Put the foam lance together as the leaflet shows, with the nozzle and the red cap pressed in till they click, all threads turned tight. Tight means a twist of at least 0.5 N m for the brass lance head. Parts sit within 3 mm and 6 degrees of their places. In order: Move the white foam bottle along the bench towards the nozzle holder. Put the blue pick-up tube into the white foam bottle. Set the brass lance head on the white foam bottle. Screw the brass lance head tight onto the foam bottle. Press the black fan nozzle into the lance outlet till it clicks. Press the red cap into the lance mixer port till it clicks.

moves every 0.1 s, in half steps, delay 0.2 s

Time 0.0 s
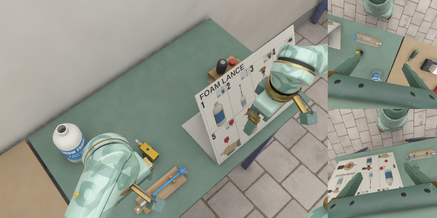C561 R560668337501600500426500433110e625637359 L476664289500600499426499433110e457622221

hold
B501500500
B503499499
R500500500 L500500500 B507498498
B511497496
B514497495
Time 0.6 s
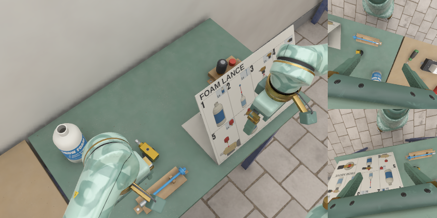C561 R559668338501600500426500433110e625637360 L476664290500600499426499433110e456622222

B516496495
B519495494
B522494493
B524494492
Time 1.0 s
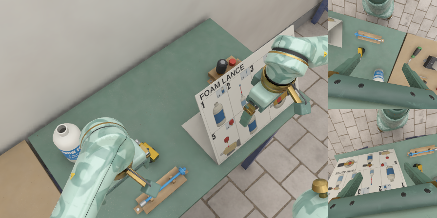C561 R558668345501600500425500434110e624637365 L474664298500600499425499434110e453622230

B525494492
B526493491
B527493491
B527493491
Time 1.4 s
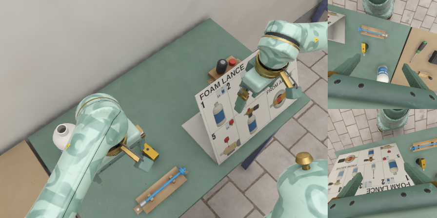C561 R555668355501600500423500436110e622637374 L470664310500600499423499436110e448622243

B527494492
B526494492
B524494492
B522494492
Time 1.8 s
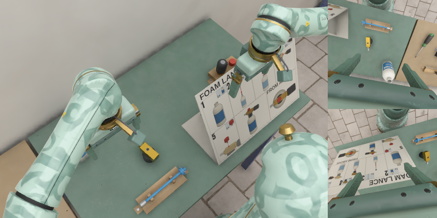C561 R553668366501600500422500438110e620637383 L467664323500600499422499438110e443622256

B521494493
R501498498 B518495494
B515496495
B512497496
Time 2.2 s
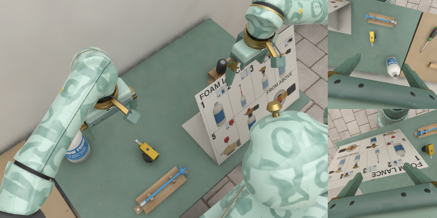C561 R552668375501600499420500440110e619637390 L465664334500600499420499440110e439622267

B509498498
B506499499
hold
hold
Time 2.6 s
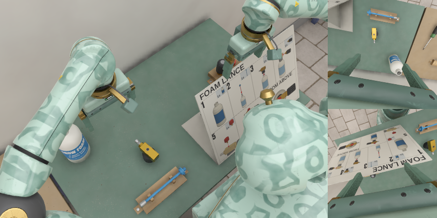C561 R551668379501600499420500440110e618636394 L464664338500600499420499440110e438622272

hold
hold
hold
R501500498491502505460 L490506502507508499460
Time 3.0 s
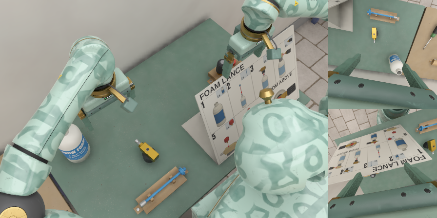C561 R551668378501600500420500440110e618636394 L464664338500600499420499440110e438622272

R504500495480506511460 L481514505514518497460
R510502491464512517460 L457528508521530496460
R513502484448516523477 L434544511528538497481
R504498460438524523500 L415554511530542500500
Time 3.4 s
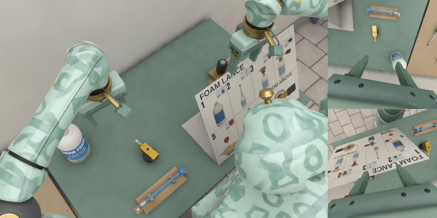C561 R552668378493599486418486445065e623642394 L459667339502600508413506451061e433629269

R491494435434528517500 L407558508533544505500
R471490411439530506500 L404560506532544507500
R453490397446532498500 L404558506530542511500
R441494394458532491500e468516514 L409554509527540514500
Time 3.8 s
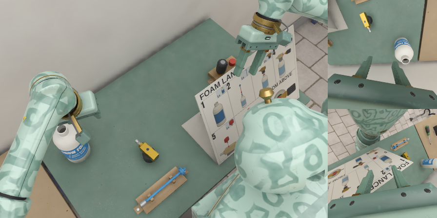C561 R550667366475581448413457475048e630653394 L441680341507596529402512483052e425649258

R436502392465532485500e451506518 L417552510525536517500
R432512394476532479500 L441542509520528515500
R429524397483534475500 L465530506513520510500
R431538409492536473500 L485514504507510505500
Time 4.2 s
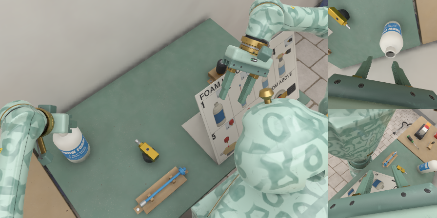C561 R537668344470570436407465506048e620655397 L424691343507590543401503510052e423661250

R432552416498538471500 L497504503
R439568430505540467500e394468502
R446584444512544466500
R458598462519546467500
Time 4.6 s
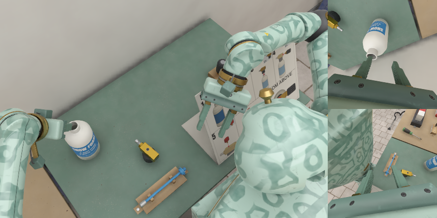C561 R523679327469576442406487532048e598652400 L422693344507589545401500515052e423663250

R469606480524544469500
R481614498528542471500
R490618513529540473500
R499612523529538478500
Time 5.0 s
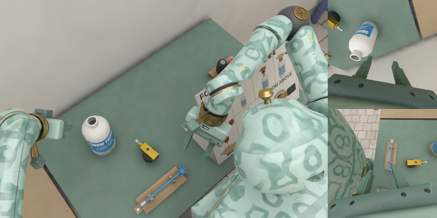C561 R516701322474590465420501560048e578647396 L422693344507589545401500514052e423663250

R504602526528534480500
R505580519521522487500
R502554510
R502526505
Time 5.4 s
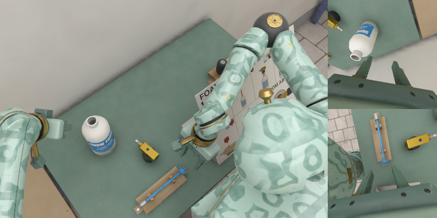C561 R516722327482597486436499577048e566650392 L422693344507589545401500514052e423663250

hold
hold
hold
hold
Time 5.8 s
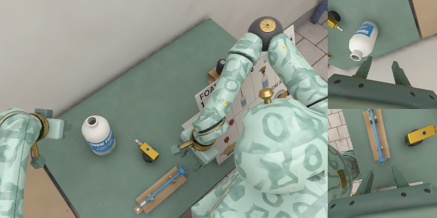C561 R516725327482598488436498577048e565652392 L422693344507589545401500514052e423663250

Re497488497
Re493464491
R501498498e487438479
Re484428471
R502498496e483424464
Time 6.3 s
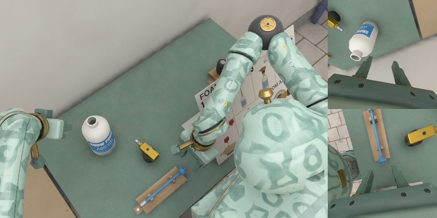C561 R516725328482598488436498577048e564645390 L422693344507589545401500514052e423663250

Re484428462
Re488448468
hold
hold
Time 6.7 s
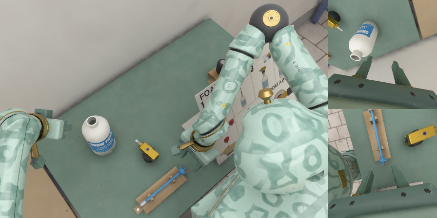C561 R516725327482598488436497577048e561631383 L422693344507589545401500514052e423662250

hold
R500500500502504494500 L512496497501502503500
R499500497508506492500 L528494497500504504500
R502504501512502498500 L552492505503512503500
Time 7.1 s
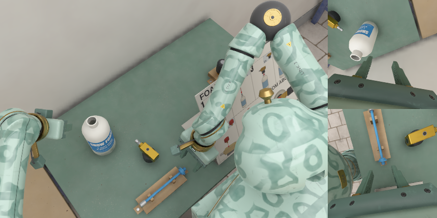C561 R516725328482598488437498577048e560630382 L422693344507589545401500515052e423663249

R508508506511494505500 L575492517506520501500
L584494528509530495500
R504500502501498503500 L576498531511534494500
L551508524511528494500
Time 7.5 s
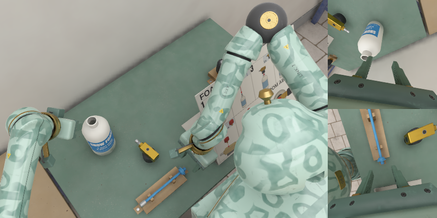C561 R517726328483598495436493577048e557628380 L434691346510588547403498525052e423663252

L526516511509520495500
L509512504
L502502501501504498500
hold
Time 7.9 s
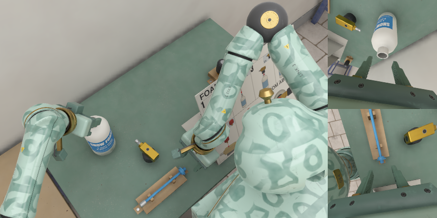C561 R517726328482598495436492577048e558628380 L443694350523584549409499542052e424667254

hold
R498518499e487508494 L503514499
R494538498501500503500 L504530502
R491554496 L502534501
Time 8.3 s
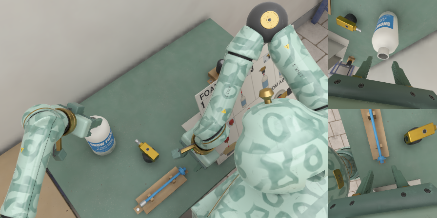C561 R517726328482598495436492577048e557629379 L443694351523584549410500543052e424667254

R489560495 L502528501
R493550497 L500516500
R494536498
R498518499
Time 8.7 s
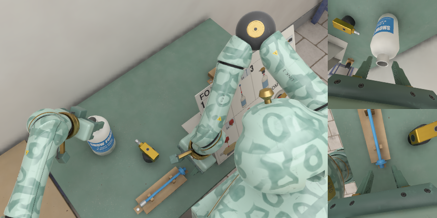C561 R515738328481598495436491577048e550638379 L444700351524584549410500543052e424670253

hold
hold
R500498500500500500460 L503498499500500500470
R500498500500500500460
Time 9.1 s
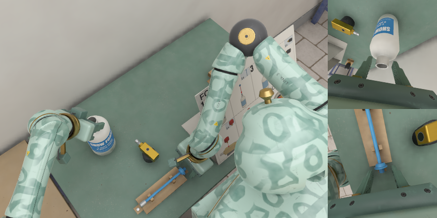C561 R514742328481598495436491577048e549640379 L444701351523584549410500543052e424670253

R500498500500500500466
hold
hold
hold
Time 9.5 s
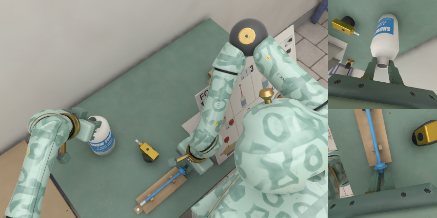C561 R514741328481598495436491577010e550640379 L444701351523584549410500543028e424670253

hold
R501500498
L500500500500500500496
L500496500
L501482498
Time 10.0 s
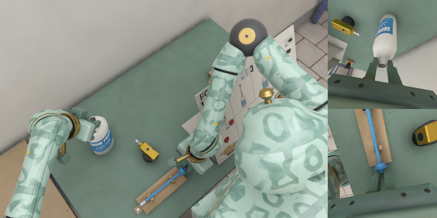C561 R514741328481598496437491577010e549640379 L444701351524584549410500543025e424670253

L504462502500498500500
L515436511500496500500
L532422527500492500500
L558442551500490500500
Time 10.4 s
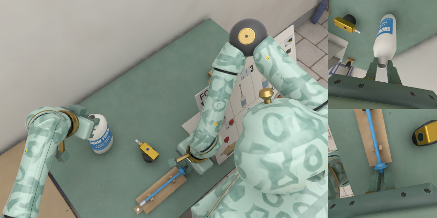C561 R514741328481598496437491577010e549640379 L445693352523584549409500542024e424666256

L584470573500486500500
L595490583500486500500
L596494585503486499500
L593494588503486499500
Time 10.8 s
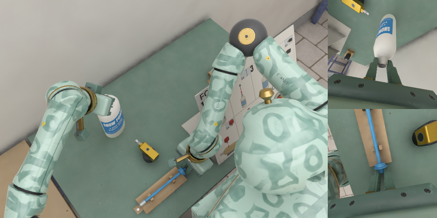C561 R514742328481598495436491577010e549640379 L460686365518584551406500533023e427661273

L587494592503486499500
L579496600500486500500
L568502604500486500500
L548528586502488501500
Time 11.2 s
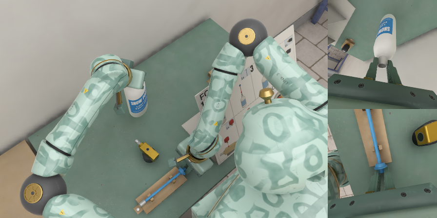C561 R514742328481598496437491577010e549640379 L478685385513584553403500524023e437657295

L528552562503490499500
L510560533503494499500
L502552512
L498538499
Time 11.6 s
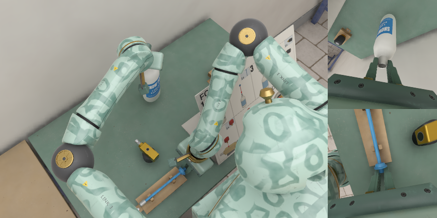C561 R514742328481598495436491577010e549640379 L485694399509584554401500517023e447660307

L499526497
L499518497
L501514498
L500508500
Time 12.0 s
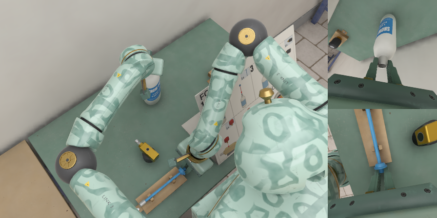C561 R514742328481598495436491577010e549640379 L485700399509584554401500517023e447664306

hold
hold
L498506499498500499540
L499506497498500499540
L501506498500500500540
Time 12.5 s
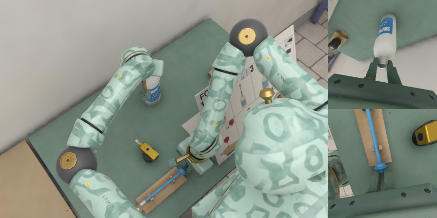C561 R514742328481598496437491577010e549640379 L485701400509583554401500517023e447665306

hold
hold
hold
R500490500 L498492495
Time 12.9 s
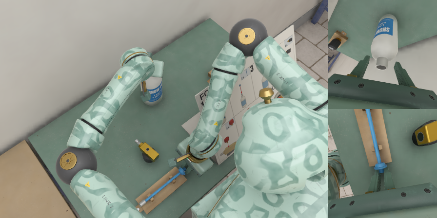C561 R514742328481598496437491577010e549640379 L485702399509583554401500517065e447665306

R500474500 L497478488
R498448506 L496470479503506499500
R490422518e540434502 L499470471508518497500
R482402531 L494498473518532495540
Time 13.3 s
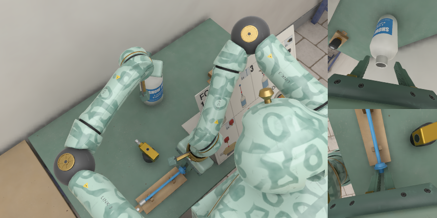C561 R514736328481598495436491577010e552636379 L484698397510583555402500518065e445664304

R476394540 L487542484527542488540
R474388550 L478570486532546481530
R474388554 L469576482536544478500
R477392553497506497500 L465562476538538477500
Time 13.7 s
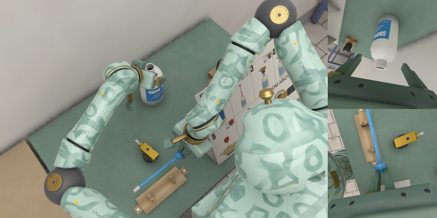C561 R509714336481598495437492577010e565622381 L482704393533572562411503545110e438679293

R480396552487518490500 L460546472541534476500
R483404549475534483500 L466528477537526479500
R486412546465550476500 L482516490529516484500
R491418542458564471500 L496506498517508490500
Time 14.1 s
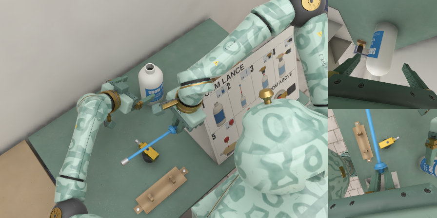C561 R505692346486598487446503584010e576618383 L475715388559546566425502566110e438698280

R491424540458574466500
R490430537459580463500
R489436535462582462500 L503498499500502500500
R488440532462582462500
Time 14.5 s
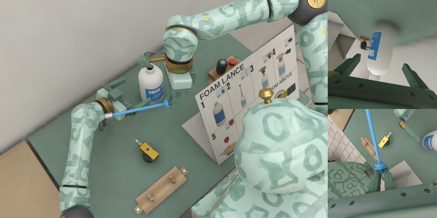C561 R503675354495593463497537593010e578619384 L474715388563538567427500569110e440702279

R489444530464582463500e503496499
R489446530466582463500 L500500500
R487446529465584465500
R485450529461580470500
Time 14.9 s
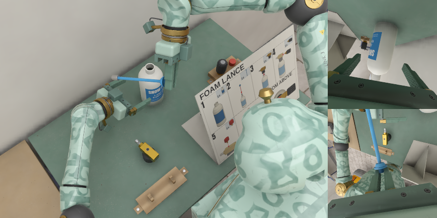C561 R500663361489582443559551562010e578619384 L474715388564538567428500569110e441701279

R485452530459580474500
R485452529457576475500e536498507
R485450529453574477500
R483450530449572482500
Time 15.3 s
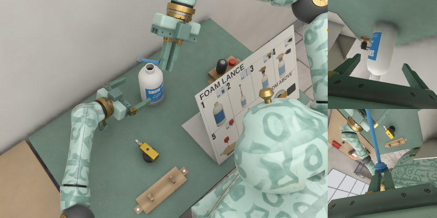C561 R497653367469567433589545503010e585619386 L474716388564538567428500569110e441702279

R483452534445568487500
R482452536442564492500
R484450537440558498500
R484444543442550503500e544516510
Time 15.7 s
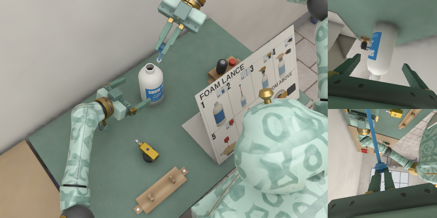C561 R493642374440544433580524445010e595621389 L474715388564538567428500569110e441702279

R482440556449538506500e523514508
R473448571465526506500e491512507
R465468585
R464510572495504502500
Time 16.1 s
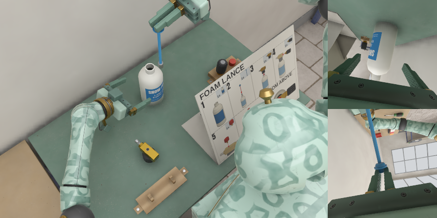C561 R489630386421519442560501420010e599624391 L474715388564538567428500569110e441702279

R470560539
R481580514
R493564501502500501500
R501536498
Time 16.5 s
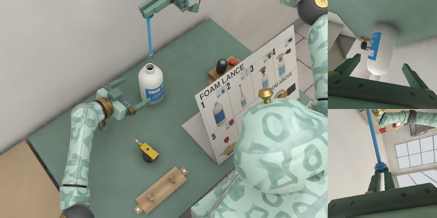C561 R482639397420517443558500419010e591631394 L474716388564538567428500569110e441702279

R502516496
hold
hold
hold
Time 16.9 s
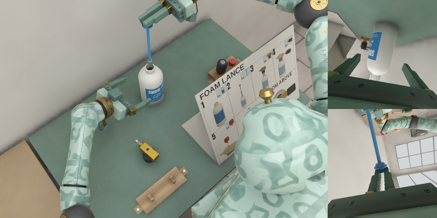C561 R482644397420517443558500419010e591633395 L474715388564538567428500569110e441702279

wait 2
R501498498 L503498499
hold
R502498496
L501498498
hold
R500500500
R498512499502500501500
R497526497503500499500
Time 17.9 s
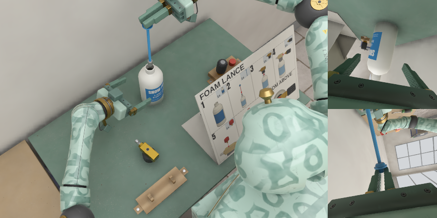C561 R482644396420517443558500419010e591633395 L474715388564538567428500569110e441702279

R499538497503500499500
R501548498
R501566498
R501582498e500536511
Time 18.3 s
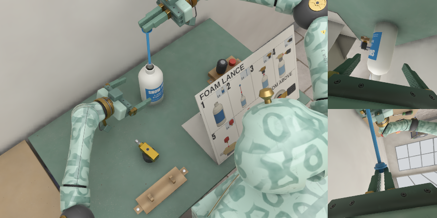C561 R482650396420518443558502419010e591637396 L474715388564538567428500569110e441702279

R503596499e497544512
R503604499e494554513
R503604499e491556511
R501596498
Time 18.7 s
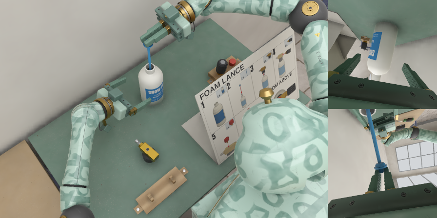C561 R482668396420518443558502419010e591646398 L474715388564538567428500569110e441702279

R501574498
R501554498
R501534498
R501522498
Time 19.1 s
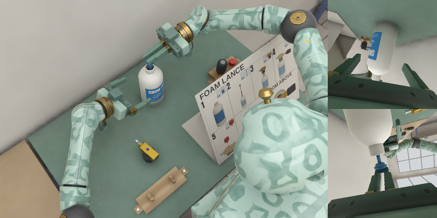C561 R482687396420518443558502419010e589655400 L474715388564538567428500569110e441702279

R502512501
R502504501
hold
hold
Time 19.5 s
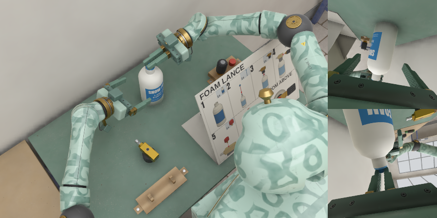C561 R482691396420517443558502419010e589658400 L474715388564538567428500569110e441702279

R501500498501500498538
hold
hold
hold
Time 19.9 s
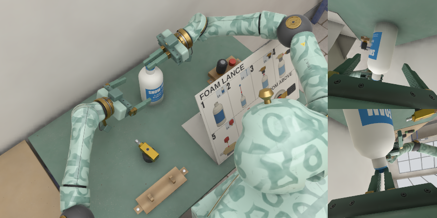C561 R482691396420518443558501419025e589657400 L474715388564538567428500569110e441702279

R504498502
R515496511
R529492519504498502500
R541490520521492507500
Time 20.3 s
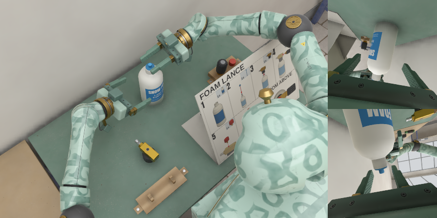C561 R482691397420518443558501419048e589657400 L474715388564538567428500569110e441702279

R546492514544484515500
R537494494564472523500
R526494476579462530500
R514496463583456534500e502468496
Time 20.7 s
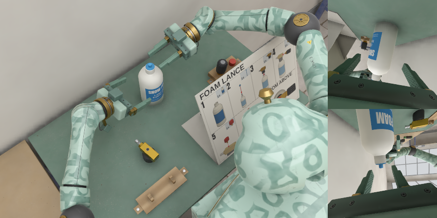C561 R491690400423525441563523426048e595654400 L474715388564538567428500569110e441702279

R511496459583452536512
R508496456580448537500
R506496457575444537500
R501494457575440539500
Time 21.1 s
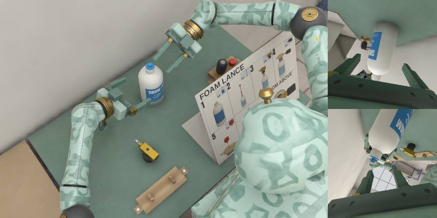C561 R494689393434543438568570477048e595649399 L474715388564538567428500569110e441702279

R497494457573436538500
R496494459569434537500e477474492
R494496458566432535500e472470490
R492496457561430535500e470472489
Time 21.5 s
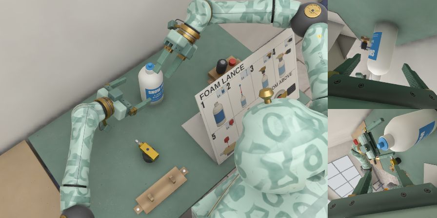C561 R494688384447560440540580546060e592644398 L474715388564538567428500569110e441702279

R490496457561426535500
R490498457558424532500
R489498456556420531500
R488502453554418530500
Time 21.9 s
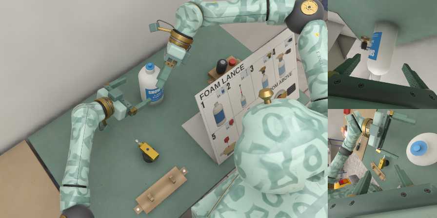C561 R492688375460575447487552584060e585638396 L474715388564538567428500569110e441702279

R487506451552416527500
R486506448549414523500
R486508448548412521500e448468469
R485514443545410517500
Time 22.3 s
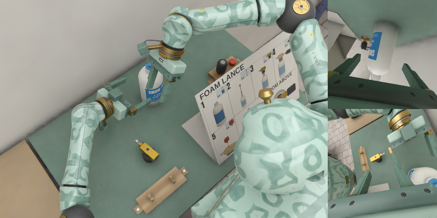C561 R489689365472587459430511571060e576634392 L474715388564538567428500569110e441702279

R486520442544410515500
R485530439539410510500
R486538437538408508500
R488552438534408502500
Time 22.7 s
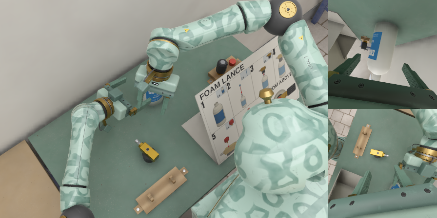C561 R486693353484595475402487512060e563629384 L474715388564538567428500569110e441702279

R491566441531414498500
R494580454526426496500
R497584466520438494500
R502570481513458495500
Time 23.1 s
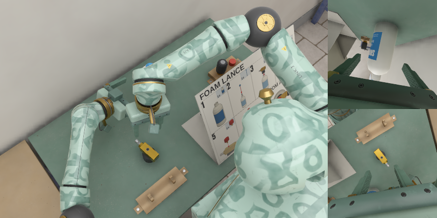C561 R484705341495600492415492447060e548631374 L474715388564538567428500569110e441702279

R501548492508476497500
R501524498503490499500
hold
hold
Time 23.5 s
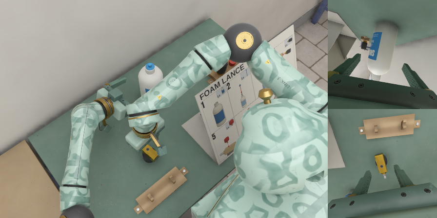C561 R484719338500600500433500426060e542636370 L474715388564538567428500569110e441702279

hold
R504516502 L510506507
R505536504500502500500 L523516517
R505552504 L540526533
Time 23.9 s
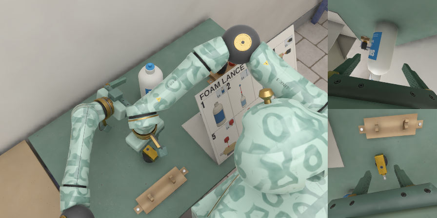C561 R484720338500600500433500426060e542637370 L475716388564538567428500569110e441702279

R502556501 L550530546e529508543
R503550499 L548530545e531504544
R503536499 L540522539499498502500e530504537
R501516498 L529514528e525504528
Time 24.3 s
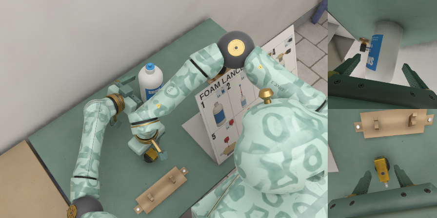C561 R484731339500600500432500426060e540644371 L484722396564538566428500570110e447704287

L520510520e517504521
R500500500 L509506510e509502510
R500500500 Le503500503
hold
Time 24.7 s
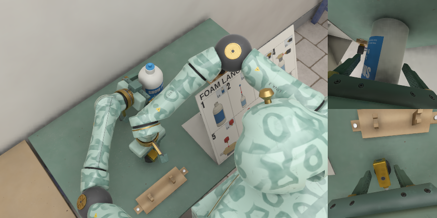C561 R484734339500600500433500426060e540645371 L488725401563539567428500569110e451705292

R500498500500500500460 L503498499500500500460
R500498500500500500460 L503498499500500500460
R501498498500500500460 L501498498500500500460
R501498498500500500470 L500498500500500500490
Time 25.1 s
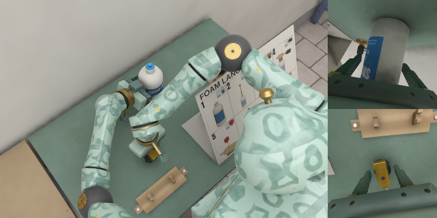C561 R484734339500600500433500426030e540645371 L489725401563539567428500569083e451704292

L500498500500500500490
L501498498500500500490
L501498498500500500490
L501498498500500500490
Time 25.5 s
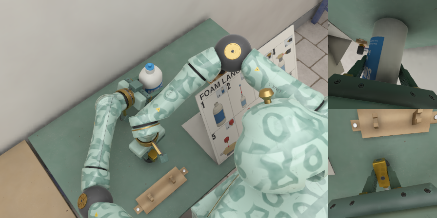C561 R484734339500600500433500426027e540645371 L488725401563539567428500569075e451704292

L500498500500500500490
L500498500500500500490
L501498498500500500490
L503498499500500500490
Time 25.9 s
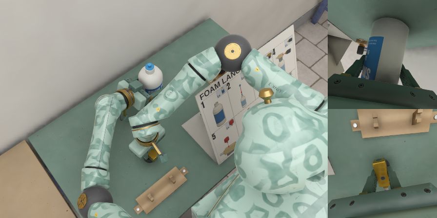C561 R484734339500600500433500426027e540645371 L488725401563539567428500569081e451704292

L503498499500500500490
hold
R500496500
R500482500
R500460500502502501500
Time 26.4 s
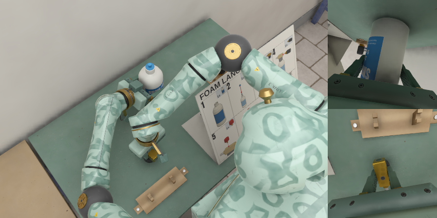C561 R484734339500600500433500426027e540645371 L489725401563539567428500569082e451704292

R498430504500510504500
R495404511501520507500
R493390525502532512500e537430505
R490390537501540513500
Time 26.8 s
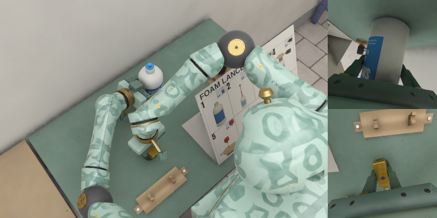C561 R484723340498600500429499430027e544637372 L488725401563539567428500569083e451704292

R487392549498546514500
R487396560498550514500
R491402570497550512500
R496410575495550511500
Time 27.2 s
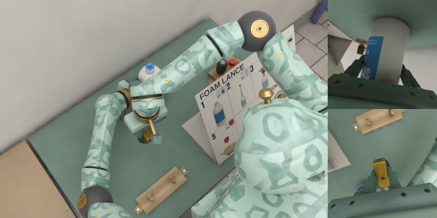C561 R481701348489599502412491454027e553624374 L489725401563539567428500569083e451704292

R498414580494552508500
R501420588493554506500
R508428593491556500500
R512438597490556498500
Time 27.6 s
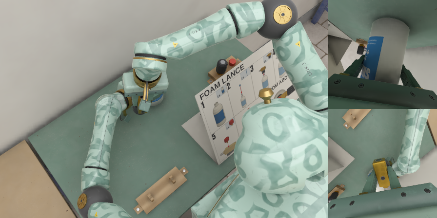C561 R480682364483598504402483490027e561619376 L489725401563539567428500569083e451704292

R517454601491558492500
R520474600490556487500
R523510588493552482500
R522540570494546480500
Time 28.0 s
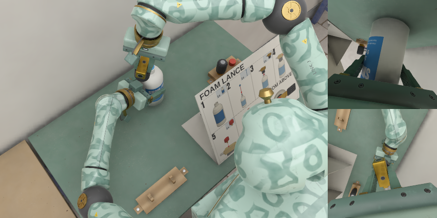C561 R483670385487599502406487532027e561619376 L489725401563539567428500569083e451704292

R515550541496530483500
R506542516500514491500
R503524503
R503508499 L501498498
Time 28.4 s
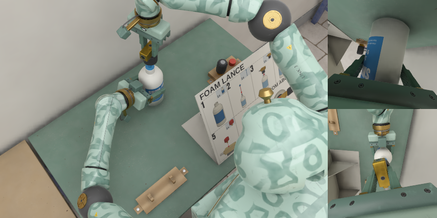C561 R486677398499600499418500557027e556625376 L489725401563539567428500569083e451704292

R503500499500500500500
hold
R499500497
R495508496500498500500
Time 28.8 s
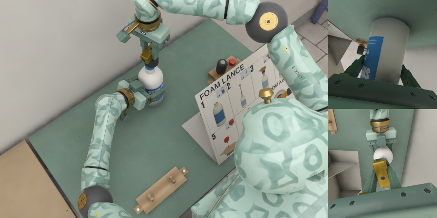C561 R486680398500600500419500558027e556626377 L489725401563539567428500569083e451704292

R491518496500496500500
R493524497500496500500
R497526497
R501522498
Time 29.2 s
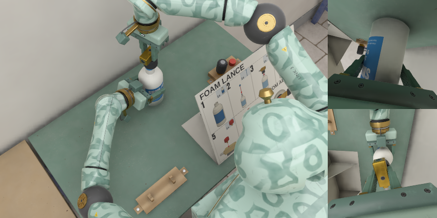C561 R485682398500600500418500557027e554628377 L489725401563539567428500569083e451704292

R503516499
R503508499
R503508499500504500500
R502508501501522498500
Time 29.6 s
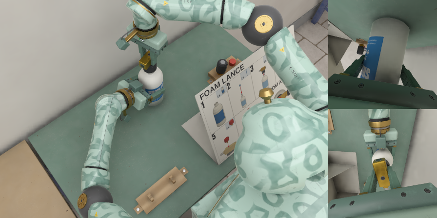C561 R485686398499600500417499556027e555629378 L488725401563539567428500569083e451704292

R502508501501546498500
R500502500500574500500
R501502498500594500500e498494495
R501502498500602500500
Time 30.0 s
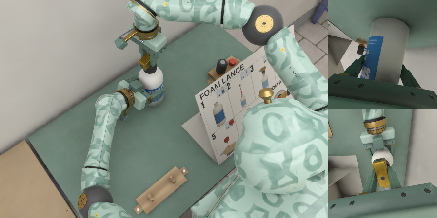C561 R485687398499600500432499573027e555629378 L489725401564539566428500569083e451704292

R501502498500600500500
R500502500500588500500
R500502500500568500500
R500502500500538500500
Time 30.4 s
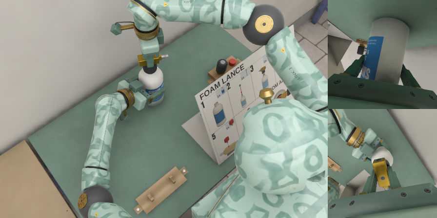C561 R485687398499600501497499600027e555628377 L489725401564539566428500569083e451704292

R501502498500516500500
hold
hold
R500502500500500500540
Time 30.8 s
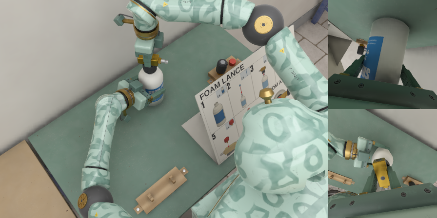C561 R485687398499600501521499598027e555628377 L489725401564539566428500569083e451704292

R500502500500500500540
R501502498500500500540
R501500498500500500540
R501498498500500500540
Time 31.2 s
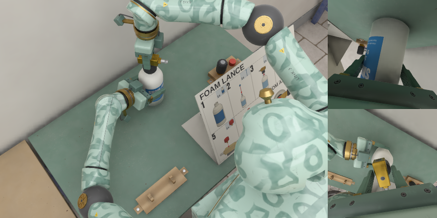C561 R485688398500600501521499598067e555628377 L489725401563539567428500569083e451704292

R501498498500500500513
R503498497
R518494488
R533492473
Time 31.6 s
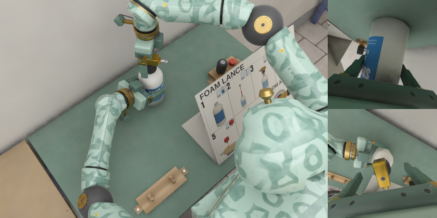C561 R485688398500600501521499598110e555628377 L488725401563539567428500569083e451704292

R539492449
R533496434500498500500e538462499
R518498427
R503498427
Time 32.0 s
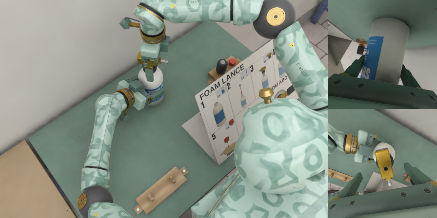C561 R491687391500600501521499598110e563621379 L489725401563539567428500569083e451704292

R484498432
R465498439
R447498457 L500498500500500500500
R437500475
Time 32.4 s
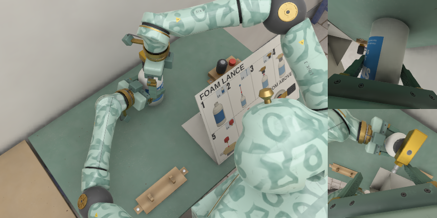C561 R490687377500600501521499598110e560619375 L488724401564539567428500569083e451705292

R433502499
R437502520
R449502543
R465502557
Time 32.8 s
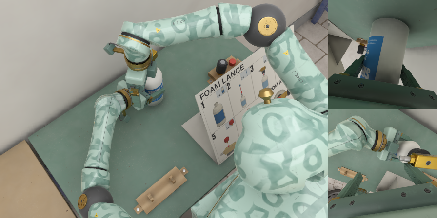C561 R477687373500600501521499598110e547625368 L488724401564538567428500569083e451705292

R486502568e475546502
R507502569
R530500566
R549500554
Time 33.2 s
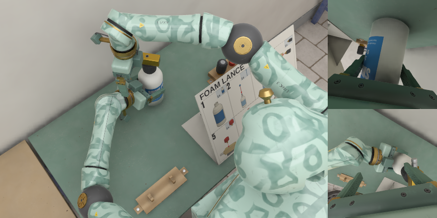C561 R471687385500600500520500598110e542634368 L488725401564539566428500569083e451704292

R562498533 L501498498
R568496510
R568496484500500500500
R561498465
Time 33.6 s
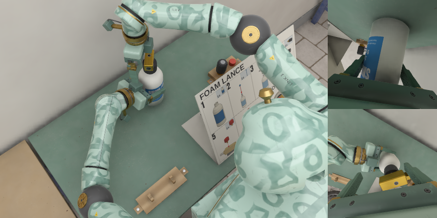C561 R481688394499600501520499598110e554629377 L489725401564539566428499570083e451704292

R545498447
R528498436
R504498430
R484498432
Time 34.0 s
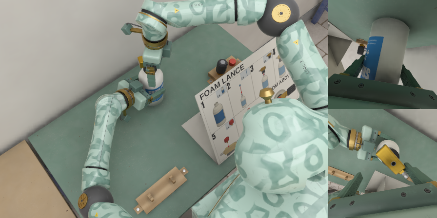C561 R492688387499600501520499598110e565622381 L489724401564538567428499569083e451705292

R462498442
R446500455
R436500477
R433502499
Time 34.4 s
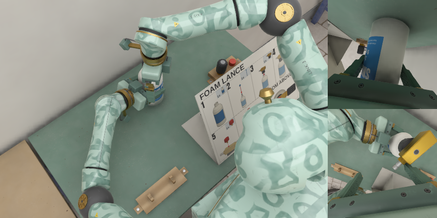C561 R488688374500600501520499598110e558622376 L488724401564538567428500569083e451705292

R438502523
R447502542
R466500559
R486502568
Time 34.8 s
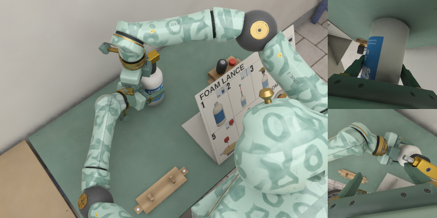C561 R474688375500600500520500598110e545629369 L488725401564539567428500569083e451704292

R509502569
R529500563
R550498550
R563498532
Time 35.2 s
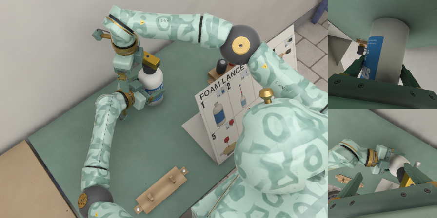C561 R472688389500600500520500598110e543634370 L488725401564539566428500569083e451704292

R569498508
R567498486
R558496462
R546496448e548466510
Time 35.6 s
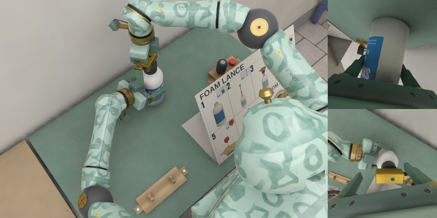C561 R485688394499600501520499598110e558627379 L489725401564539566428499569083e451704292

R528498447e527474499
R511498455
R492500492
R479500532
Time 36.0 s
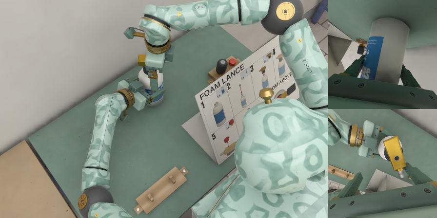C561 R493688384500600501520499598110e565622380 L488724401564538567428499569083e451705292

R469502561
R464502567500498500460
R472500553
R483500534502500501460
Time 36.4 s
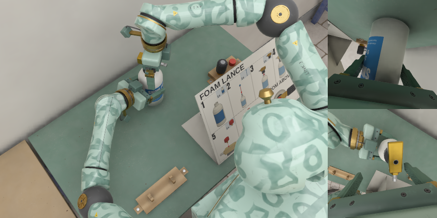C561 R488688392500600500520500598110e558627379 L488725401563539567428500569083e451705292

R493500517502500501460
R498500504500500500460
R501498498500500500465
hold
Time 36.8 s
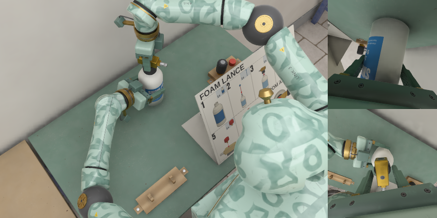C561 R485688398500600500520500598029e555630378 L488725401564539567428500569083e451705292

hold
R500500500500504500500
R500500500500520500500
R500500500500540500500
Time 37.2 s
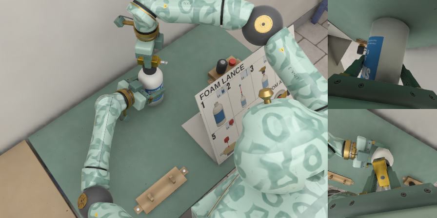C561 R485688398500600500520500598027e555630378 L488725401564539567428500569083e451705292

R500500500502564501500
R500500500502580501500
R502500501502588501500
R502500501503590499500
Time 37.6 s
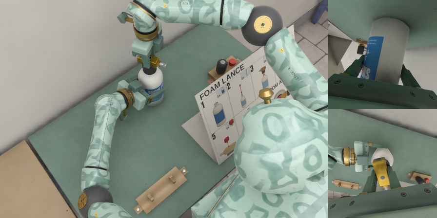C561 R485689398500600500552500586027e555629378 L488725401564539567428500569083e451705292

R502500501503588499500
R502500501501588498500
R502500501501588498500
R502500501503588499500e491490490
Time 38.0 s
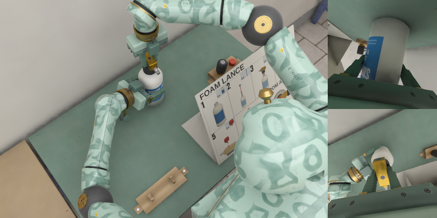C561 R485689398500600500593500538027e555629378 L488725401564539566428500569083e451704292

R502500501503582499500e495496496
R502500501501578498500
R502500501501568498500
R503500499501560498500
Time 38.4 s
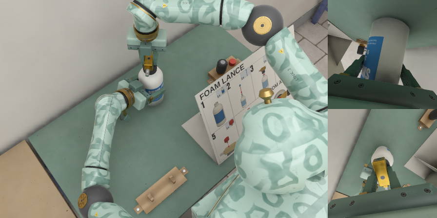C561 R485689398500600500597500477027e554628377 L489725401564539566428500569083e451704292

R503500499501552498500
R502500501501542498500
R502500501501526498500
hold
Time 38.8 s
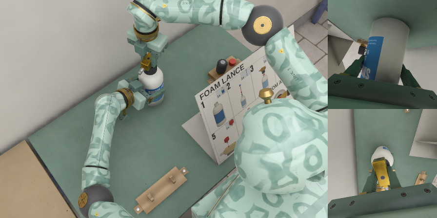C561 R485689398500600500582500443027e554628377 L489725401565539565430500571083e451704293

hold
R502500501501506498533 L497498501502494501527
hold
R502500501
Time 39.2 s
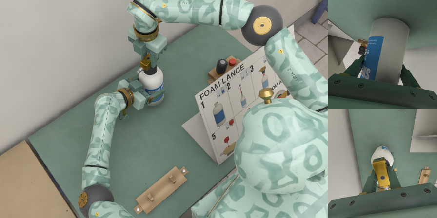C561 R485689398500600500579500438027e554628377 L489725401566539565430500571083e452704293

hold
R501496498 L497498497
R501482498 L490494489500498500500
R500462500502498501500 L476484474
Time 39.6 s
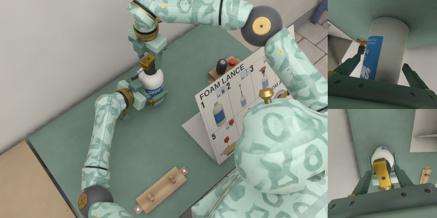C561 R485689398501600500577499436060e554628377 L488724401564539566428500570110e451704292

R506442502507480503500 L455470452
R513432506513458506500 L441456435500500500460
R531440514519432506500 L444430434501500498460
R548462519523412503505 L459406443501498494465
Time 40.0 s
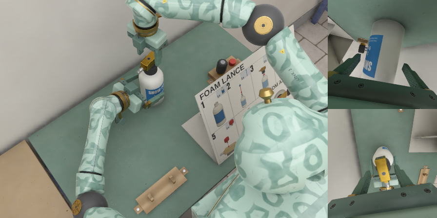C561 R486680399499600504583503444060e557622375 L482720394563539567427500569109e444703283

R565484522524402500500 L484388462501494483500e460460461
R573496523524400495500 L501378478504488476500e468464473
R578508521521402492500 L514388502508486486500e477462497
R583520519519402486500 L519406521509486504500
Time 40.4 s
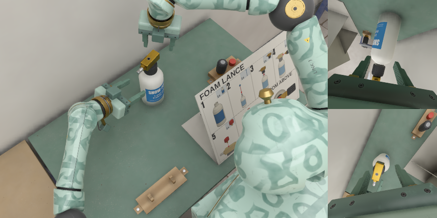C561 R497674403491598517600508505065e575615380 L475700384563533570425505566060e435695274

R585530520515400485500 L521436533507490509500
R583534519512402483500 L521468533503496508500
R582540518508404482500 L513490521
R579544519506404481500e580540526 L503496508
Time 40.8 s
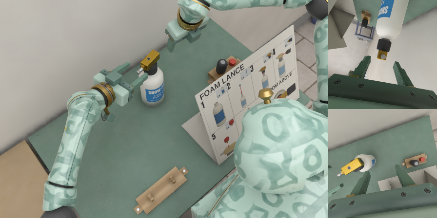C561 R514679407486597522571495570065e595616386 L478684389557530577419501559060e434688279

R576548520503406484500e573552527
R575554524498404484500e567554522
R571558527496404485500e557560520
R566560529490404487500
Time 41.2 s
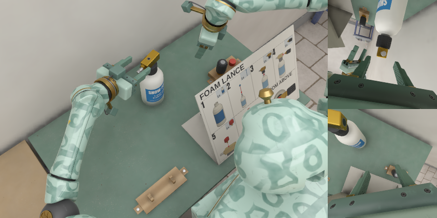C561 R530688412485598515509487599065e611626391 L479683390556531577419500559060e434688280

R559560530486404492500e528554516
R554562530480404496500e513552516
R547562531476404500500e490546518
R538562532474408504500e467542521
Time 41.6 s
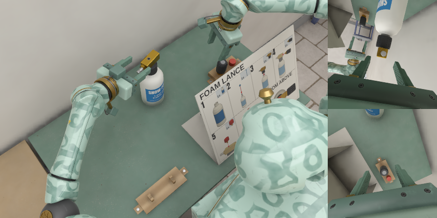C561 R543701418487599496442496582065e617638394 L479683390556530577419500559060e434687280

R527558527470414509500
R519550521468424512500
R509536508476444511500e455544513
R504524500485462509500
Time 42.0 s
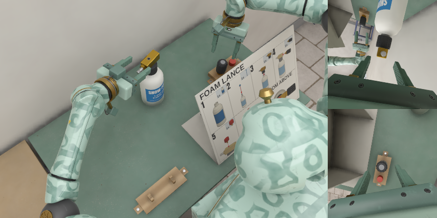C561 R550713424494595470405504531065e608646398 L479683391556531577419500559060e434688281

R502512496493482506500
hold
hold
hold
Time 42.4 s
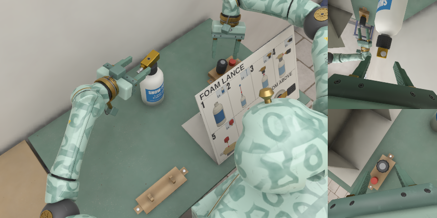C561 R551718425496591459400500508065e605651399 L479683391556531577419500559060e434687280

R500516496 L510510507502502501500
R498534490 L521520518502504501500
R498548484500498500500 L530524531
R498550480 L535520539
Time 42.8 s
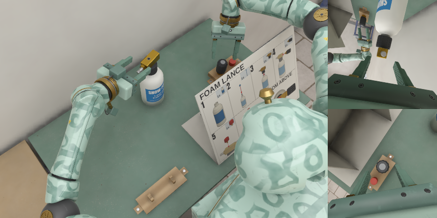C561 R551720424497591459400500508065e605653400 L480685391557530576420500560060e436689282

R498542480 L531516535
R500530485 L520510524
R500516489 L510504511
hold
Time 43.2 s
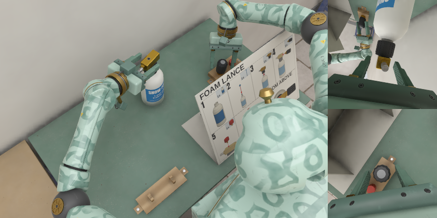C561 R550730421497591459400500507065e605657400 L487689399558530576421500561060e440691289

hold
R502498501500500500460 L501498498500500500460
R502498501500500500460 L500498500500500500460
R500498500500500500460 L500498500500500500460
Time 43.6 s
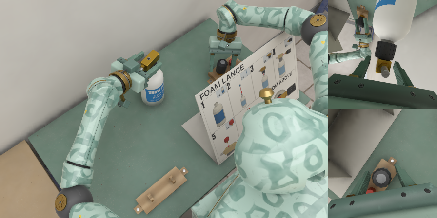C561 R550731420497591459400500507065e606657400 L487689400558530576421500561060e441691290

R501498498500500500490 L501498498500500500472
R501498498500500500490
R501498498500500500490
hold
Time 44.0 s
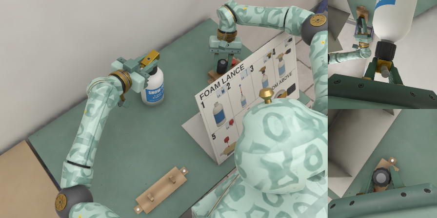C561 R550731420497591459400500507037e606657400 L487689400558530576421500561028e441691290

hold
hold
R500500500
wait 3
R501482498
R501462498
R494432498
R489410495498506499500
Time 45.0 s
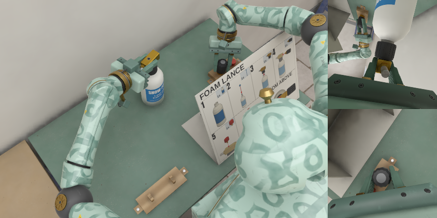C561 R550729420497591459400500507037e606655400 L487689400558530576421500561028e441691290

R478404490484526497500
R469410486465548496500
R461424483453564493500
R461436485451568487500
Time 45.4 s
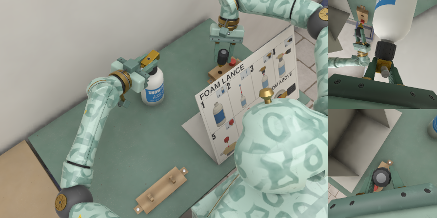C561 R547711419492588453402502520037e605649399 L487689400558530576420500561028e441691290

R461444485447570481500
R461450485446568479500e492512503
R460456487444566473500e492510503
R458458491441564470500
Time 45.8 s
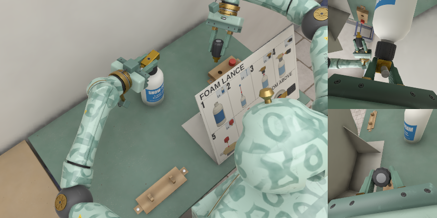C561 R539698416472568433423526559037e603651400 L487689400558530576420500561028e441691290

R457464492441562466500
R457468494440560463500
R454472495438556458500
R451476498435554454500
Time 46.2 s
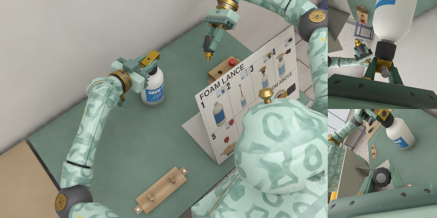C561 R530690414452546425464567565037e602654400 L487689400558530576421500561028e441691290

R449484502436552452500e498500499
R446490505434552452500e499494497
R440496507435552448500
R435506509434550445500
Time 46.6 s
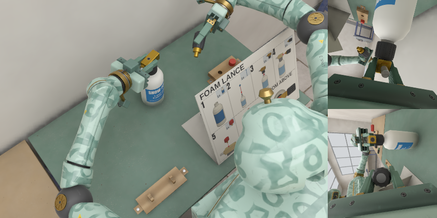C561 R519686414436530429511595530037e601655400 L487689400558530576421500561028e441691290

R434514513440546448500
R435522513447542451500
R450518509461532464500
R466512503475520476500
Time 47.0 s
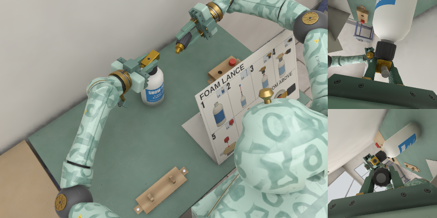C561 R506688417424526440548585476037e596655400 L487689400558530576420500561028e440691290

R485506500490510489500
hold
hold
hold
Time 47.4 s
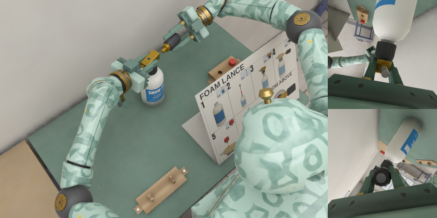C561 R499690418421529446555571457037e594654400 L487689400558530576421500561028e440691290

R493490495501498498500
R486484492
R482484486500498500500
R484492482
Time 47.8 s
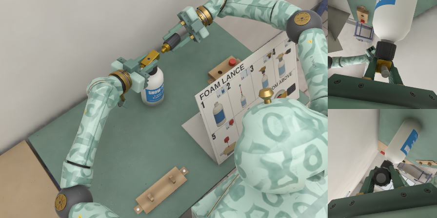C561 R498689417422529445556571457037e593653400 L487689400558530576421500561028e440691290

R486496481
R488496482
R489496484 L502498501
R491498485 L503498503
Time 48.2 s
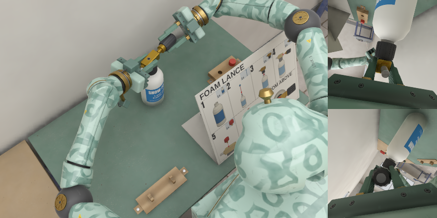C561 R495688414422529445556571457037e592652400 L487689400558530576421500561028e440691290

R489500484502498501500 L507498505
R487500479 L508498508
R485500478500498500500 L509498510
R484500476 L512498512
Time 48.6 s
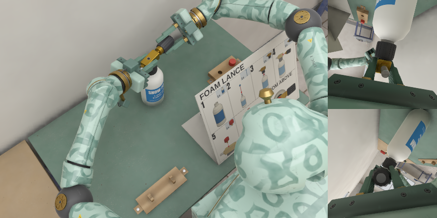C561 R493687412422529445556571458037e592652400 L487689400558531576420500561028e441691290

R483500473 L515498515
R482500471 L516498518
L517498516
hold
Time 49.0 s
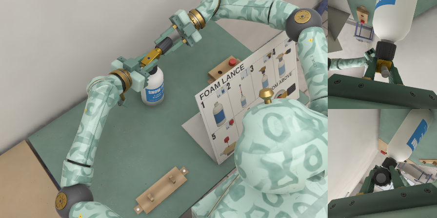C561 R493687411421529446556571457037e593652400 L487689401558531575421500561028e441690291

R488500477 L513498510
R494500484 L507498503
R498500490 L504498500
R502500496 L502498496
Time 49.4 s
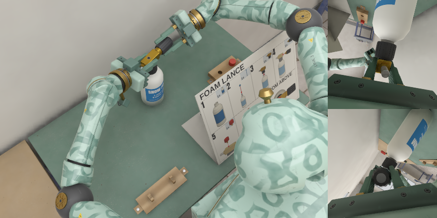C561 R493687411421529446556571457037e593652400 L487689400558531576421500561028e441691290

R503500499 L500498496
R504500502 L498498495
hold
hold
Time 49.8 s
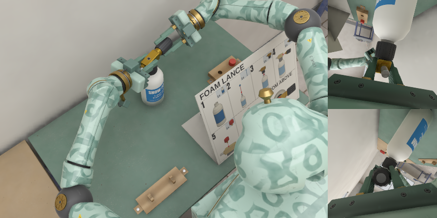C561 R492687411422529445556571458037e592652400 L487689400558530576420500560028e441691290

R506500502500500500528 L498498495500502500532
hold
hold
hold
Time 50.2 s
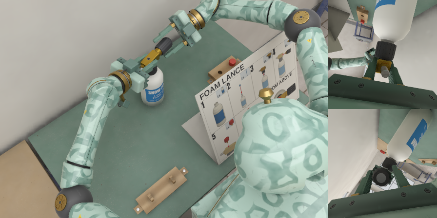C561 R493688411422529445556571458065e592652400 L487689400558530576421500561057e440691290

R507496503 L495496491
R520490513 L484492478
R541486526507498503500 L463492455499498502500
R562482538521494511500 L443500431497496507500
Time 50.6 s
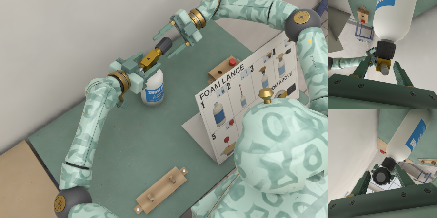C561 R495687412422529445556571458065e593652400 L485688398558530576421500561060e439691288

R582486542540490519485 L425510417495494511500
R592496540555484528500 L417516416494496513500
R598508536564480532500 L429512428494498513500
R597516533568478534500 L453496451495500511500
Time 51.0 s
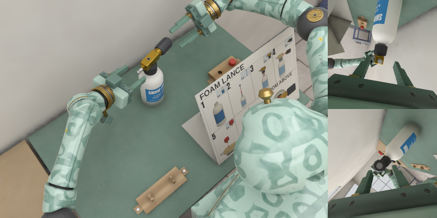C561 R511685421421533448548586483050e604652400 L471690382553536577419496558060e431689271

R598520531573476534500 L474488474
R597524529572474531500e560506487 L491490490
R595528526572472531500
R593530523573470532500
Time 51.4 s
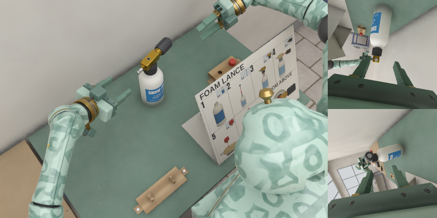C561 R531689428421539453524590535050e619654397 L464689375551540576419494558060e429687264

R593538521574470530500
R591542517573470527500
R587554511572468525500
R583564505572468525500
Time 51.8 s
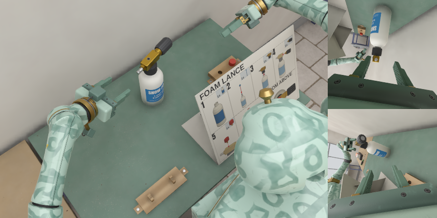C561 R550697433421545460495561579050e631658393 L464689375551540576419494558060e429687264

R567574501567468522500
R548582495560472517500
R525574493546478514500
R508558492531486509500
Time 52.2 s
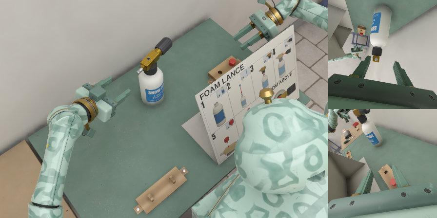C561 R564712433421551466469515594050e639664389 L464689375551540576419494558060e429687264

R497532497515492505500
R497514497
hold
hold
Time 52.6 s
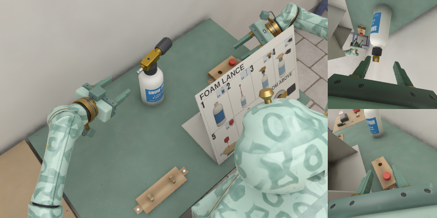C561 R565721432421552468462500593050e639666389 L464689375551540576419494558060e429687264

R500498500
R496508500e491494505
R489524500e487500505
R483540499500502500500
R480556496
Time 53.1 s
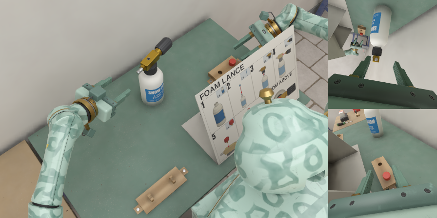C561 R564722433421552468463500593050e638666390 L464689375551540576419494558060e429687264

R481556494
R485546494
R493526495
R497510497
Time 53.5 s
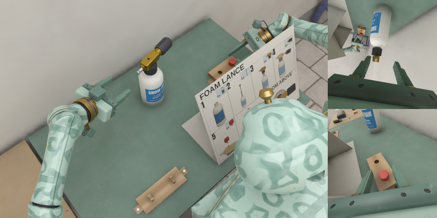C561 R560733432421552468463500593050e633671392 L464689375551540576419494558060e429687264

hold
hold
R499504497499500497460
R499504497499500497460
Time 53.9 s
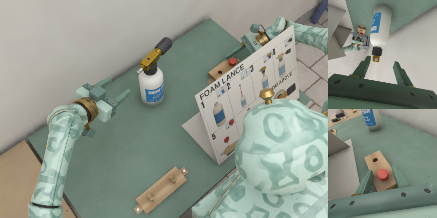C561 R560735432420552469464499593050e633672392 L464689375551540576419494558060e429687264

R499504497499500497460
R502504494499498497476
hold
hold
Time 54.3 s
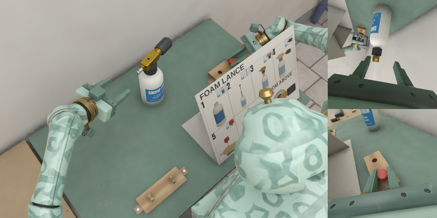C561 R560735432421552469464499593024e633672392 L464689375551540576419494558060e429687264

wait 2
R500488496
R499466497
R496430498502498501500
R494402498503496503500
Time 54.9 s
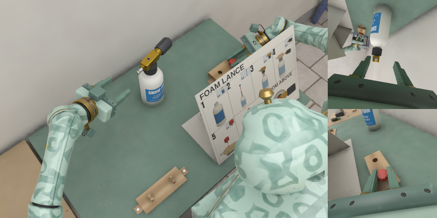C561 R560734432421553469463500593024e634670392 L464689375551540576419494558060e429687264

R485386495503492503500
R472382494503488503500e499458502
R455388489504486502500
R438394482504484502500
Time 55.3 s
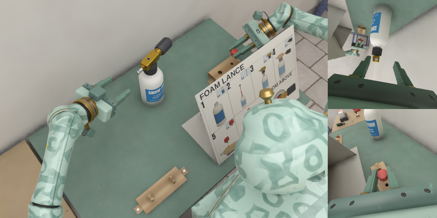C561 R557713431422552467460498591024e637662390 L464689375551540576419494558060e429687264

R422408473504484502500
R412422466503484503500
R406434461501482503500
R401444457500484500500e431470523
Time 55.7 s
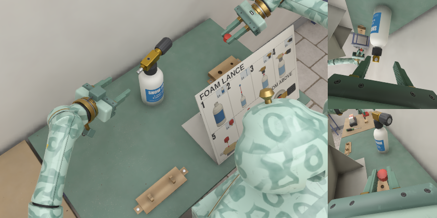C561 R544692426425553459450495586024e630656394 L464689375551540576419494558060e429687264

R396450453498486499500e423468521
R395456450496486498500
R395460450496486498500
R396464448496488498500
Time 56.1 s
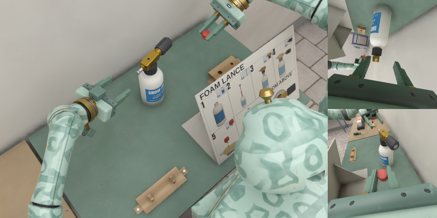C561 R523681417431553450439496579024e614650398 L464689375551540576419494558060e429687264

R393466445496490498500
R394470443496494498500
R399476445e418484493
R408482451e426486490
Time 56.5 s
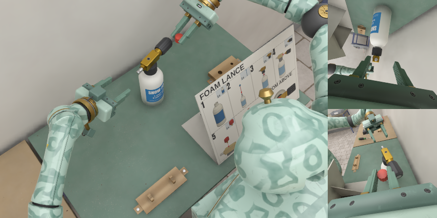C561 R500673406437553443432499574024e595647399 L464689375551540576419494558060e429687264

R434494465e449494491
R460506476
R484508491
hold
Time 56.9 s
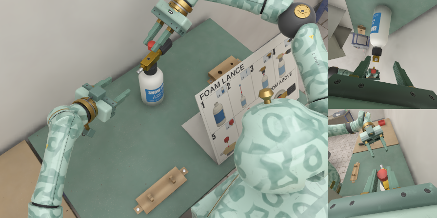C561 R483671396438553442432500573024e583645397 L464689375551540576419494558060e429687264

hold
hold
R502506494
R504514491
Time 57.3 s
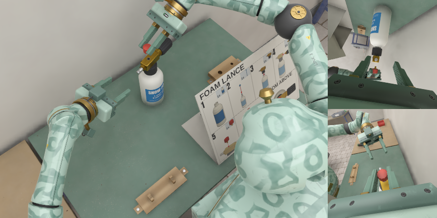C561 R482672396437553443432500574024e583646397 L464689375551540576419494558060e429687264

R504520491
R503520497
R503520499
R501518498
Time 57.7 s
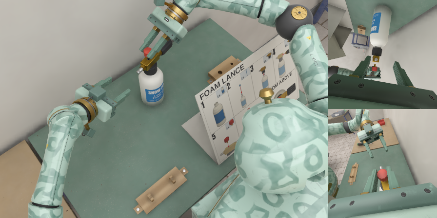C561 R482676395437553443432500574024e584647398 L464689375551540576419494558060e429687264

R501516498
R500514500
R501514498
R501512498
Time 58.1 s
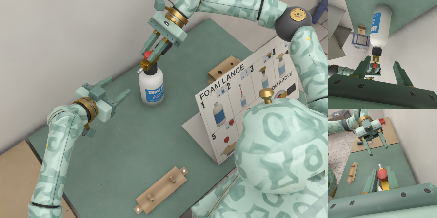C561 R482680395437553443432500574024e584649398 L464689375551540576419494558060e429687264

R503512499
R503514499500498500500
R500518500
R500520500
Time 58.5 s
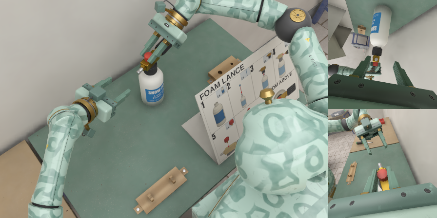C561 R482680395437552442432499574024e584650398 L464689375551540576419494558060e429687264

R501520498502500496500
R501518498
R501514498
R501508498
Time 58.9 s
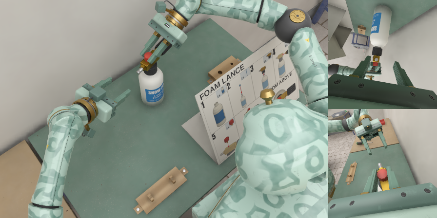C561 R482680395436551442432499574024e584651398 L464689375551540576419494558060e429687264

R501502498
R500496500
R500490500
R503486499
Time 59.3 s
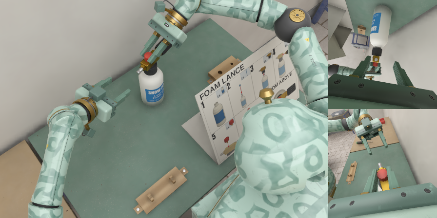C561 R482680395437553442432500573024e584650398 L464689375551540576419494558060e429687264

R503488499
hold
hold
hold
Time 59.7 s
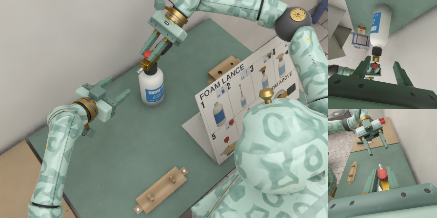C561 R482678395438553443432500573024e584649398 L464689375551540576419494558060e429687264

R501490498
R501482498
R501478498
R501478498
R500486500
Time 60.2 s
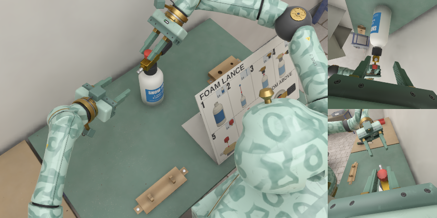C561 R482676395438553443432500573024e584648398 L464689375551540576419494558060e429687264

hold
hold
hold
R503508499499500502500
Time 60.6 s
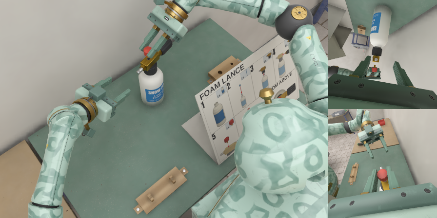C561 R482674395438553443432500573024e584647397 L464689375551540576419494558060e429687264

R503518499
R501522498
R501520498
R501516498
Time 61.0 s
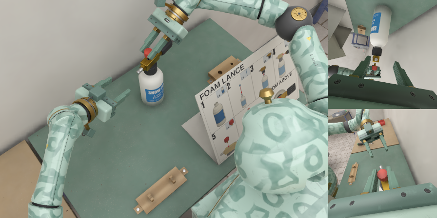C561 R482677395437552442432499573024e584649398 L464689375551540576419494558060e429687264

R501516498
R501516498e500502500
R501514498
R501514498500500500500
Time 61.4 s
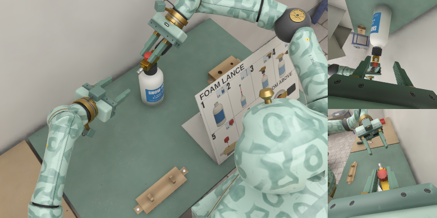C561 R482680395437552442432499573024e584650398 L464689375551540576419494558060e429687264

R503518499
R500520500
R501522498
hold
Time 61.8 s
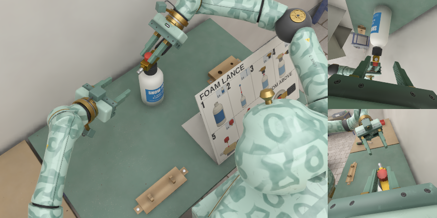C561 R482680395436551442432498574024e585651398 L464689375551540576419494558060e429687264

hold
R501516498
R501510498
R501502498
R501496498
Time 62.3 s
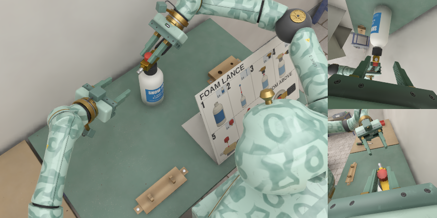C561 R482680395436551442432498574024e585651398 L464689375551540576419494558060e429687264

R501490498
R501486498
hold
hold
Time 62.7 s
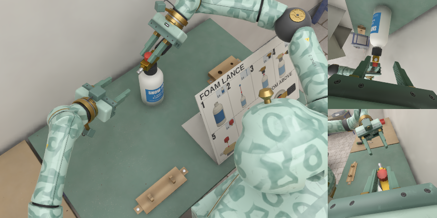C561 R482679395437552442432499573024e584649398 L464689375551540576419494558060e429687264

R502498501
hold
R501496498
R501490498
R501482498
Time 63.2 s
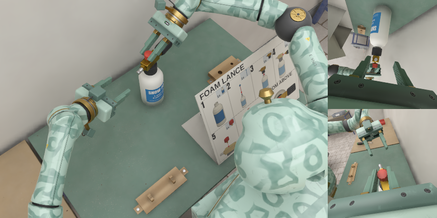C561 R482678395437552442432499573024e584649398 L464689375551540576419494558060e429687264

R502478501
R500478500
R501486498
hold
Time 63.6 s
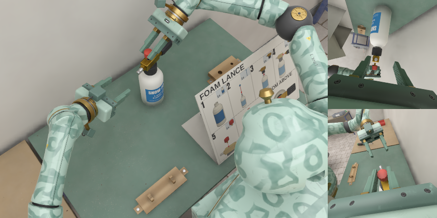C561 R483675395437552442432499573024e584647398 L464689375551540576419494558060e429687264

hold
hold
R500510500
R500518500498500499500
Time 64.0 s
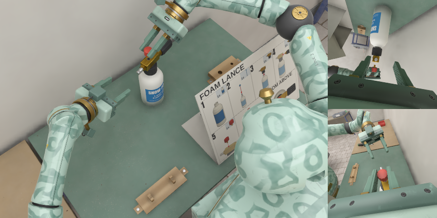C561 R483674395437552442432499573024e584647398 L464689375551540576419494558060e429687264

R500522500
R501520498
R501518498
R501516498
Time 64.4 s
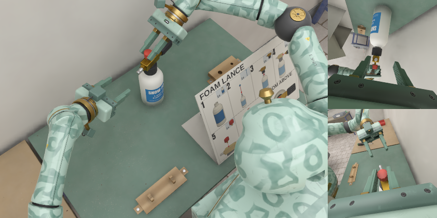C561 R482678395437552442432500573024e584649398 L464689375551540576419494558060e429687264

R501516498
R501514498
R503516499
R500520500501500498500
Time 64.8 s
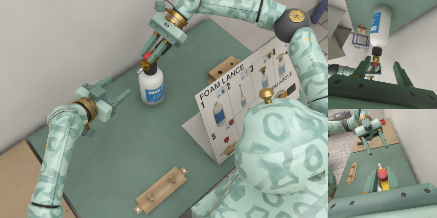C561 R482680395437551442432500573024e584651398 L464689375551540576419494558060e429687264

R500524500
R501526498
hold
hold
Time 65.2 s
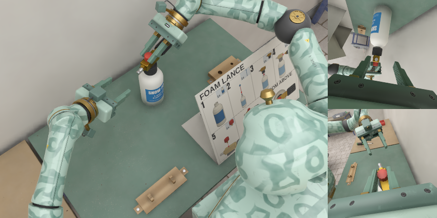C561 R482680395436550442432499574024e584652398 L464689375551540576419494558060e429687264

R501518498
R501510498
R500502500
R500494500e497486497
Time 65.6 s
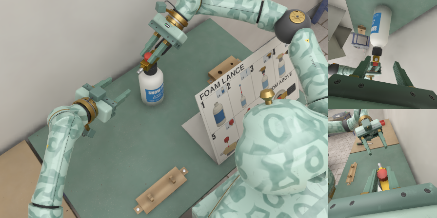C561 R482680395436551442432499574024e584651398 L464689375551540576419494558060e429687264

R503488499
R501484498
hold
hold
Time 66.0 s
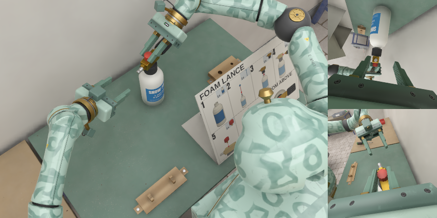C561 R482679395437552442432500574024e584649398 L464689375551540576419494558060e429687264

hold
R503504499
R503512499500500500526
R503510499
hold
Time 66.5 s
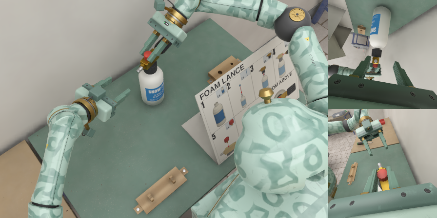C561 R482680395437552442432500573024e584650398 L464689375551540576419494558060e429687264

hold
R502500501
R509492508
R521482518
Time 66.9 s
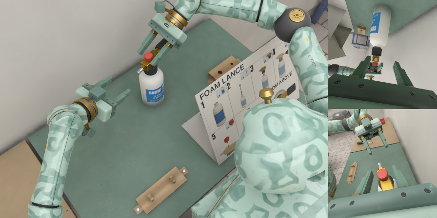C561 R482681395437552442432500573050e584650398 L464689375551540576419494558060e429687264

R537464529
R550448535498500499510
R553432529
R549426519497500497500
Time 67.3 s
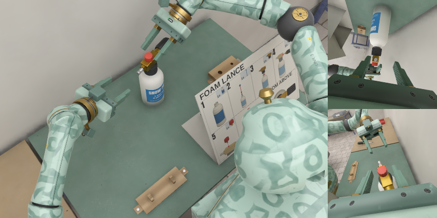C561 R488675399437552442432500574050e588647398 L464689375551540576419494558060e429687264

R535438511
R522460505498502499500
R510480502
hold
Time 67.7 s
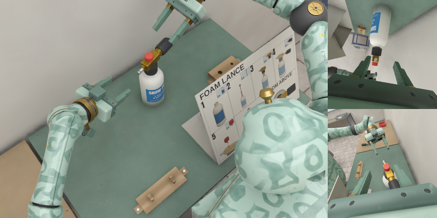C561 R497662403438552441433502574060e593642398 L464689375551540576419494558060e429687264

hold
hold
R501498498
hold
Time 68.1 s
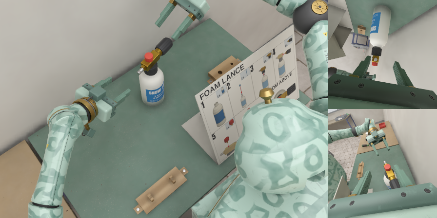C561 R497661404437551442433502574060e593642398 L464689375551540576419494558060e429687264

hold
hold
hold
hold
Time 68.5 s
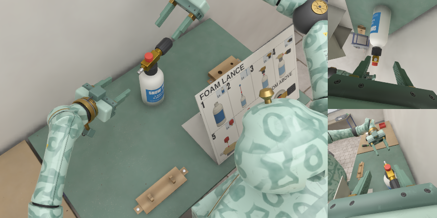C561 R497660403437551442433502574060e593642398 L464689375551540576419494558060e429687264

hold
hold
hold
hold
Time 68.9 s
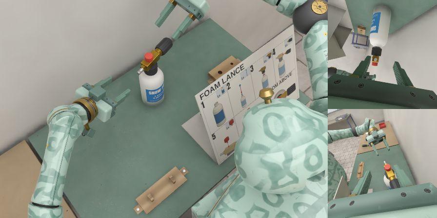C561 R497660403437551442433502574060e593642398 L464689375551540576419494558060e429687264

done
